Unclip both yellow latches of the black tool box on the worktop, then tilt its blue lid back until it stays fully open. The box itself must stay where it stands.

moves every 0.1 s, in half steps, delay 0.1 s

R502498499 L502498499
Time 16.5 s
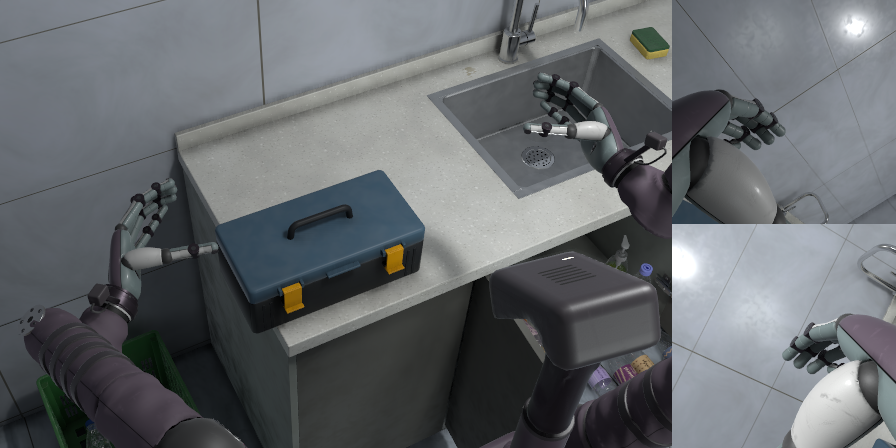C548 R581725511407483533532507594114t515476637i521609641m504609641r487610636l472611618e617711382 L448740463582485555556508418114t515524637i521391641m504391641r487390636l472389618e467711350

Rt508505502i500504499m500501500
Rt538528503i502518494m500509500r500505499l500501500
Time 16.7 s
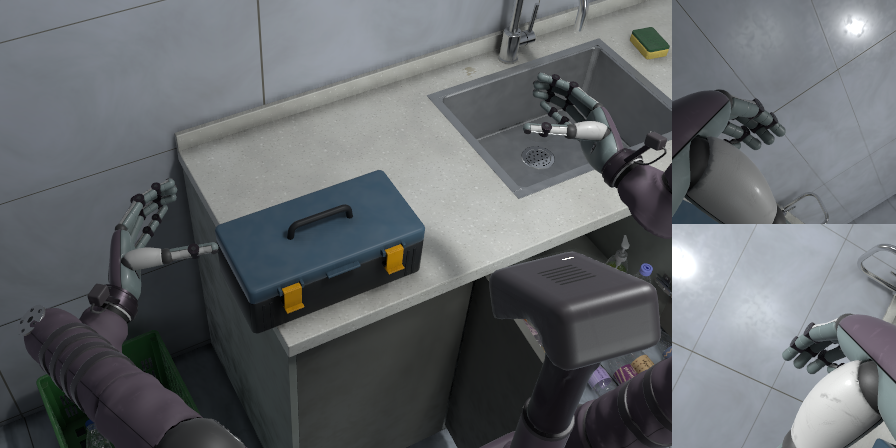C548 R581725511407483533532507594114t517477638i521610640m504610641r487610636l472611618e617711382 L448740463582485555556508418114t515524637i521391641m504391641r487390636l472389618e467711350

Rt565565490i503529487m500533495r498518496l497506496
Rt559596465i505539476m500541490r497533489l494513491
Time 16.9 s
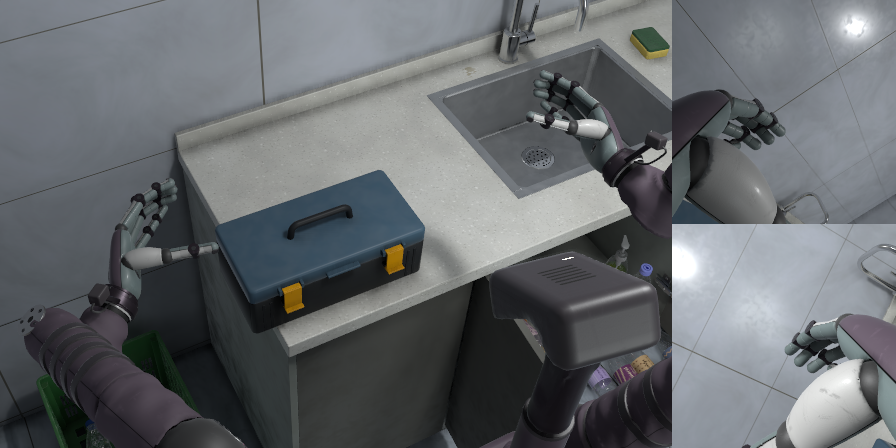C548 R581725511407483533532507594106t558506639i523628634m504624640r487618635l471611618e617711382 L448740463582485555556508418114t515524637i521391641m504391641r487390636l472389618e467711350

Rt514605447i503525483m500544478r496537484l490521483
R500500497t481575458i502512489m500526483r497526484l490521481
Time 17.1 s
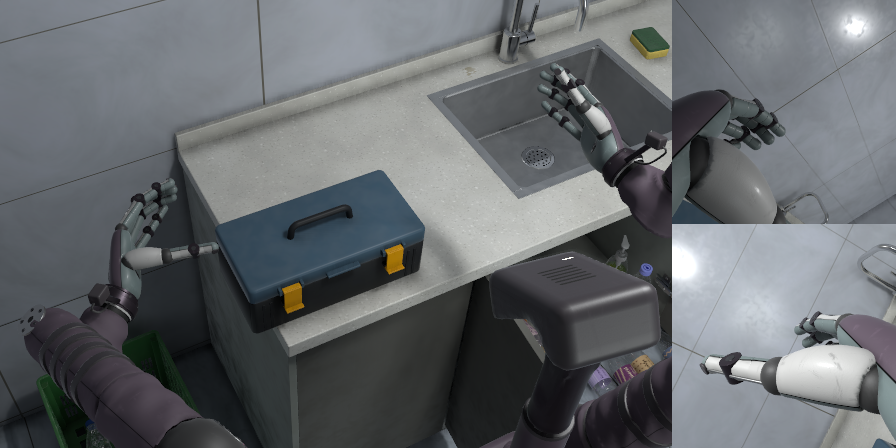C548 R581725511407483533532507594060t591579605i526652618m504656629r484646625l466622611e617711382 L448740463582485555556508418114t515524637i521391641m504391641r487390636l472389618e467711350

Rt474537479i501506493m500513488r498512489l493513487
Rt486512493i501506493m500505495r499507492l497506493
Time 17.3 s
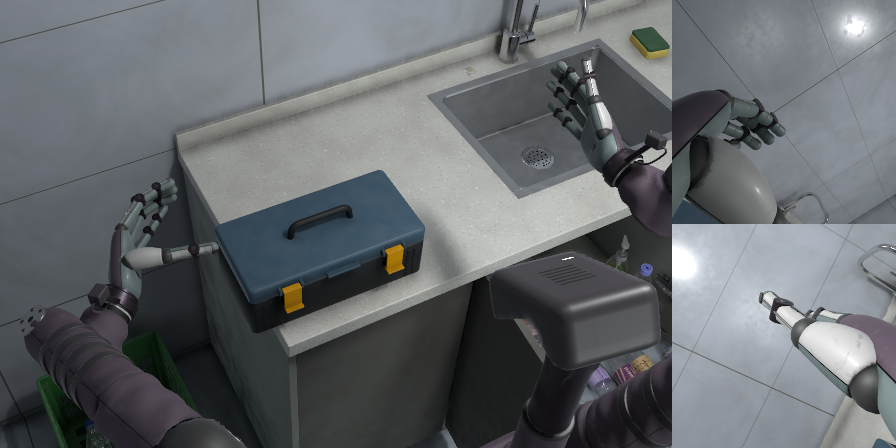C548 R581725511407483533532507594033t569613585i526655615m504668619r483656616l460633601e617711382 L448740463582485555556508418114t515524637i521391641m504391641r487390636l472389618e467711350

Rt492505498r499505495l498504495
R497506497503498495500 L504500505502502506500
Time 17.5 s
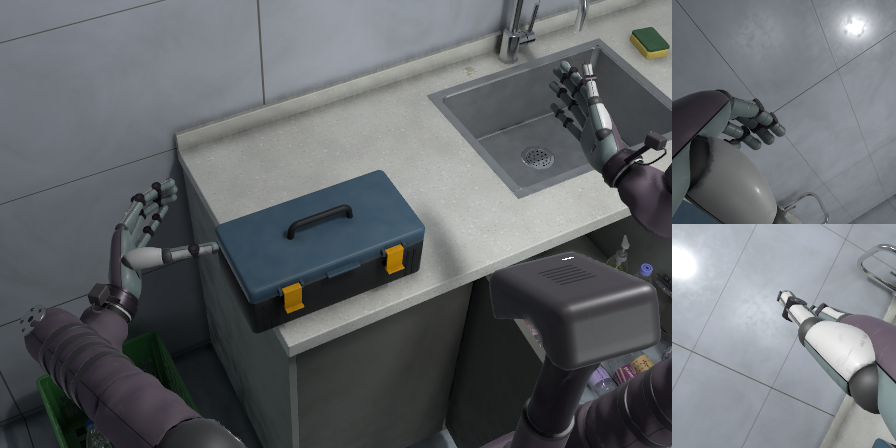C548 R581725511407483533532507594033t564617583i527659610m504671616r482661612l459634599e617711382 L448740463582485555556508418114t515524637i521391641m504391641r487390636l472389618e467711350

R492520494508494488500l499503496 L513502515505502515500
R484544487516490478500t499501499 L529508533507506526500
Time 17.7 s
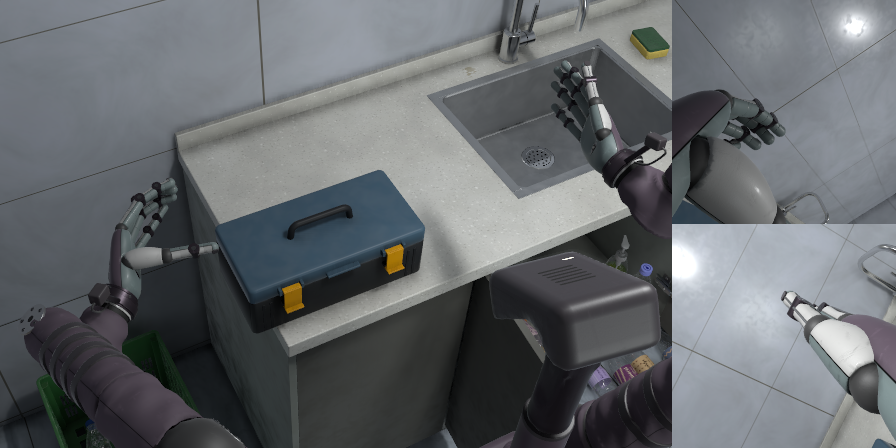C548 R580726511407484532532505595032t561618583i527659610m504671616r482661611l459635598e617711383 L448740463583487554555510417114t515524637i521391641m504391641r487390636l472389618e466711350

R476572481522488470500 L544516554510508536500
R472594477527486464500l500503497 L557524570511510543500
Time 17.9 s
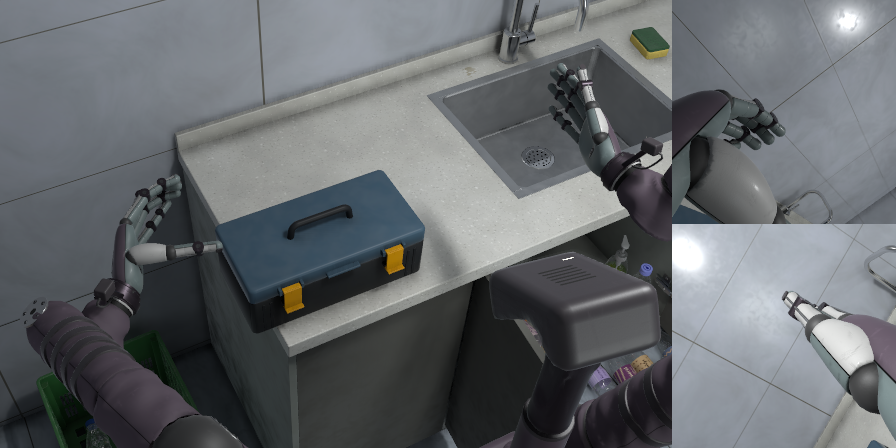C548 R579731509405489528529498596031t561619582i527659610m504671616r482661611l459635599e618710385 L451741467585493552553516417114t515524637i521391641m504391641r487390636l472389618e465712352

R468608472529484460500 L565530579514510546500
R470616471530482458500 L569536580513510549500
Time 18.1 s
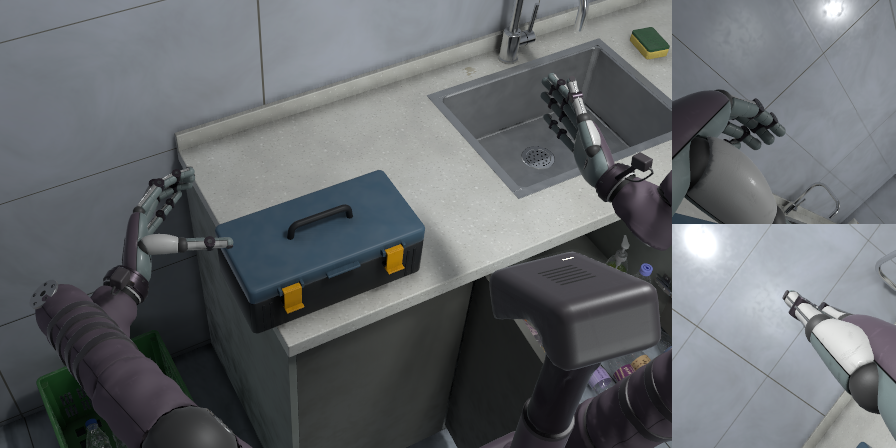C548 R576739507403497524524488596031t561619582i527659610m504671616r482661611l459637596e619710388 L456744473587502550548525416114t515524637i521391641m504391641r487390636l472389618e462713356

R471620469530482458500 L569540580515510551500
R472622471530482458500l500499500 L569544580515510551500
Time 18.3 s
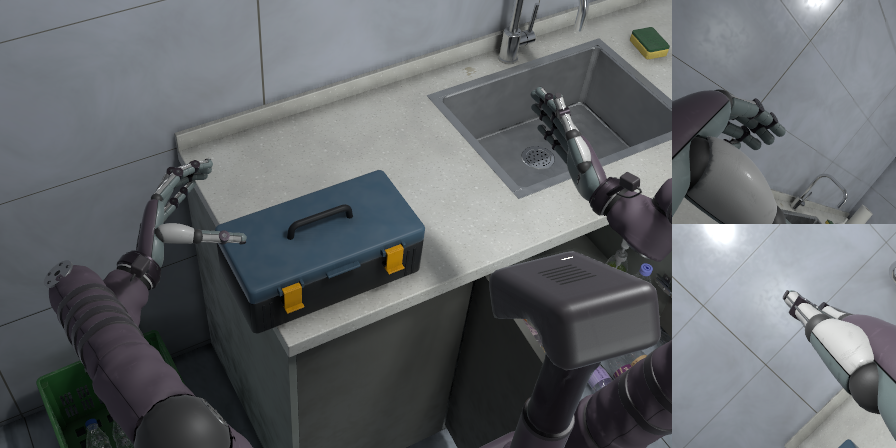C548 R574749505402506520518477596031t561619582i527659610m504671616r482661611l459637595e619710392 L461747479587512547541534415114t515524637i521391641m504391641r487390636l472389618e460714360

R472624471530482458500 L569548580513510549500
R474624472530482458500l500499501 L568552579513508549500
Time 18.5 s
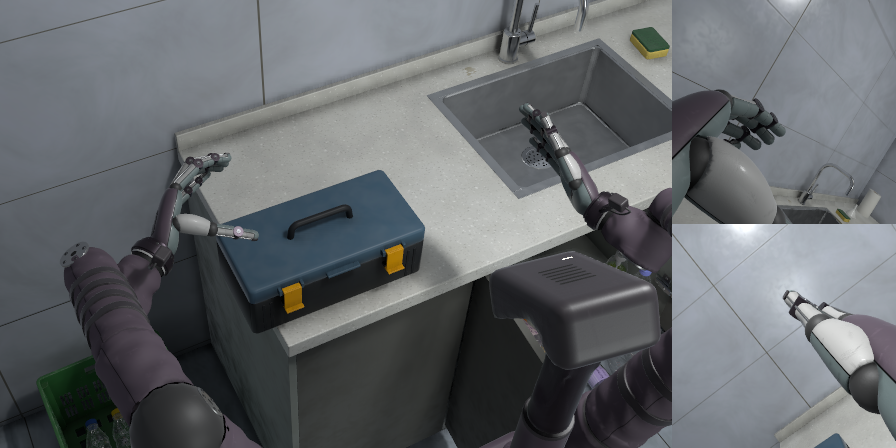C548 R572759503403515516511468594031t561619582i527659610m504671616r482661611l459636596e620709398 L466752485586522545534542416114t515524637i521391641m504391641r487390636l472389618e458716365

R474624472530482458500 L568556576513508549500
R474622472530482458500 L568558573513510549500
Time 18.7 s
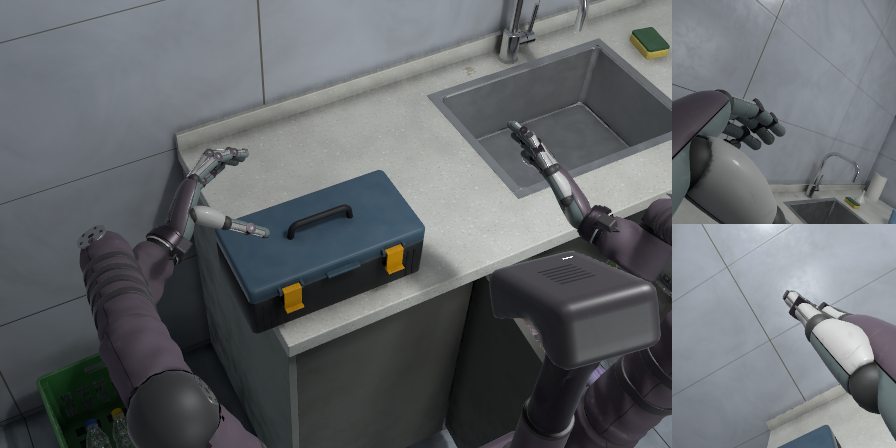C548 R570769500404524513502460591031t561619582i527659610m504671616r482661611l459636596e620710404 L471757492584532544526548416114t515524637i521391641m504391641r487390636l472389618e457717370

R475624474530482458500 L566560570515510551500
R473624475530482458500 L564562569515510551500
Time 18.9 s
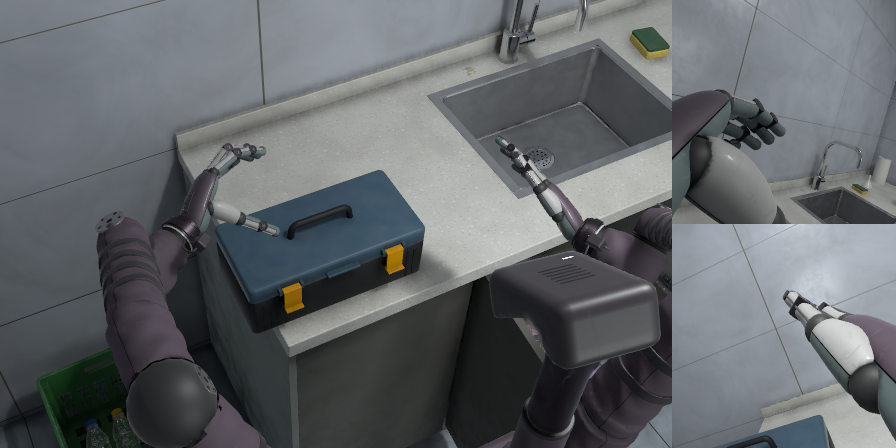C548 R568777499406531512496454589031t561619582i527659610m504671616r482661611l459636596e620710408 L474761496581539543519552417114t515524637i521391641m504391640r487390636l472389618e456718372

R473624475529482457500 L564564569516510549500
R475624477529482457500 L563566567515510548500
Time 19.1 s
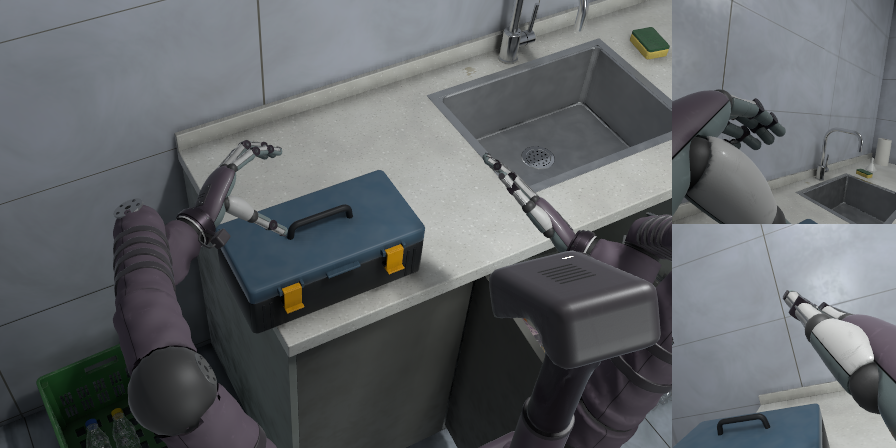C548 R566790497410543510484447583031t561619582i527659610m504671616r482661611l459636596e619711418 L480767503575550543507558419114t515524637i521391641m504391641r487390636l472389618e455720380

R475626477529482457500 L562570566513510549500
R475626480530482458500 L560574564513508549500
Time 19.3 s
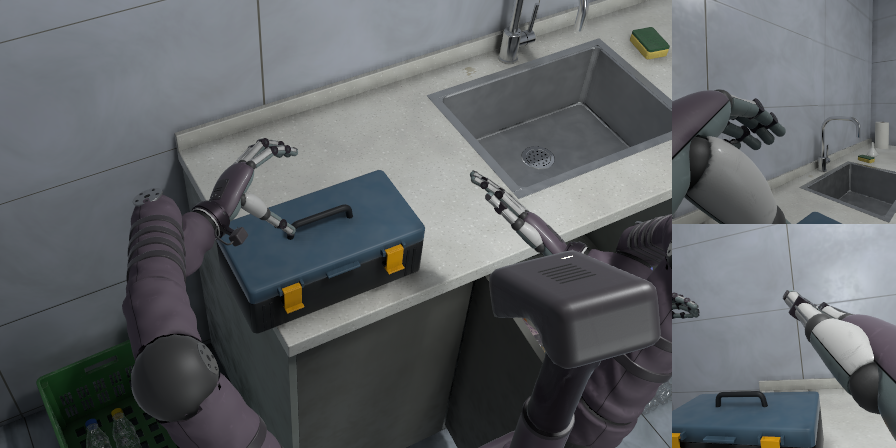C548 R565797495414550510477443579031t561619582i527659610m504671616r482661611l459636596e618712421 L483772507571556542499561421114t515524637i521391641m504391641r487390636l472389618e455721383

R475626480530482458500 L562576563515508551500
R474626482530482458500 L561578561515510551500
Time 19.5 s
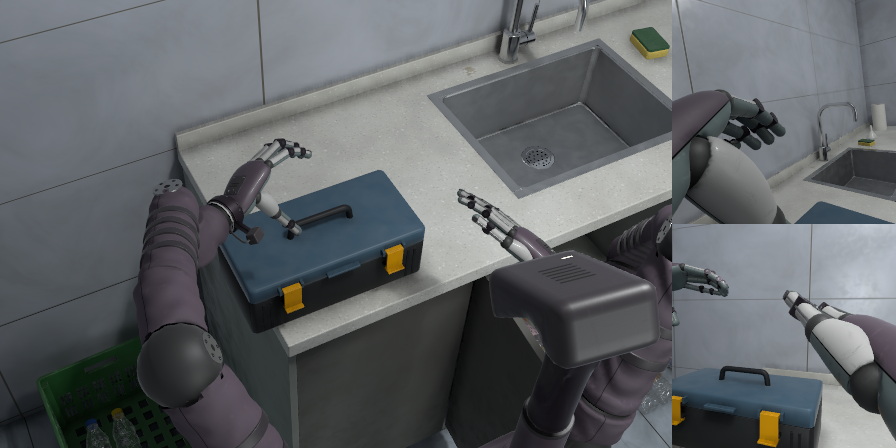C548 R563810494421560511464440571031t561619582i527659610m504671616r482661611l459636596e617715432 L489780514563565543487563423114t515524637i521391641m504391640r487390636l472389618e456724391

R473628484530482458500 L559578560515510551500
R473628487530482458500 L555578555513510549500
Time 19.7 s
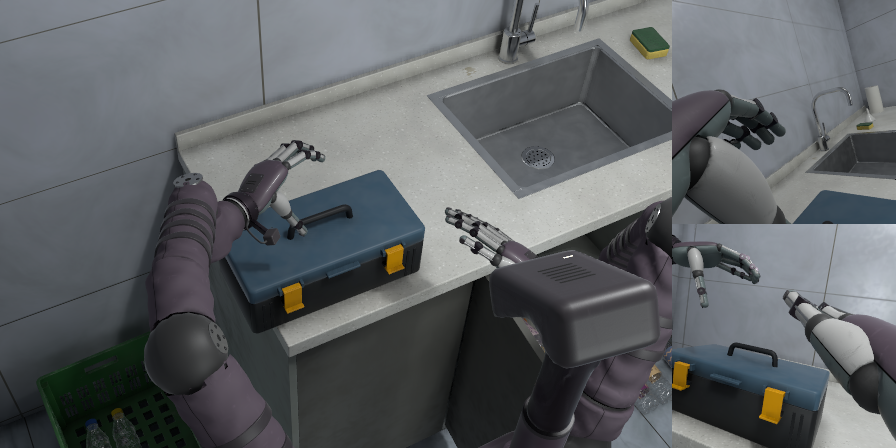C548 R561820493427567513454439564031t561619582i527659610m504671616r482661611l459636596e616718440 L493786519555572543476563426114t515524637i521391641m504391640r487390636l472389618e457726396

R472630489529484457500 L552576548515510548500
R474628494529484457500 L544564539514508544500
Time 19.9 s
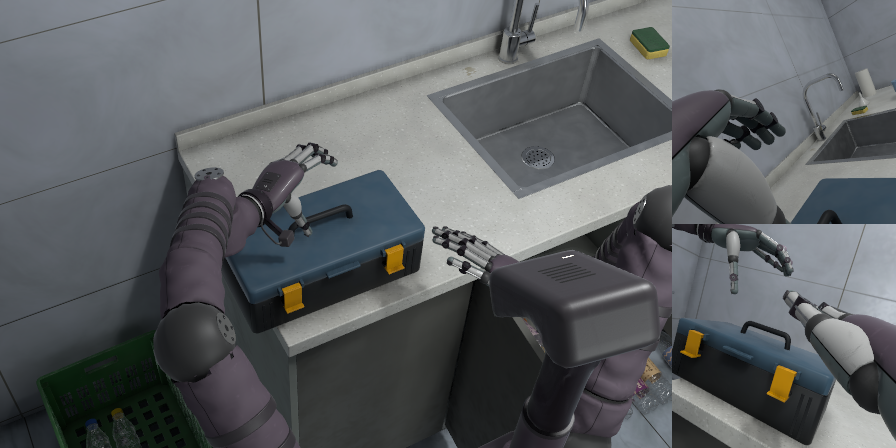C548 R560828492432572514447439559031t561619582i527659610m504671616r482661611l459636596e615720444 L495791522548576544468562428114t515524637i521391641m504391640r487390636l472389618e458727399

R473628497530484458500 L532550528511508538500
R474624504527484461500 L520530517508504528500
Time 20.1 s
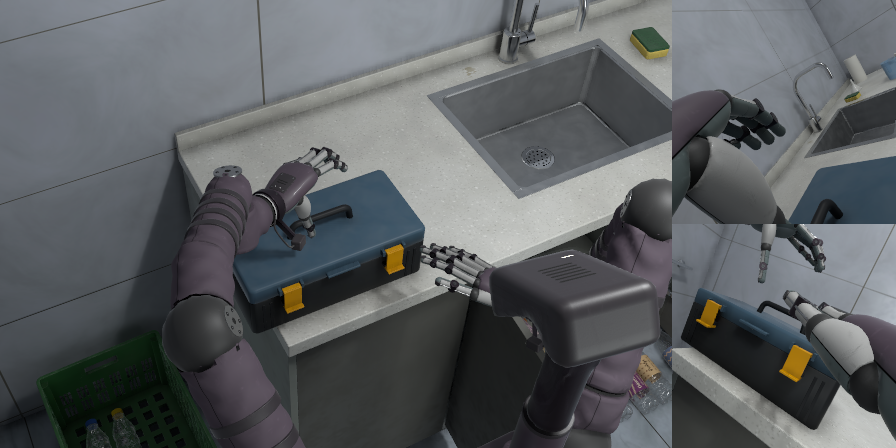C548 R558841492442579518436442550031t561619582i527659610m504671616r482661611l459636596e612726455 L499797526538580546457559432114t515524637i521391641m504391640r487390636l472389618e461730404

R475616508522486468500e460574592 L512516508
R479598513516490476500e437566583 L504506502
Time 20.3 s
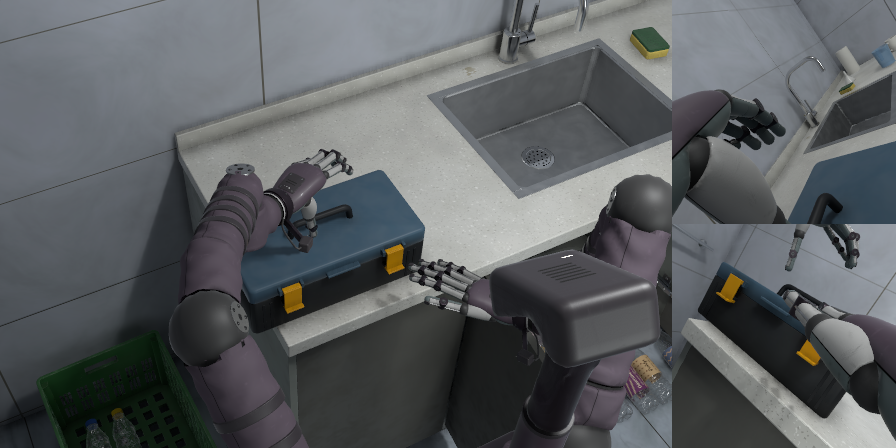C548 R556851493449583522429445543031t561619582i527659610m504671616r482661611l459636596e610732462 L500799528534582547453558433114t515524637i521391641m504391640r487390636l472389618e462730406

R484574512e424558571
R489548509e434542549
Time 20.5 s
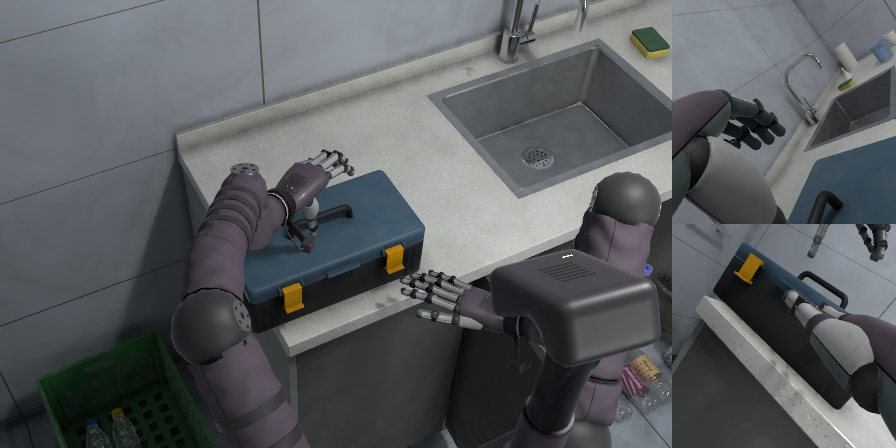C548 R555858494452585523425447540031t561619582i527659610m504671616r482661611l459636596e604737468 L500800528533582547453557433114t515524637i521391641m504391640r487390636l472389618e462730406

R495524504503500497500e458524528
hold
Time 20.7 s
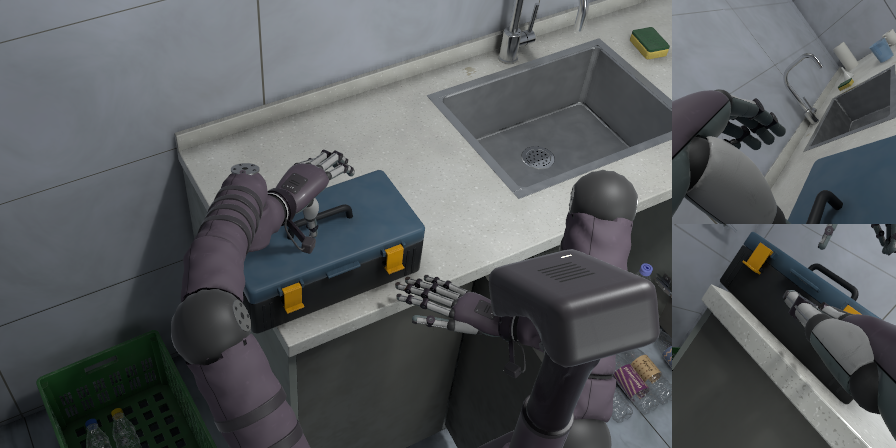C548 R555861495453585524425447539031t561619582i527659610m504671616r482661611l459636596e600739470 L500800528533582547453557433114t515524637i521391641m504391640r487390636l472389618e463730406

hold
hold
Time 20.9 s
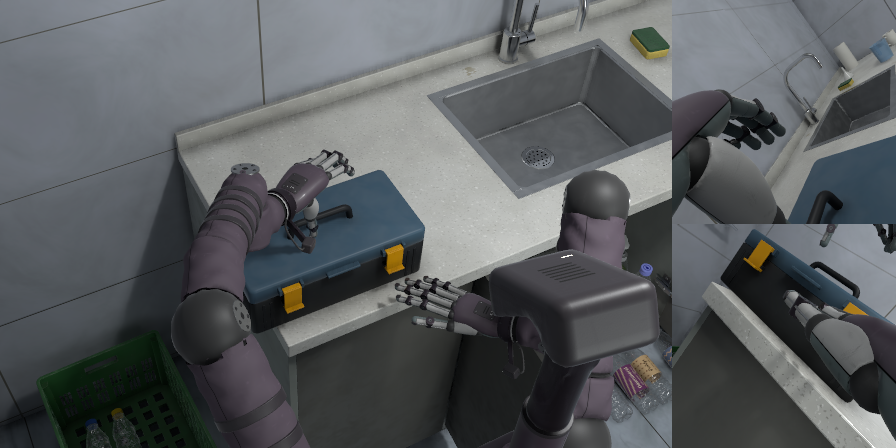C548 R555861495453585524425447539031t561619582i527659610m504671616r482661611l459636596e599739471 L500800528533582547453557433114t515524637i521391641m504391640r487390636l472389618e463730406

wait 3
R499496496 L499498496
hold
hold
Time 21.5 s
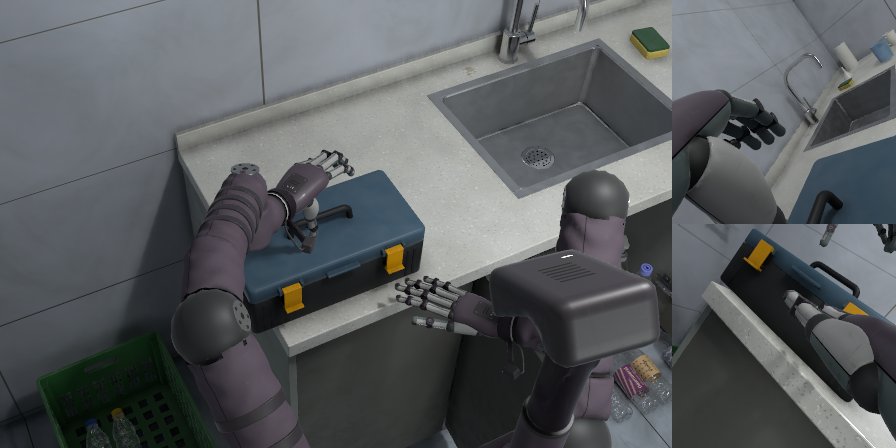C548 R555861495453585524425447539031t561619582i527659610m504671616r482661611l459636596e599739471 L500800528533582547453557433114t515524637i521391641m504391640r487390636l472389618e462730406

L499496496
hold
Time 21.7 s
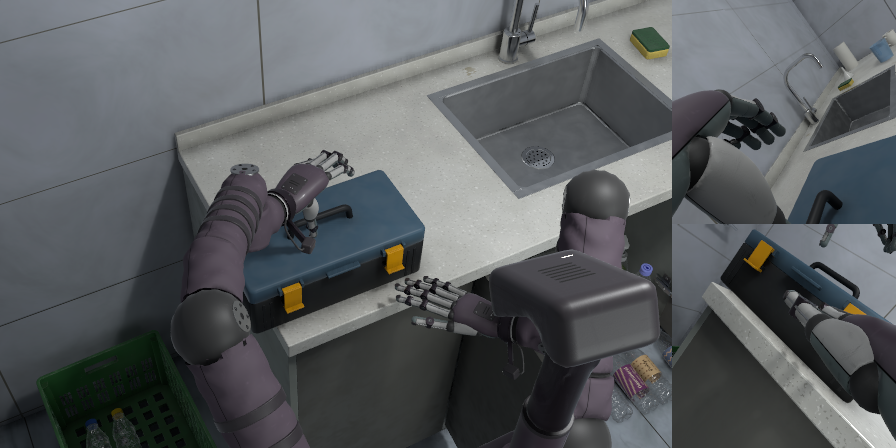C548 R554861495453585524425447539031t561619582i527659610m504671616r482661611l459636596e599739471 L500800527533582547453557433114t515524637i521391641m504391640r487390636l472389618e462730406

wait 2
R492516509e477520517 L506520500
R486532520e465534530 L510540505
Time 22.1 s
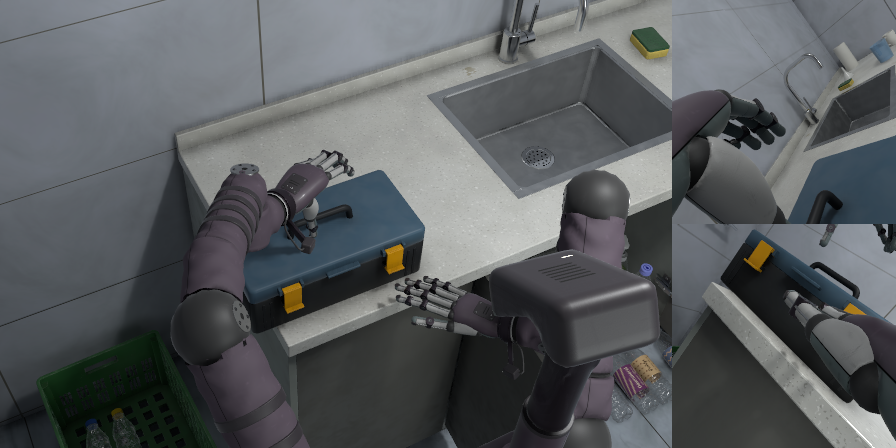C548 R554861495453585524425447539031t561619582i527659610m504671616r482661611l459636596e599739471 L500800527533582547453557433114t515524637i521391641m504391640r487390636l472389618e462730406

R477536538e459540532 L513562510
R472528553 L510568512
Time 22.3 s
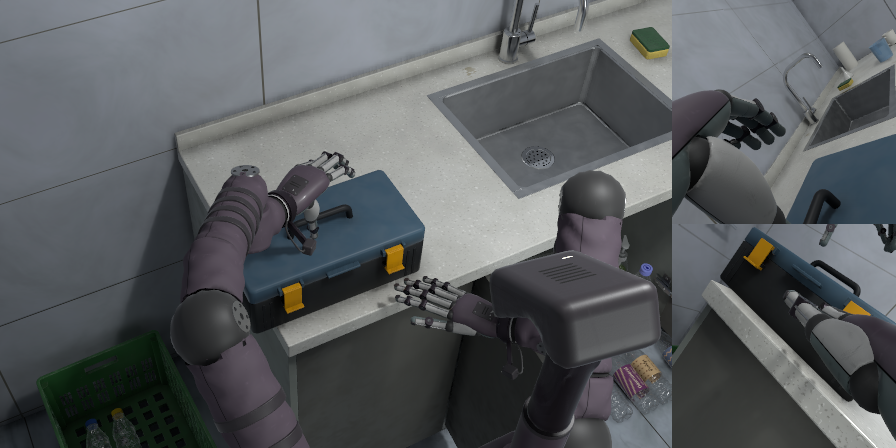C548 R553864496453585524425447539031t561619582i527659610m504671616r482661611l459636596e595743474 L501803528533582547453557433114t515524637i521391641m504391640r487390636l472389618e461732408

R473510555 L509562508
R475494548 L507554505
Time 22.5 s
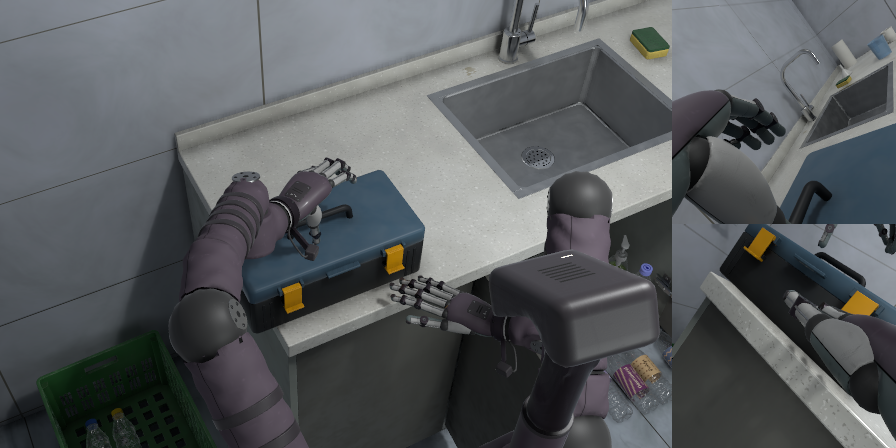C548 R552866499453585524425447539031t561619582i527659610m504671616r482661611l459636596e594744475 L501807529533582547453557433114t515524637i521391641m504391640r487390636l472389618e461734409

R482480531 L503542500
R492470515 L502532499
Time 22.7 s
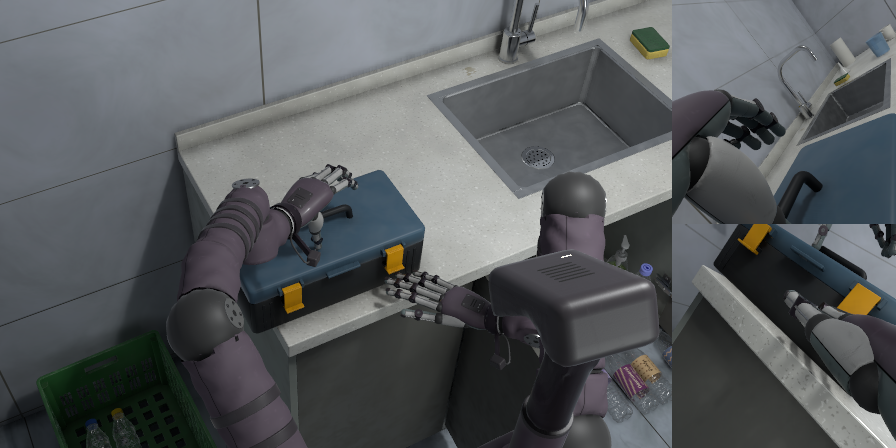C548 R549866504453585524425447539031t561619582i527659610m504671616r482661611l459636596e592744475 L502812530533582547453557433114t515525637i521391641m504391640r487390636l472389618e459737411

R503470495 L500532497
R509472479
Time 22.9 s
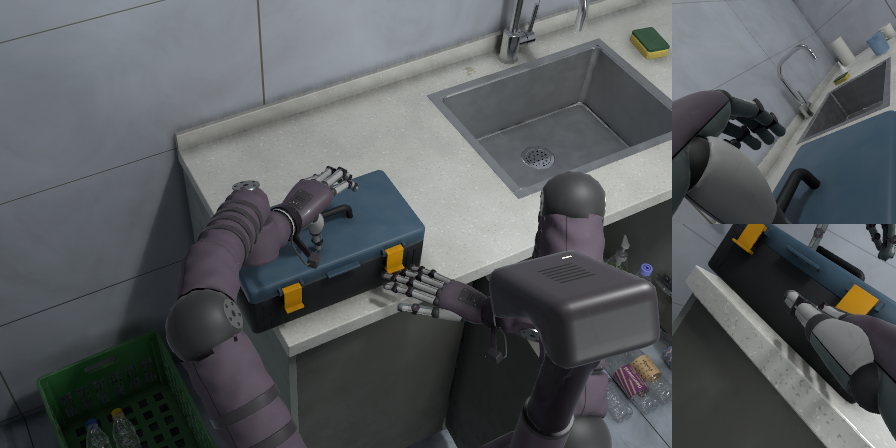C548 R549864505453585524425447539031t561619582i527659610m504671616r482660613l459636596e592743474 L502812530533582546453557433114t515523638i521391641m504391640r487390636l472389618e459737411

R512470468
R516468463 Lt501504499
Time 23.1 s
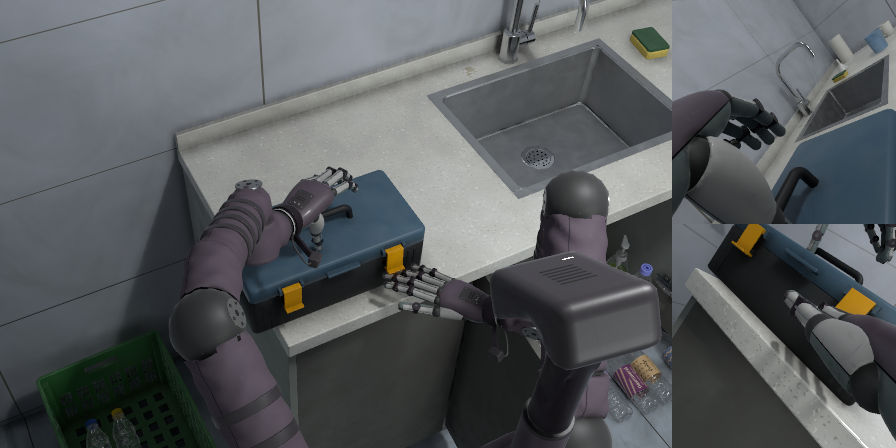C548 R550862504454585524424448540030t561619582i527659610m504668619r483657616l459636596e593740472 L502813529532583545452555432114t514522638i521391641m504391640r487390636l472389618e461736411

R517462462m500503496r499504495
R517456462r499505494 Lt502505498
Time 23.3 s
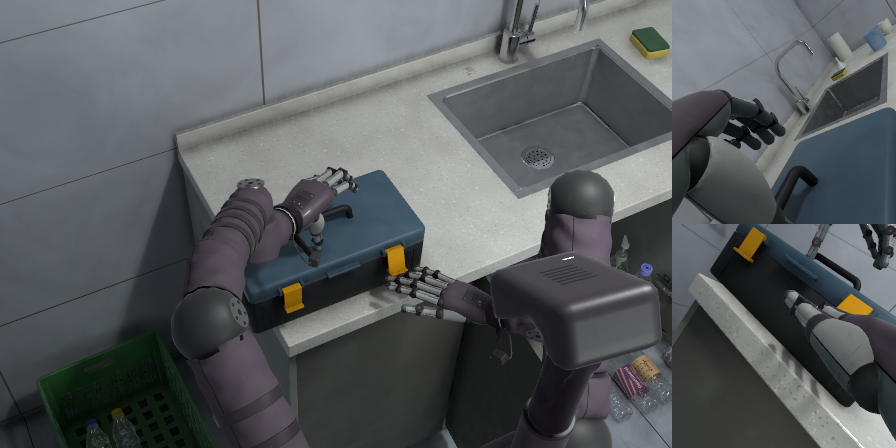C548 R551860501454585524424448539029t561619582i527659610m505667620r482658615l459636596e595738470 L502813529531584545452555431114t514521638i521391641m504391640r487390636l472389618e461736412

R514450467m500505494r499506493 Lt502506498
R511448472m499505494r498507492 Lt502506498
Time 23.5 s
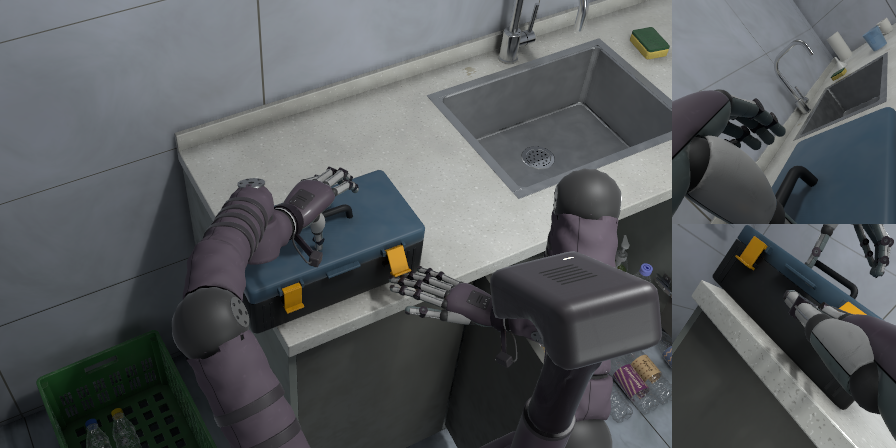C548 R553857498454585524424448539030t561619582i527659610m505668619r483657615l459636596e596735468 L502813530531584545452555431114t514522638i521391641m504391640r487390636l472389618e461736412

R503460473m499505494r497508491 Lt502507497
R498478473m499503497r496508490 L500528500506502495500t502507497
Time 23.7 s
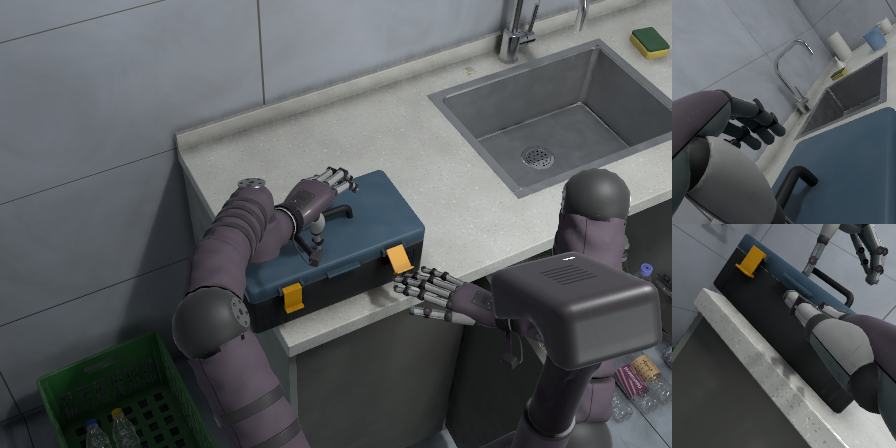C548 R553854496453585524424447539031t561619582i527659610m505672615r484659614l459636596e598732465 L502813530531584545452555431114t514522638i521391641m504391640r487390636l472389618e461736412

R482500463m500500501r496508490e487500503 Lt502508497
R462516456m500497503r498509489e433518526 L499528498
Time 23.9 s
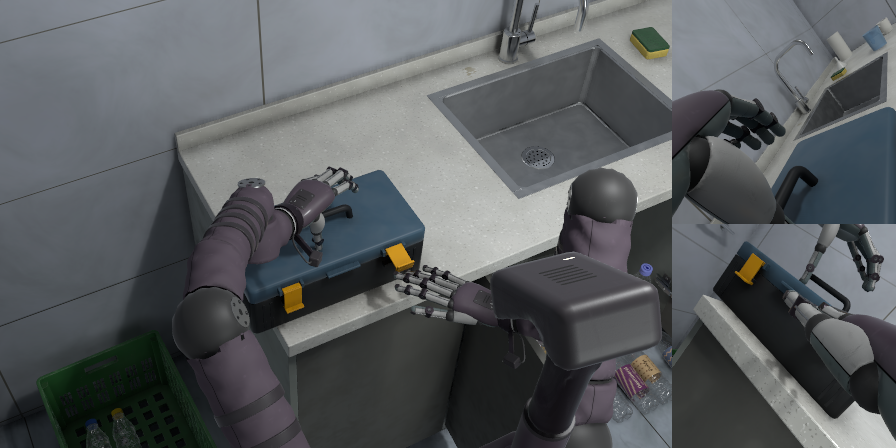C548 R553852494454585524424448539033t561619582i527659610m504674613r481659613l459636596e598731464 L502813530531584545452555432114t515522638i521391641m504391640r487390636l472389618e461736412

R437532451m500497503e358540540 Lt502508497
R410544451r501498503e300558540
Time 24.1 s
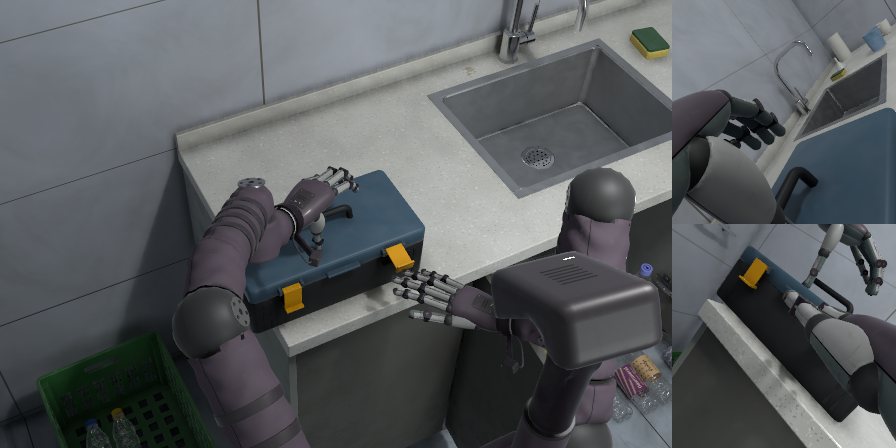C548 R551853491453585524425447539031t561619582i527659610m504671616r480667604l459636596e591733467 L502813530531584545452555432114t514523638i521391641m504391640r487390636l472389618e461736412

R386548453r502495506e283566521 Lt503508496
R368548457r502495506e288562493 Lt503509496
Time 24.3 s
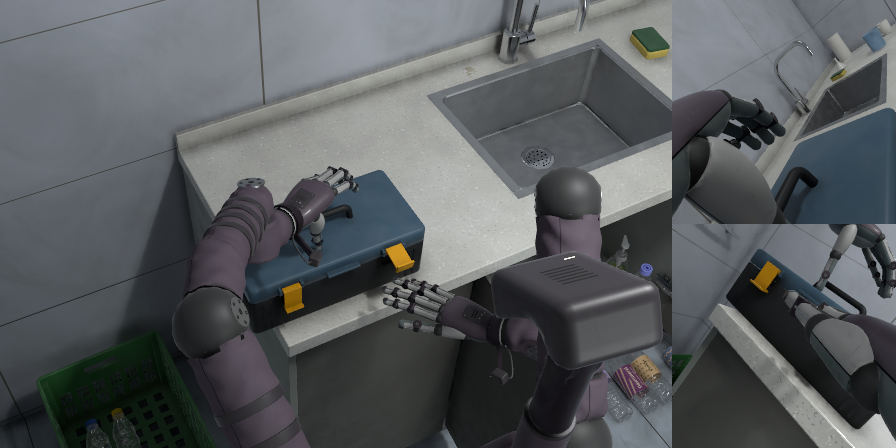C548 R544857487452585524425447540031t561619582i527659610m504671616r480665606l459636596e574738469 L502812530532584545452555432114t515523638i521391641m504391640r487390636l472389618e461736412

R358544461e298556465
R352538463e317544441 Lt505509497
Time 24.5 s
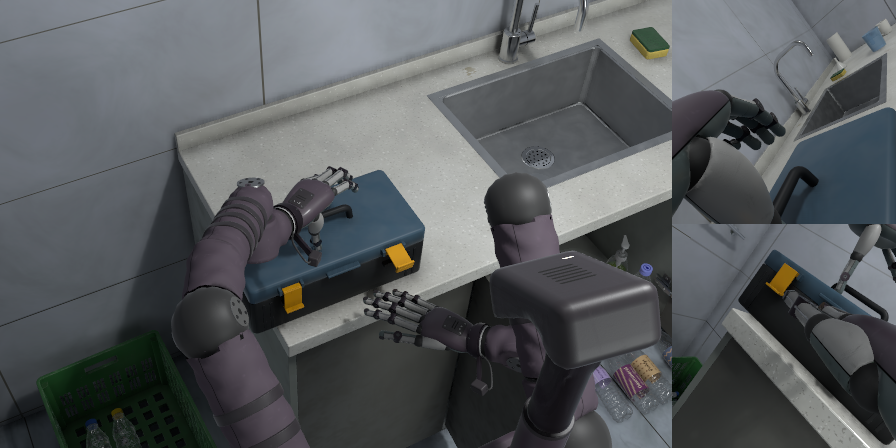C548 R533861483453585524425447540031t561619582i527659610m504671616r482662610l459636596e558743468 L502813530532584545452555432114t515523638i521391641m504391640r487390636l472389618e461736412

R352530469e336532422 Lt505510496
R357522475e370518419 Lt503510496
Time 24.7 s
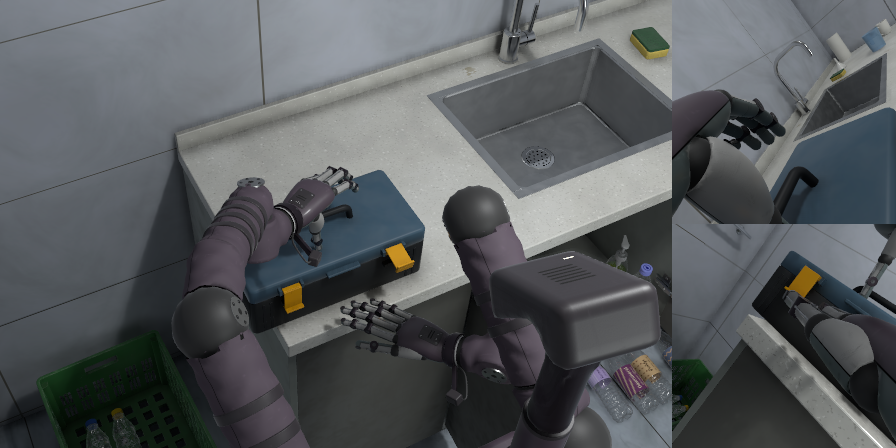C548 R522864481453585524425447539031t561619582i527659610m504671616r482661610l459636596e545745462 L502812530532584545452555432114t516523638i521391641m504391640r487390636l472389618e461736412

R373514488
R399506505
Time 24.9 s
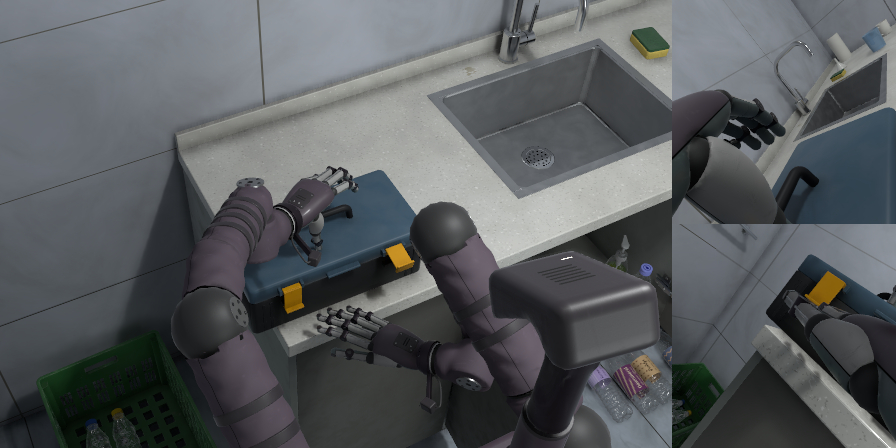C548 R511866479453585524424447539031t561619582i527659610m504671616r482661610l459636596e536746456 L502812530532584545451555432114t516523638i521391641m504391640r487390636l472389618e461736412

R428500517 Lt502511495
R456492522
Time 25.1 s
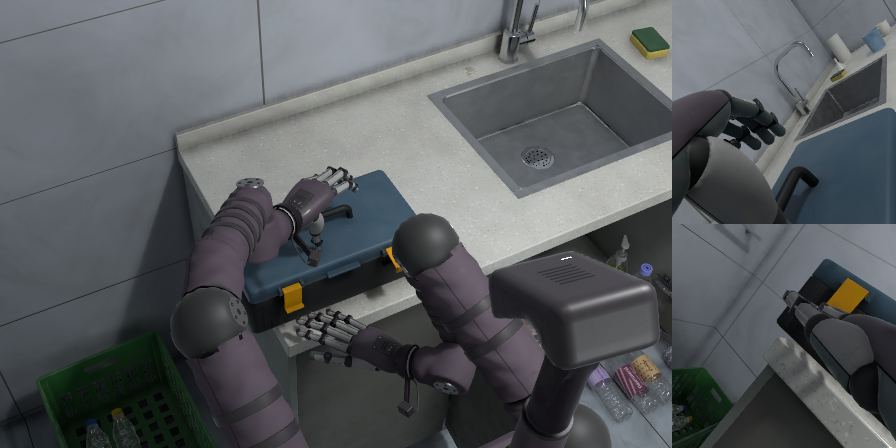C548 R505866478453585524425447539031t561619582i527659610m504671616r482661610l459636596e534746454 L502812530532583545452555432114t515523638i521391641m504391640r487390636l472389618e461736412

R476484518 Lt502512495
R489474509
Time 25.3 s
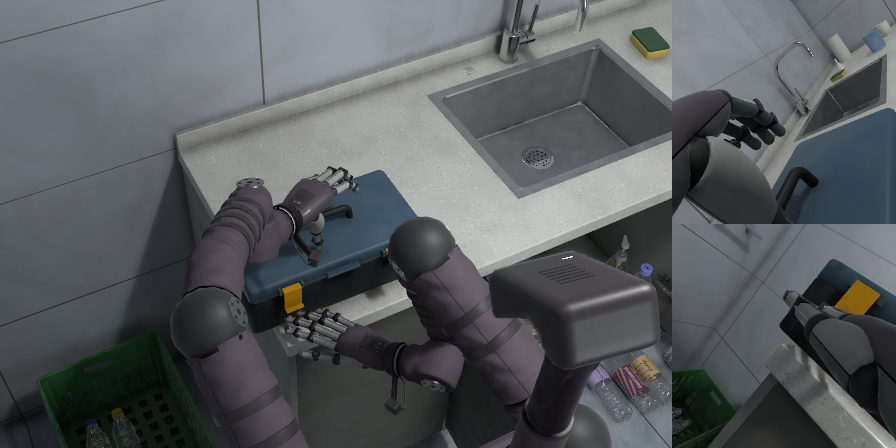C548 R500866481453585524425447539031t561619582i527659610m504671616r482661610l459636596e534745452 L502813530532583545452555432114t515523638i521391641m504391640r487390636l472389618e461736412

R500470497
R508470485 Lt503512495
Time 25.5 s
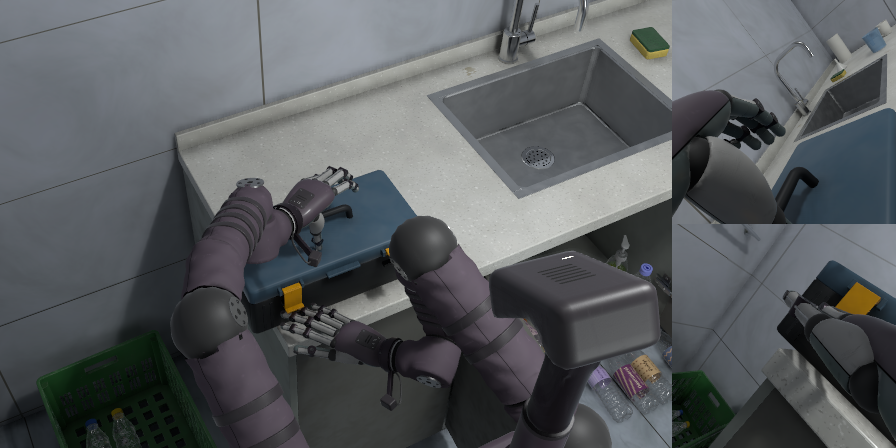C548 R499865481453585524425447539031t561619582i527659610m504670616r482660612l459636596e535743451 L502812530532583545452555432114t515523638i521391641m504391640r487390636l472389618e461736412

R512470474 Lt503513494
R515468466
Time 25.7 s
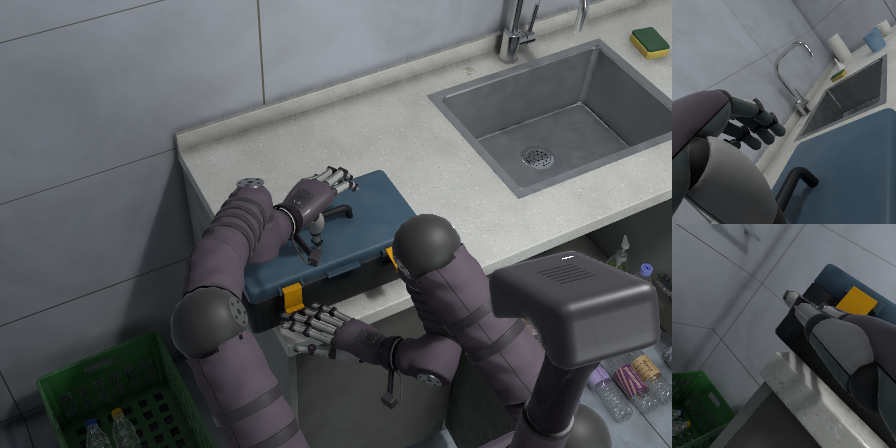C548 R500863480454585524424448540030t561619582i527659610m504668619r482657615l459636596e535742451 L502812530532583545452555432114t515523638i521391641m504391640r487390636l472389618e461736412

R517464462m499504496r499505494e509472477
R517460462r499506494e499468462
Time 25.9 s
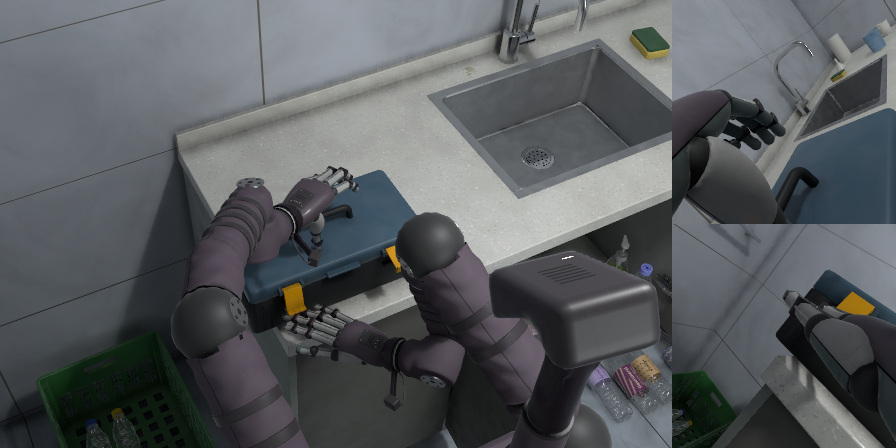C548 R501861477454585524424448539030t561619582i527659610m505668619r483657615l459636596e536739449 L502812530532583545452555432114t515524638i521391641m504391640r487390636l472389618e461736412

R515454466m499504495r498506494e498464452 Lt503513494
R512448471r498507492
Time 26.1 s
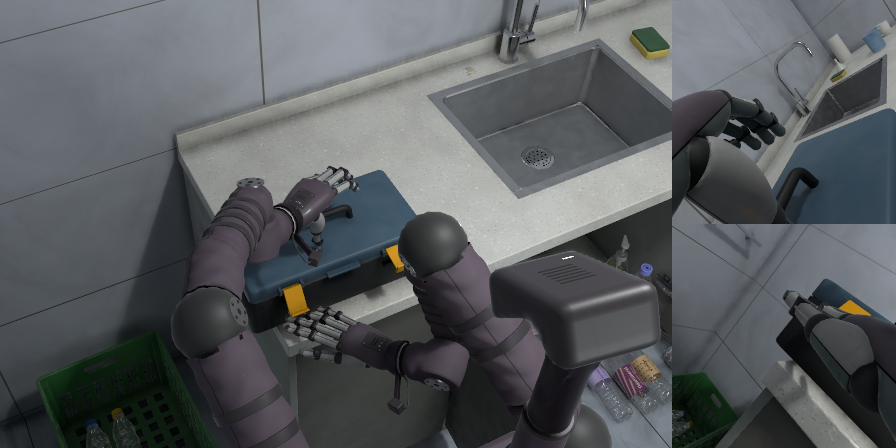C548 R503858474454585524424448539030t561619582i527659610m505669618r483658615l459636596e536736445 L502812530532583545452555432114t515524638i521391641m504391640r487390636l472389618e461736412

R510454475m499504495r498505493
R510468478501502502500r497506493 Lt503514494
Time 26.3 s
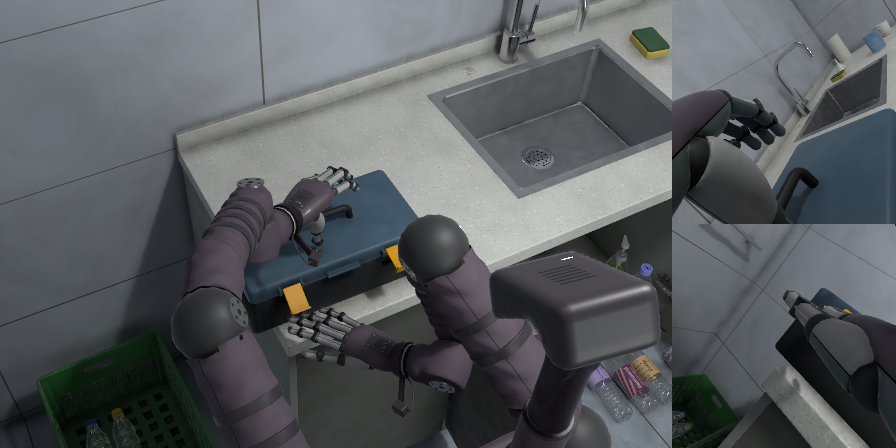C548 R504854472453585524424447539031t561619582i527659610m505671615r483659613l459636596e537733442 L502812530532583545452555432114t515524638i521391641m504391640r487390636l472389618e461736412

R510484478r498507492
R510492484m500499501r498508490
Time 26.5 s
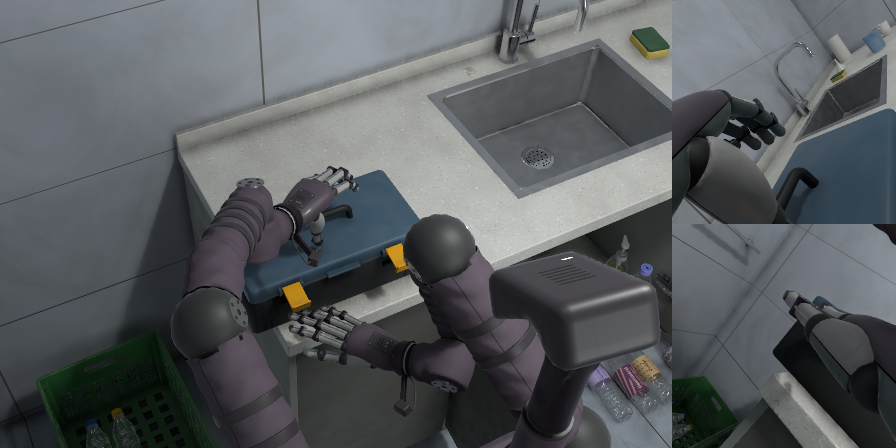C548 R504852470454585524424448539032t561619582i527659610m504673613r482658615l459636596e538731441 L502812530532583545452555432114t515524638i521391641m504391640r487390636l472389618e461736412

Rm501498503r498509487
Rr498506492
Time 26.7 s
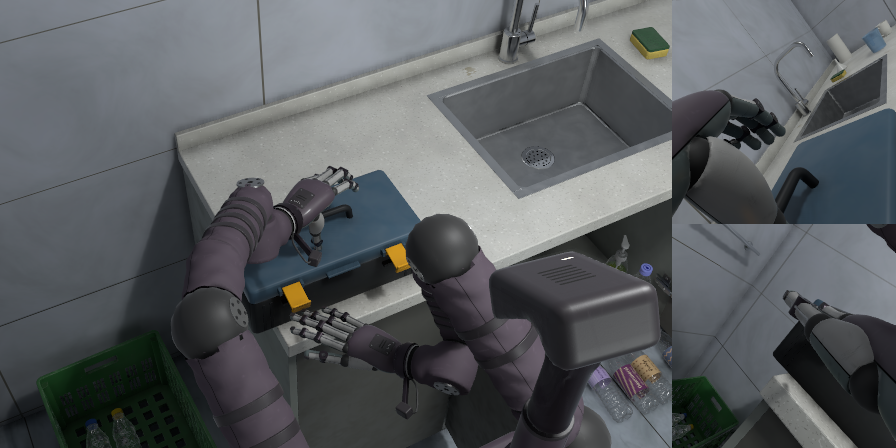C548 R505852469453585525425447539032t561619582i527659610m504672614r481663610l459636596e538731440 L502812530532583545452555432114t515524637i521391641m504391640r487390636l472389618e461736412

Rr499503496
Rr499502498
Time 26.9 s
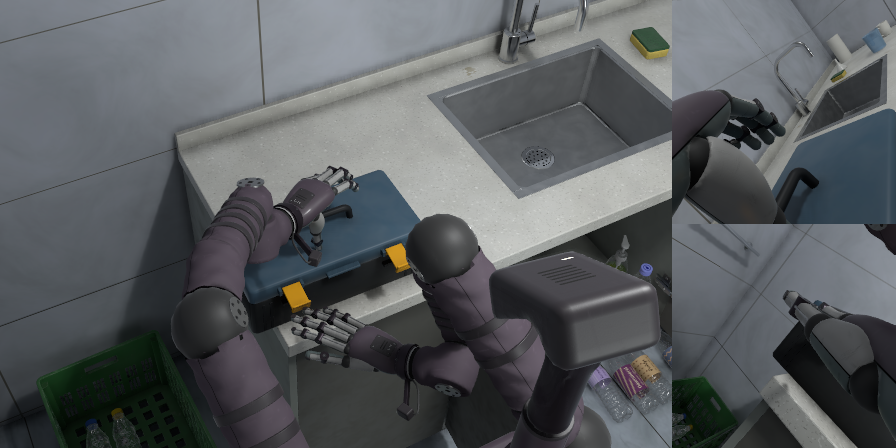C548 R505852469453585525425447539031t561619582i527659610m504671616r482667604l459636596e538731441 L502812530532583545452555432114t515524637i521391641m504391640r487390636l472389618e461736412

Rr499498502
Rr500497502 Lt503513494
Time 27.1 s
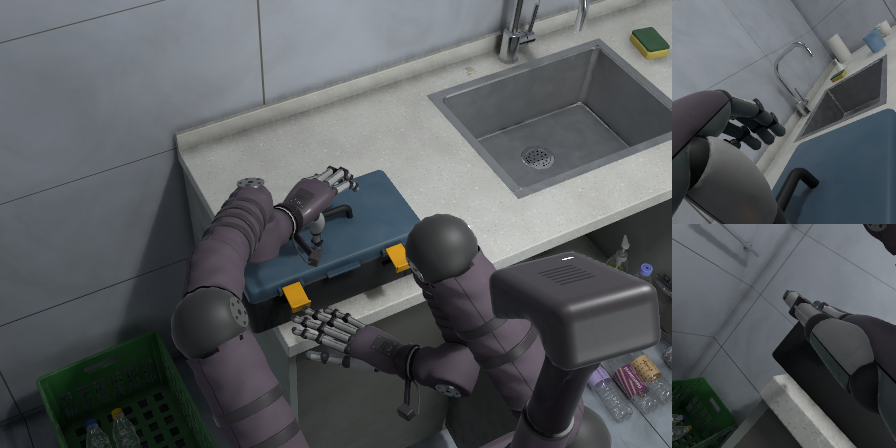C548 R505852469453585525425447539031t561619582i527659610m504671616r481666606l459636596e538731441 L502812530532583545452555432114t515524637i521391641m504391640r487390636l472389618e461736412

Rr500497502
Rr500498502 Lt503512494
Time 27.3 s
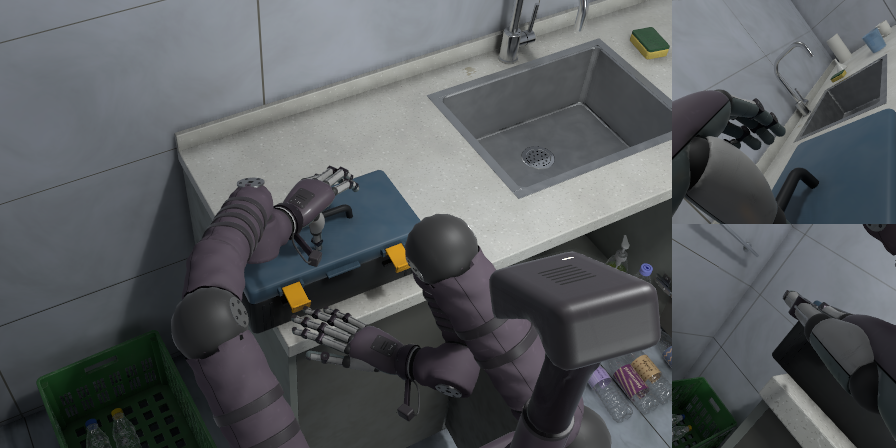C548 R505852469453585525425447539031t561619582i527659610m504671616r481663608l459636596e538731441 L502812530532583545452555432114t515524637i521391641m504391640r487390636l472389618e461736412

Rr500499502
Rr501499503
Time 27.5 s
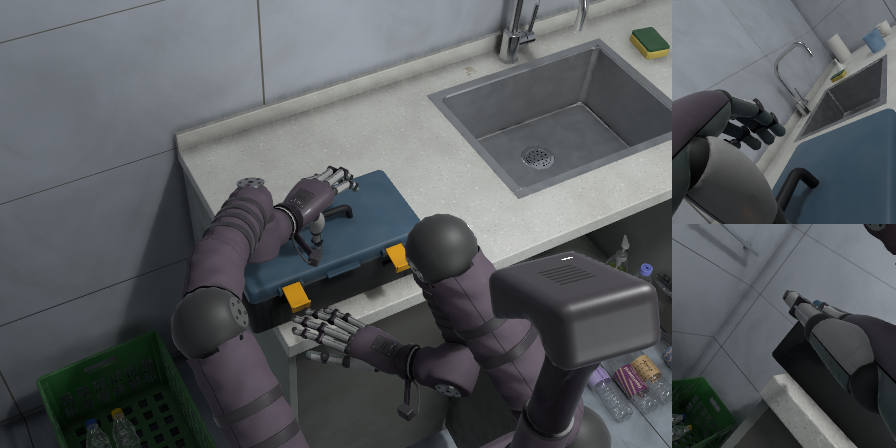C548 R505852469453585525425447540031t561619582i527659610m504671616r481663608l459636596e538731441 L502812530532583545452555432114t515524638i521391641m504391640r487390636l472389618e461736412

R502500499 L497526497
R513510497500502500500 L495510494505496496500
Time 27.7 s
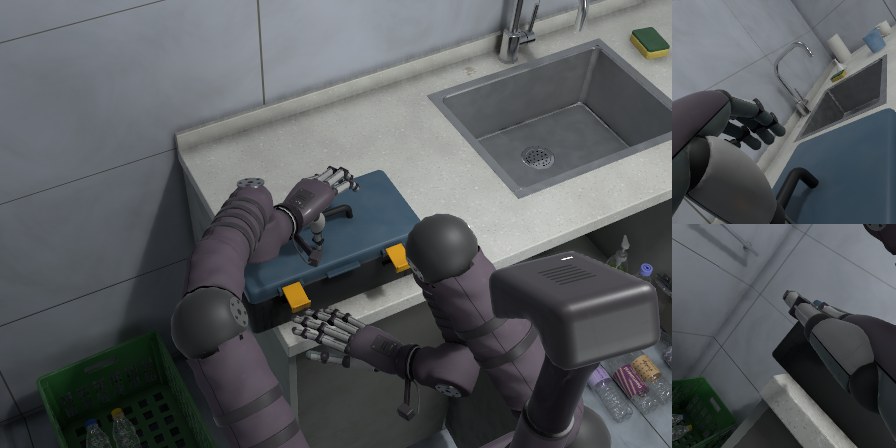C548 R505852469453585525425447540031t561619582i527659610m504671616r481662610l459636596e538731441 L502813530532583545452555432114t515524638i521391641m504391640r487390636l472389618e461736412

R528520499500506500500 L488488489505492496500t503512495
R547530515500510500500 L472456477503484497500
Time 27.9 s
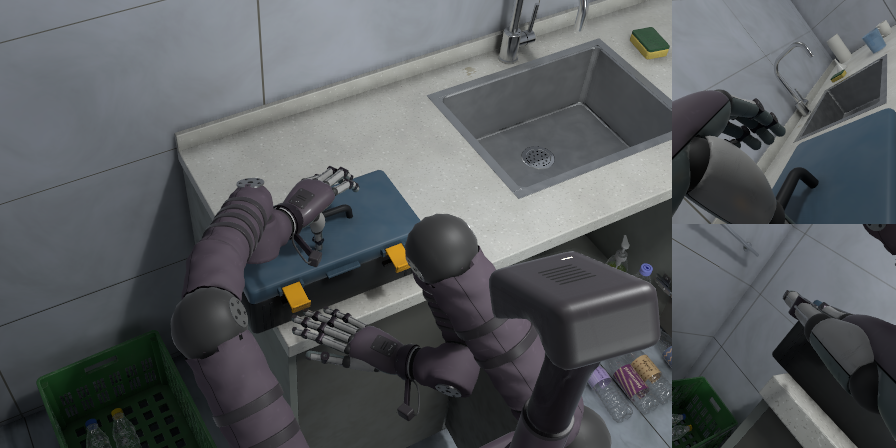C548 R506852469453585525425447540031t561619582i527659610m504671616r482662611l459636596e537732442 L502813530531583546452555432114t515524637i521391641m504391640r487390636l472389618e460736411

R563532536500516500500r500500499 L455424463503480497500t502509496
R572528559500520500500 L436400450503478497500t499499500
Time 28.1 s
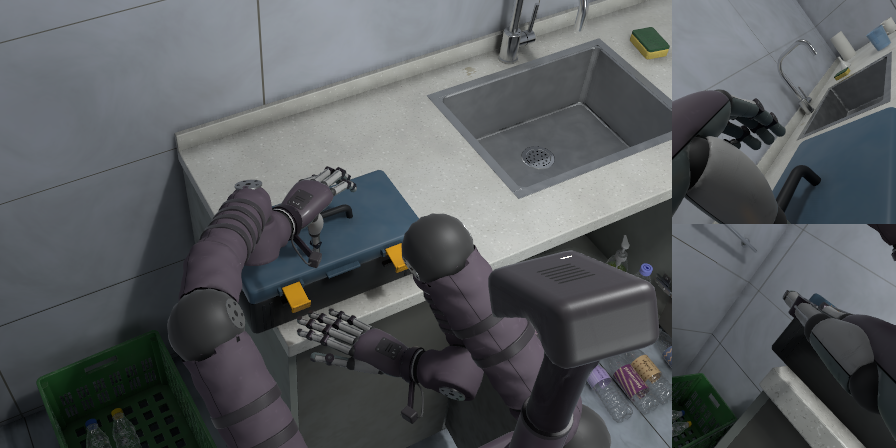C548 R509855470454585526426447542031t561619582i527659610m505671616r482662611l459636596e537736445 L500810528530583547455556430114t518531635i521391641m504391641r487390636l472389618e459733407

R572520575500522500500r500500499 L424400439502478499500t497495502
R562510581500520500500 L413410432500478500500t497493503
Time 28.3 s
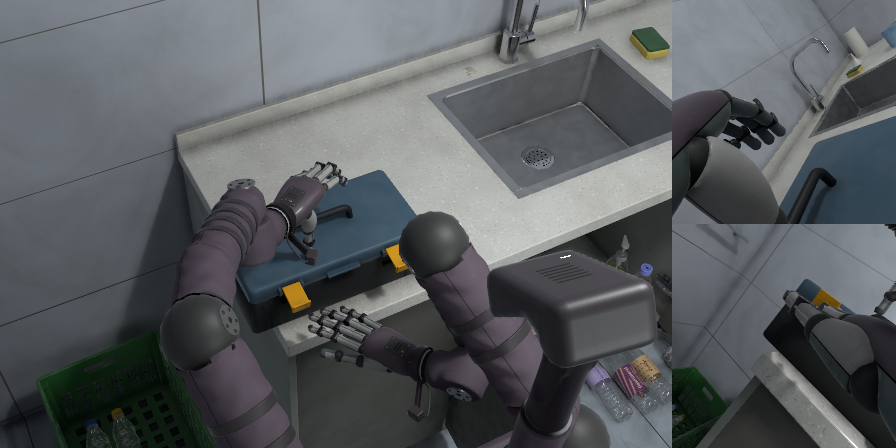C548 R515857475455585529429447546031t561619582i527659610m505671616r482661611l459636596e538738450 L495802525527582549460557428114t517532634i521391641m504391640r487390636l472389618e459727399

R549500582500518500500 L407420429498478501500
R530492572 L402426426497476500500t499498501
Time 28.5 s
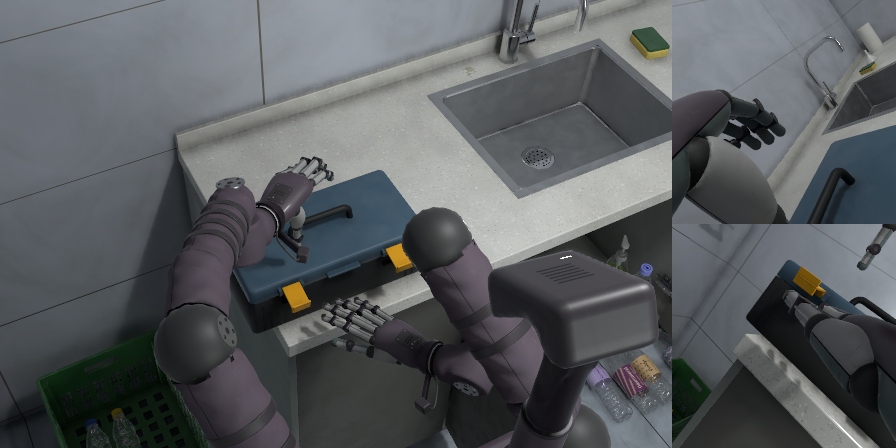C548 R520858482457585531431447550031t561619582i527659610m504671616r482661610l459636596e540739453 L488795520525582551464557426114t516526637i521391641m504391640r487390636l472389618e460723391

R515486561500508500500 L401432424497476500500
R504480544 L397438423497476500500
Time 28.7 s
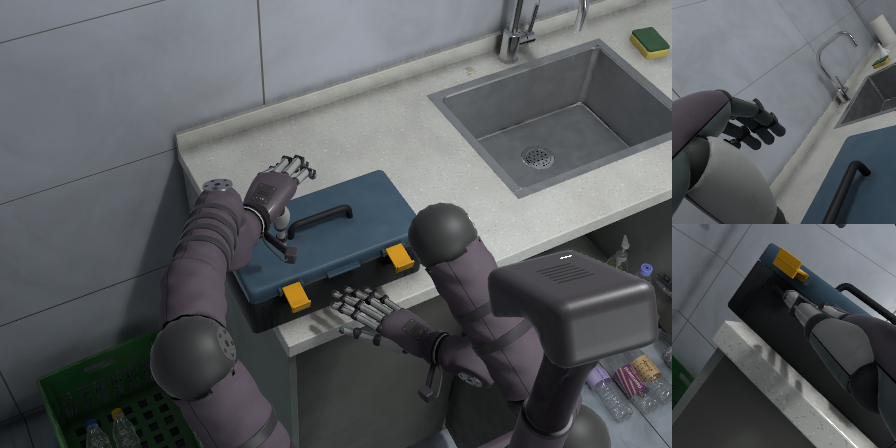C548 R522857488458585532433447552031t561619582i527659610m504671616r482661610l459636596e542738453 L481790514521583552469556423114t515525637i521391641m504391640r487390636l472389618e461718384

R498476528 L395442421498478501500
R497472515502502499500 L395446421498478501500
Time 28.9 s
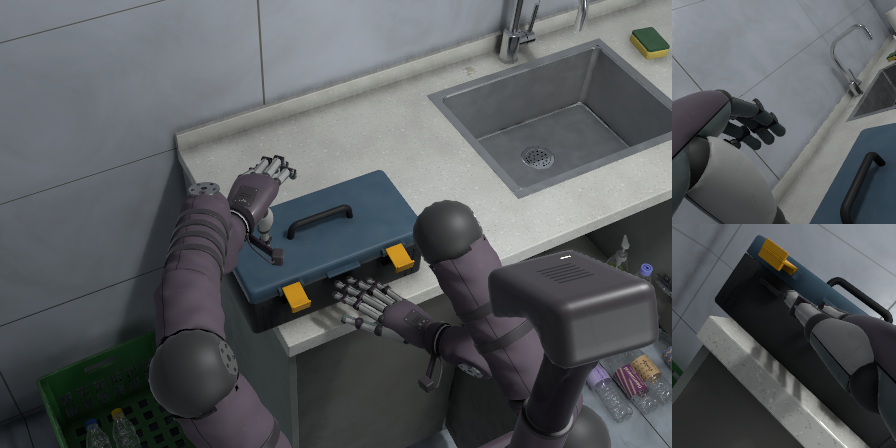C548 R522856491458585532434447553031t561619582i527659610m504671616r482661610l459636596e543737453 L473785508518583553474556421114t515525637i521391641m504391640r487390636l472389618e462715376

R498470507 L395448421498478501500
R498460504503502500500m499501498r500499501 L394452420498478501500
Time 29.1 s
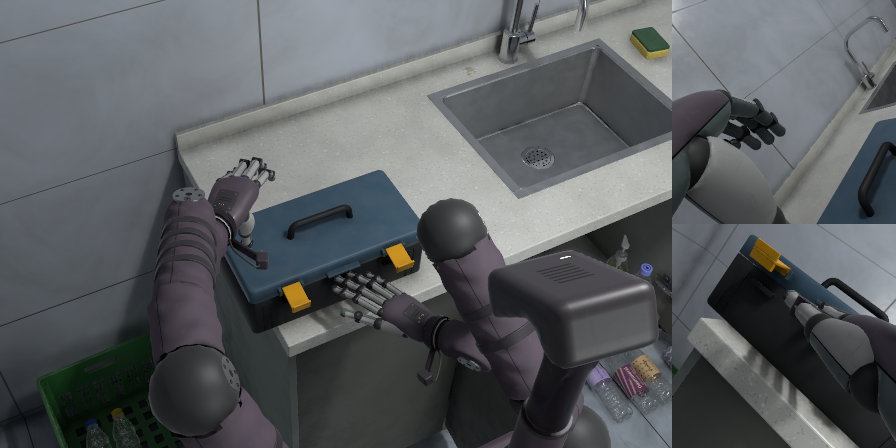C548 R522854492459585532433448553030t561619582i527659610m505669618r482660611l459636596e544734451 L464781502515583554478556420114t515525637i521391641m504391640r487390636l472389618e464713370

R497448505503500503500m499501498 L394456420498476501500
R495434510r499502499 L398460421498476501500
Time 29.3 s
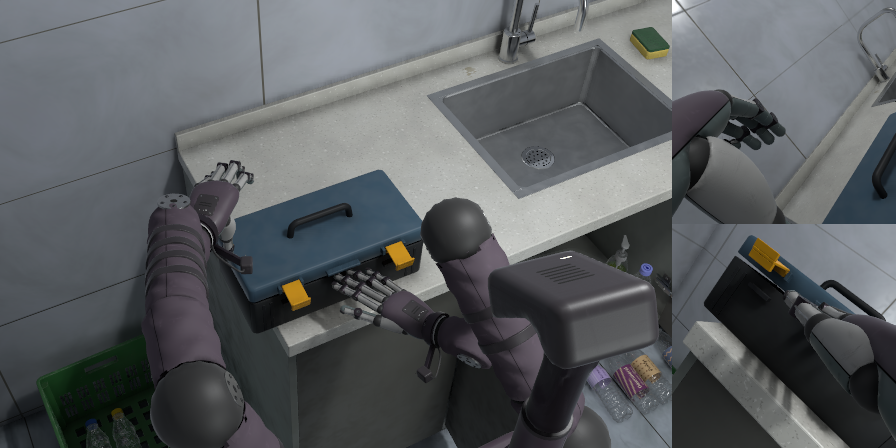C548 R522852493459585533434447553030t561619582i527659610m505668619r483659613l459636596e546731449 L456777496511583554483555419114t515525637i521391641m504391640r487390636l472389618e465712364

R492420515503500503500m498504496r499503498 L407466429497478500500
R488408523503500503500m498504495 L426474442497480500500
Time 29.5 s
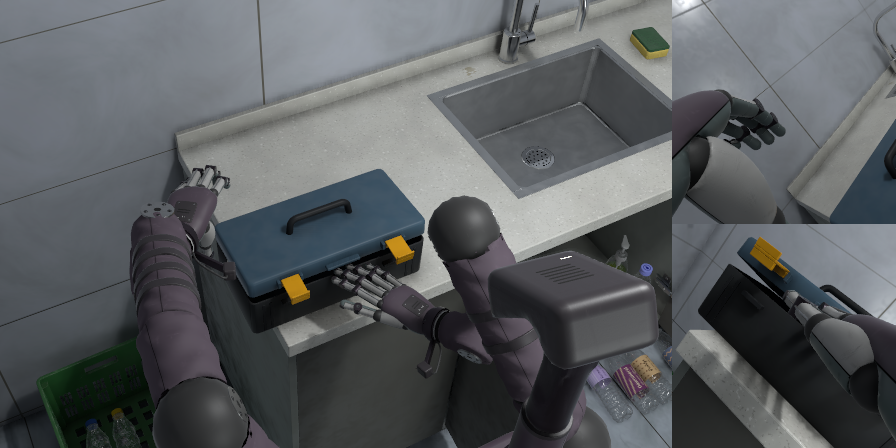C548 R521847493458585533434447553030t561619582i527659610m505668619r482660613l459636596e550726446 L448774490508583555488555418114t515525637i521391641m504391640r487390636l472389618e467711358

R485402531503500503500r499502498 L445482458498484501500
R481396543504500505500m499503496r499503496 L469488474
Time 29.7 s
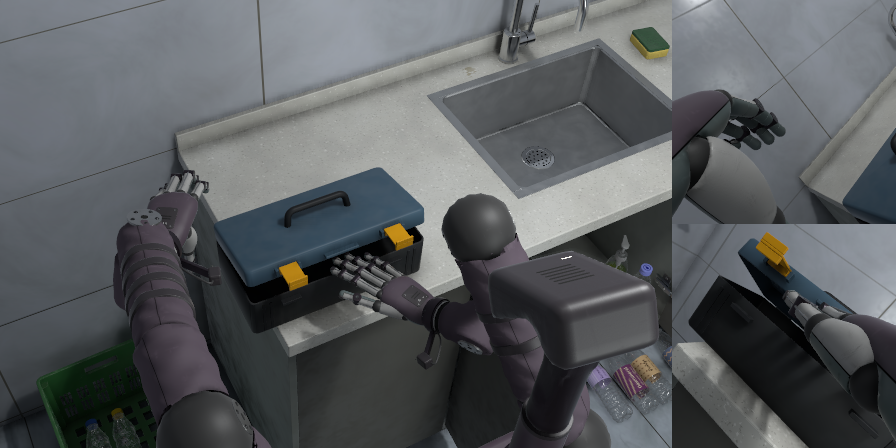C548 R520840495458584534434446552030t561619582i527659610m504669617r482661612l459636596e555721441 L442772485505584554493555417114t515525637i521391641m504391640r487390636l472389618e468710355

R476396552r499502497
R471398562504502505500 L495498494500498500500
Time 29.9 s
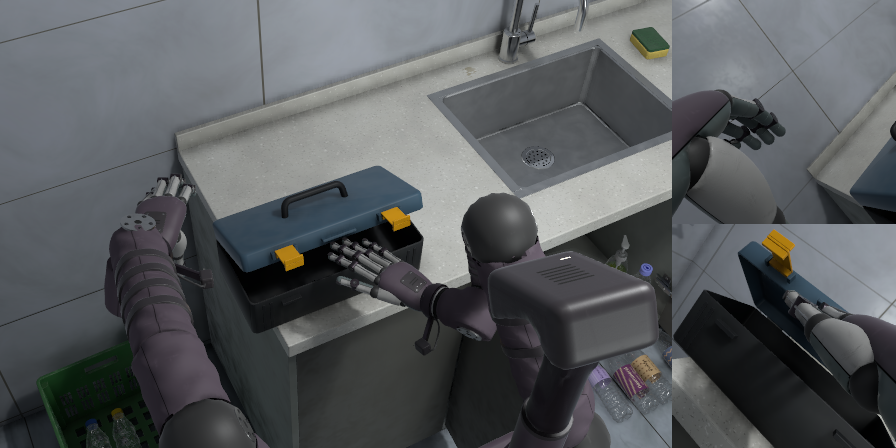C548 R518832498457584534434445552031t561619582i527659610m504670617r482661612l459636596e561716436 L439772483503584555495555416114t515525637i521391641m504391640r487390636l472389618e469710354

R468404570r499503496 L500498497
R464412578r500502497
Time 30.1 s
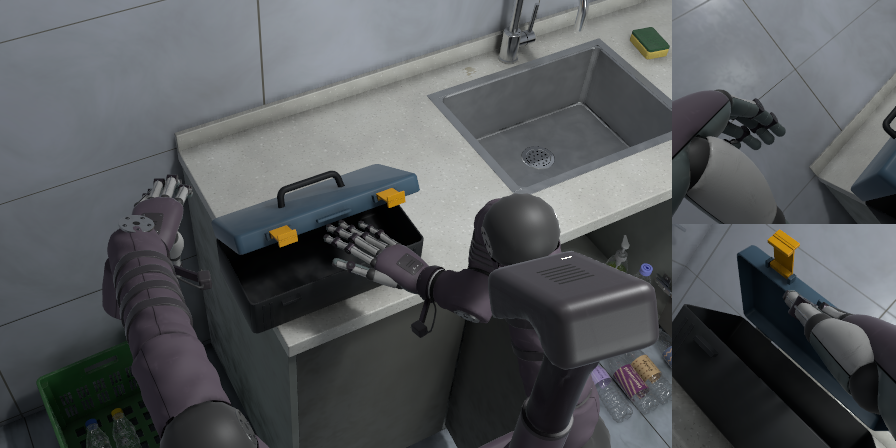C548 R516825503457583535435444552031t561619582i527659610m504670617r481660613l459636596e565713433 L439772483503584555495555416114t515525637i521391641m504391640r487390636l472389618e469710354

R462418585m499503497
R459428588m499503497
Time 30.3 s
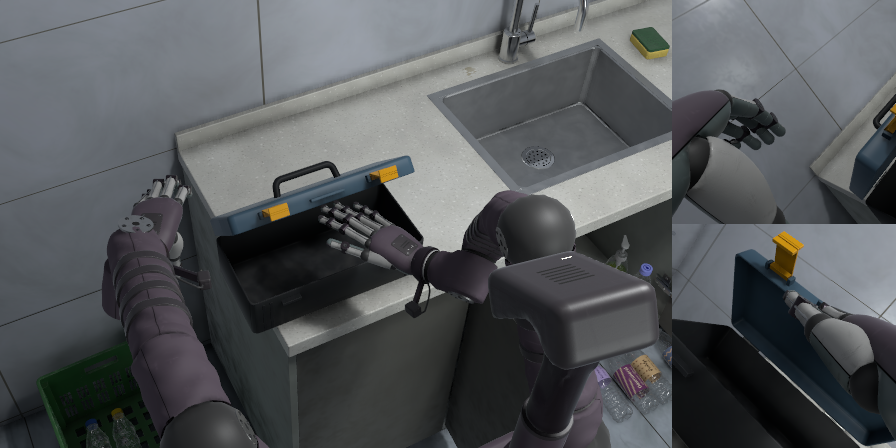C548 R513818509456583535435444552031t561619582i527659610m504670616r481660613l459636596e567712431 L439772483503584555496555416114t515525637i521391641m504391640r487390636l472389618e469710354

R461438589500500500500m500501499r500503496
R461450586r500501498
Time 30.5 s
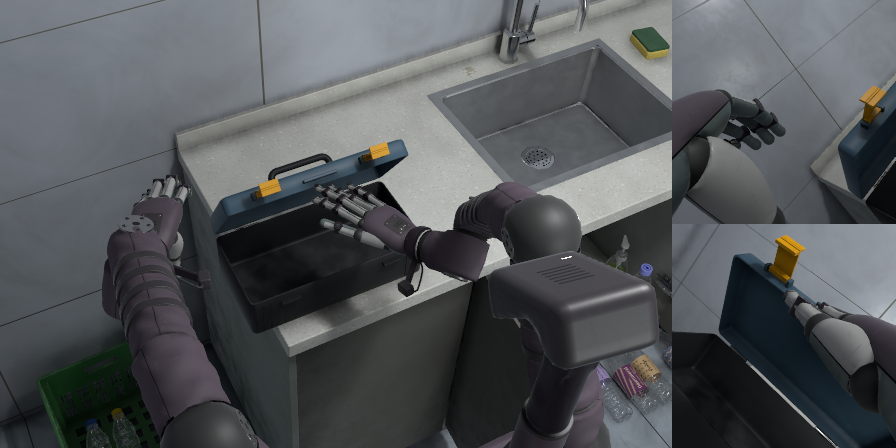C548 R510814514456583535436444552032t561619582i527659610m504672614r482659614l459636596e568712431 L439771483503584555496555416114t515525637i521391641m504391640r487390636l472389618e469710354

R462460585m500499501r500503496
R463470579m500498502
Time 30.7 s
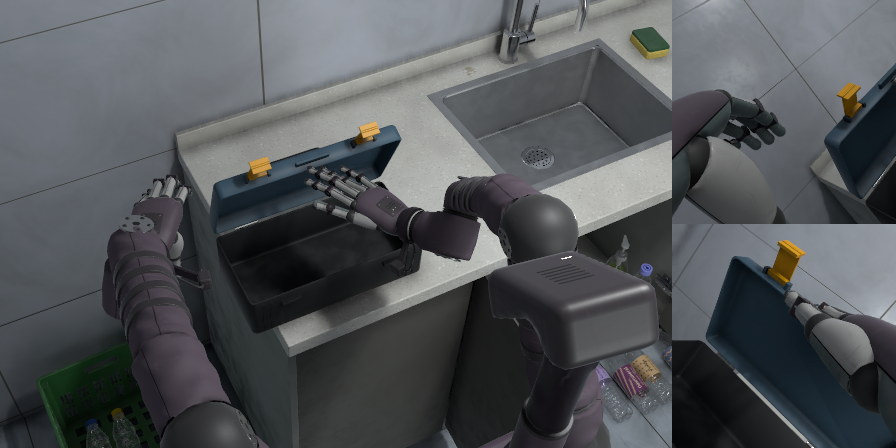C548 R506809523456583535435444552032t561619582i527659610m504672614r482657616l459636596e565713434 L439771483503584555495555416114t515525637i521391641m504391640r487390636l472389618e469710354

R466476577499500498500
R466484571
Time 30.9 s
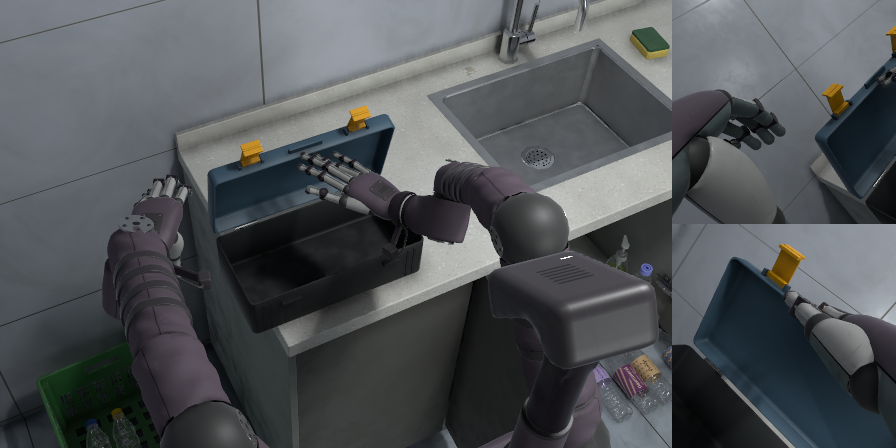C548 R503807529456583535435444552031t561619582i527659610m504671616r482658616l459636596e562715436 L439771483503584555495555416114t515525637i521391641m504391640r487390636l472389618e469710354

R469488569e456532532
R471496564
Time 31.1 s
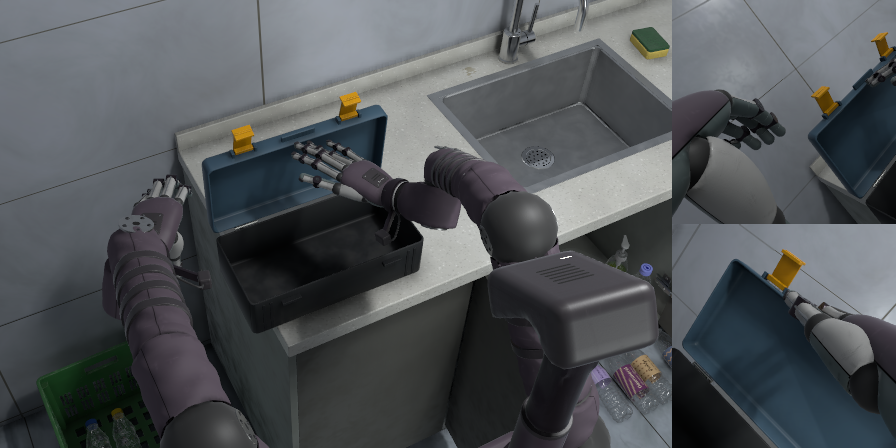C548 R500806535457584534435445552031t561619582i527659610m504670616r482658616l459636596e559717438 L439771483503584555495555416114t515525637i521391641m504391640r487390636l472389618e469710354

R473498560502502499500
R476502555
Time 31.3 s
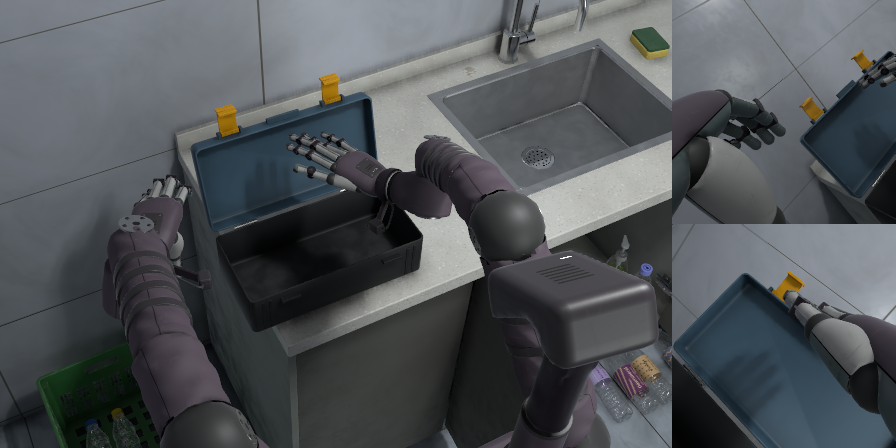C548 R499805539457584534435445552031t561619582i527659610m504670616r482658616l459636596e558719440 L439771483503584555495555416114t515525637i521391641m504391640r487390636l472389618e469710354

R480502544
R488502529500500500500
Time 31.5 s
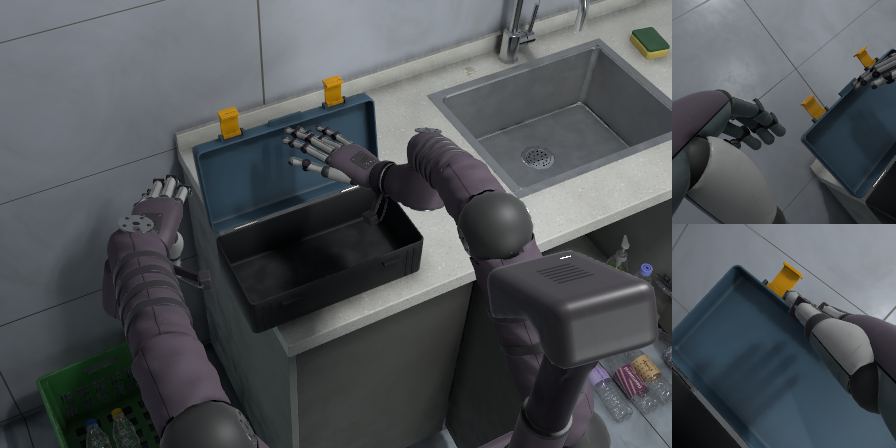C548 R496806544458584534434446552031t561619582i527659610m504670616r482658616l459636596e554722443 L439772483503584555495555416114t515525637i521391641m504391640r487390636l472389618e469710354

R495500515
hold
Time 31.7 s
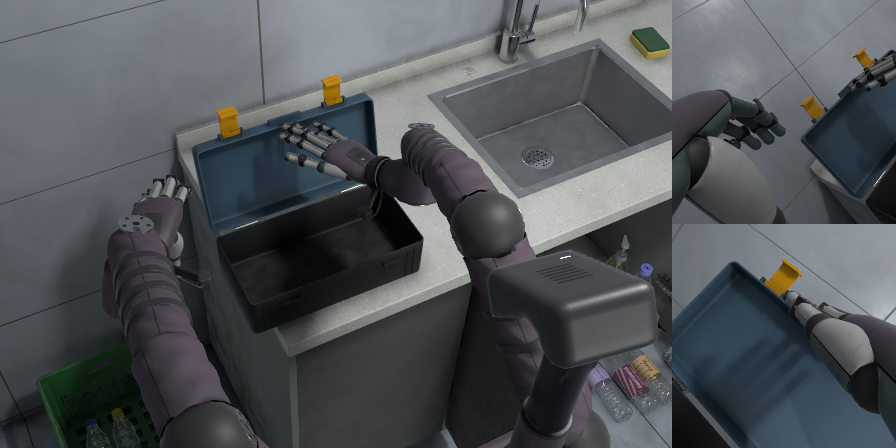C548 R495806547458584534434446553031t561619582i527659610m504670616r482658616l459636596e553724444 L439772483503584555495555416114t515525637i521391641m504391640r487390636l472389618e469710354

hold
hold
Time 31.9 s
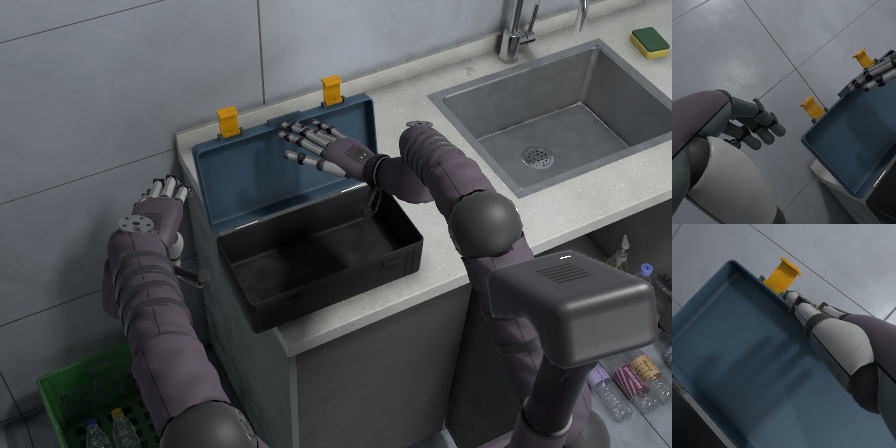C548 R495806547458584534434446552031t561619582i527659610m504670616r482658616l459636596e553724444 L439772483503584555495555416114t515525637i521391641m504391640r487390636l472389618e469710354

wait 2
L503498500
R504498499
L504498499
hold
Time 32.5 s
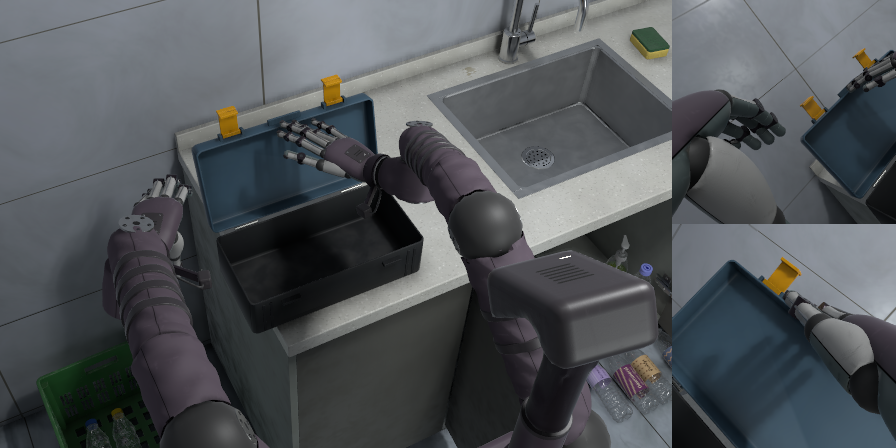C548 R495806547458584534434446552031t561619582i527659610m504670616r482658616l459636596e553724444 L439771483503584555495555416114t515525637i521391641m504391640r487390636l472389618e469710354

hold
hold
R514488488
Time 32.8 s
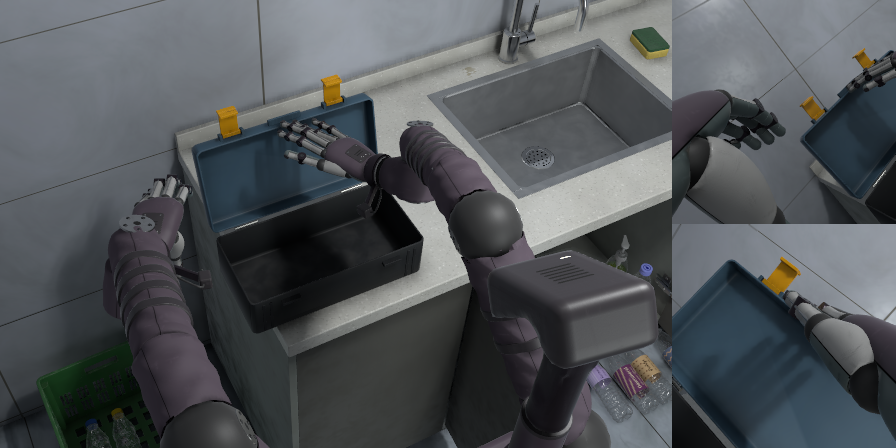C548 R495806547458584534434446552031t561619582i527659610m504670616r482658616l459636596e553724444 L439771483503584555495555416114t515525637i521391641m504391640r487390636l472389618e469710354

R529474475501500502500
R554458456 L502498499
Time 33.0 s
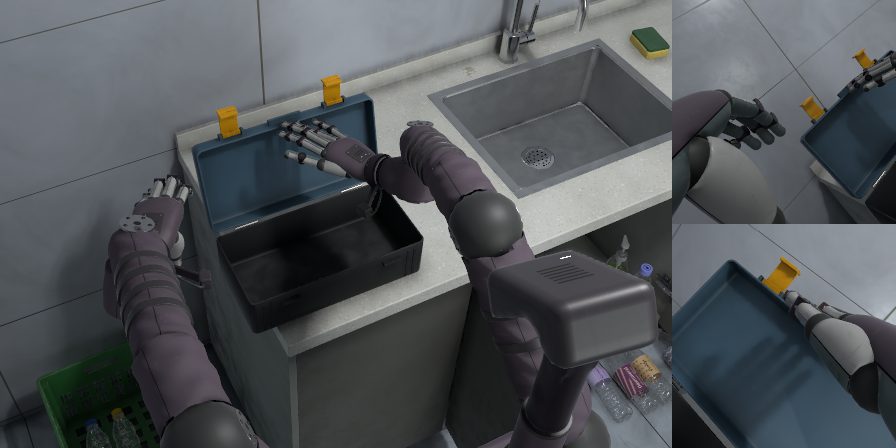C548 R495805547458584534434446552031t561619582i527659610m504670616r482658616l459636596e554723443 L439772483503584555495555416114t515525637i521391641m504391640r487390636l472389618e469710354

R576448438503500503500
R591448425e590440439
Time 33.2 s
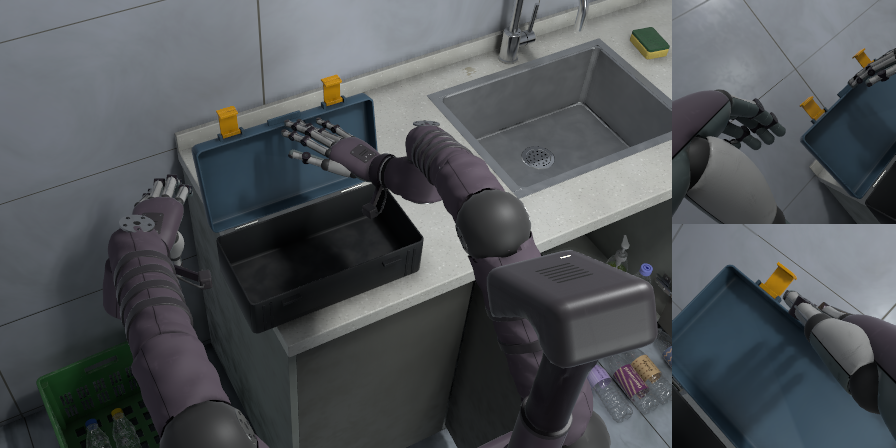C548 R499802544457583535435445552031t561619582i527659610m504670616r482658616l459636596e559718440 L439772483503584554495555416114t515525637i521391641m504391640r487390636l472389618e469710354

R597454417e603442435
R599460415501500502500e614448436
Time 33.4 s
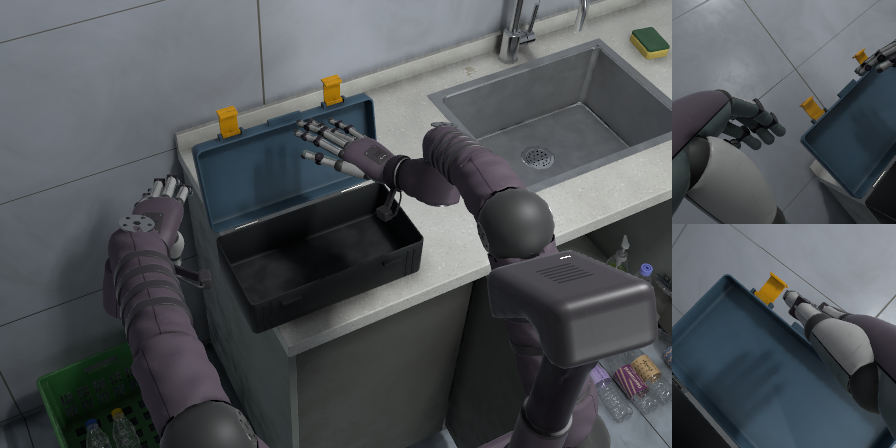C548 R506798538457583536435444552031t561619582i527659610m504670616r482658616l459636596e567714435 L439771483503584554495555416114t515525637i521391641m504391640r487390636l472389618e469710354

R597468419e625458440
R582476430500500503500e616470451
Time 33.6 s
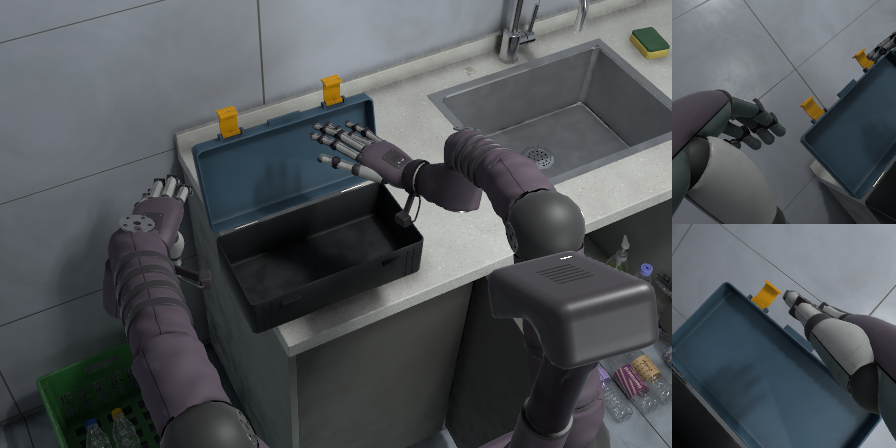C548 R514795532456582536436443551031t561619582i527659610m504670616r482658616l459636596e577710430 L439771483503584554495555416114t515525637i521391641m504391640r487390636l472389618e469710354

R564484445
R539492466
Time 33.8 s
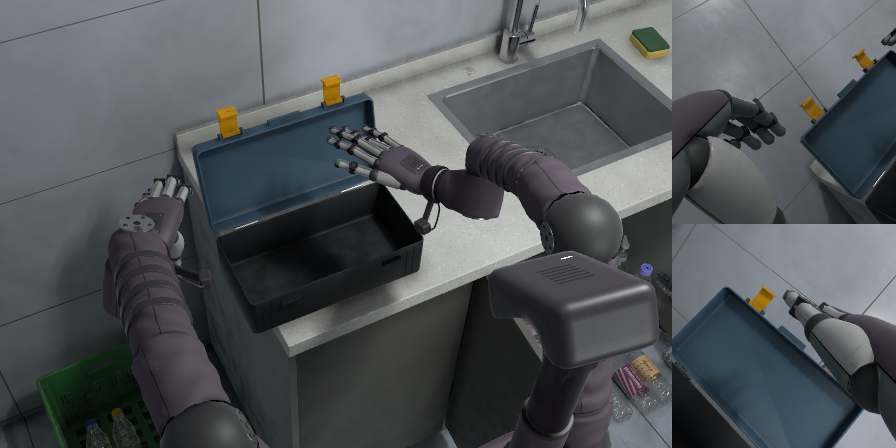C548 R521793527456582537436443551031t561619582i527659610m504670616r482658616l459636596e586708427 L439771483503584554495555416114t515525637i521391641m504391640r487390636l472389618e469710354

hold
hold
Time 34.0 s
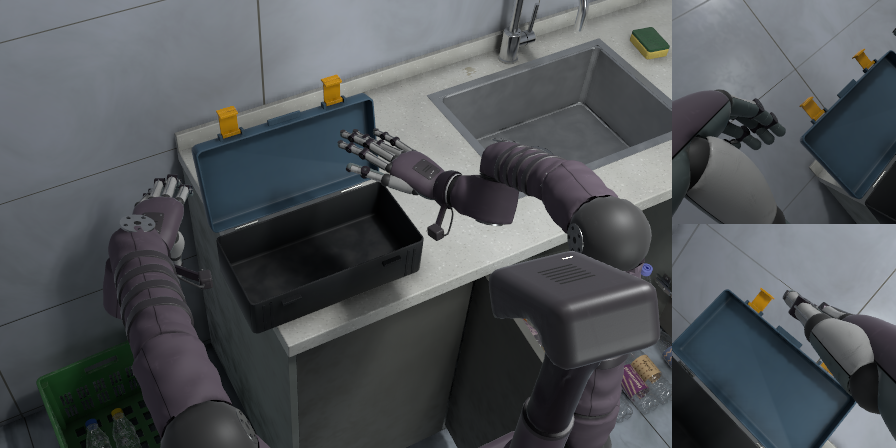C548 R524792524455582536436442551031t561619582i527659610m504670616r482658616l459636596e589707426 L439771483503584554495555416114t515525637i521391641m504391640r487390636l472389618e469710354

hold
hold
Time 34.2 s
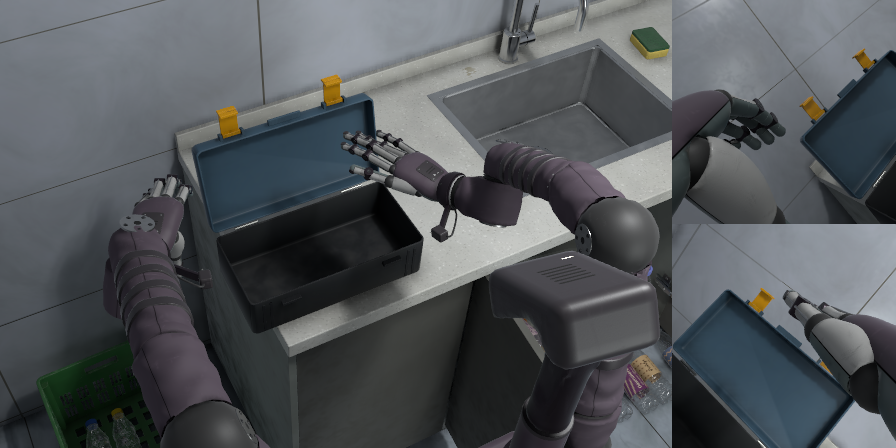C548 R524792524455582536436443551031t561619582i527659610m504670616r482658616l459636596e589707426 L439771483503584554495555416114t515525637i521391641m504391640r487390636l472389618e469710354

hold
hold
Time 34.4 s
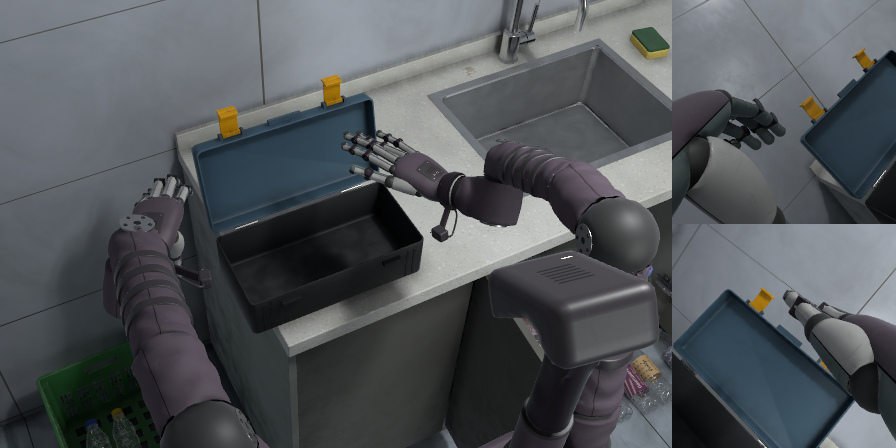C548 R524792524455582536436443552031t561619582i527659610m504670616r482658616l459636596e590707426 L439771483503584554495555416114t515525637i521391641m504391640r487390636l472389618e469710354

hold
R500498497
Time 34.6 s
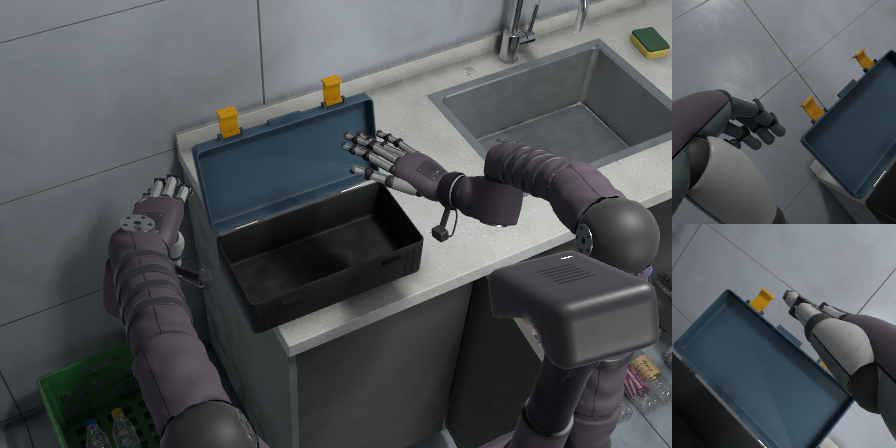C548 R524792524455582536436443552031t561619582i527659610m504670616r482658616l459636596e590707426 L439771483503584555495555416114t515525637i521391641m504391640r487390636l472389618e469710354

hold
hold
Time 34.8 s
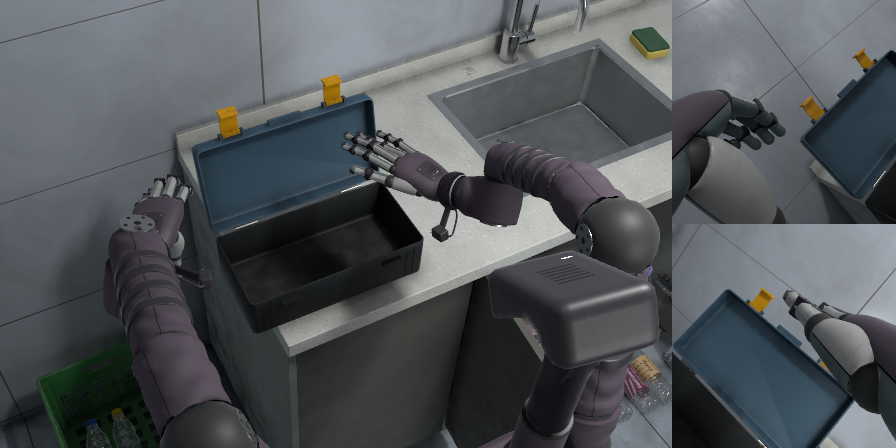C548 R524792524455582536436443552031t561619582i527659610m504670616r482658616l459636596e590707426 L439771483503584555495555416114t515525637i521391641m504391640r487390636l472389618e469710354

hold
hold
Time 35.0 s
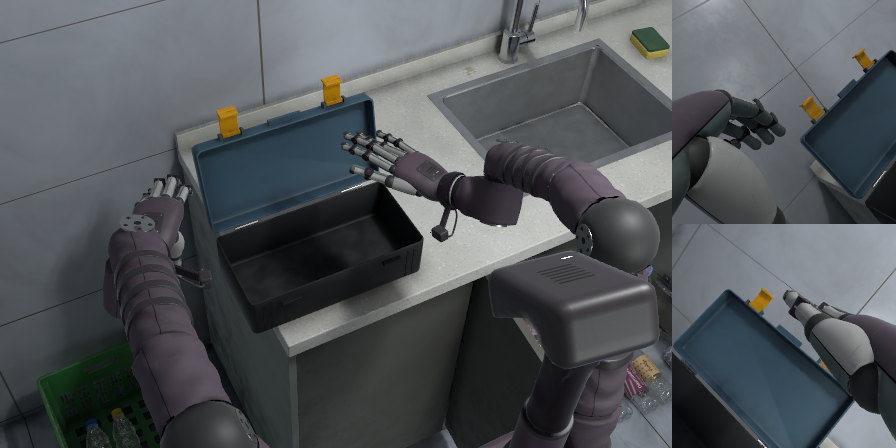C548 R524792524455582536436443552031t561619582i527659610m504670616r482658616l459636596e590707426 L439771483503584555495555416114t515525637i521391641m504391640r487390636l472389618e469710354

done
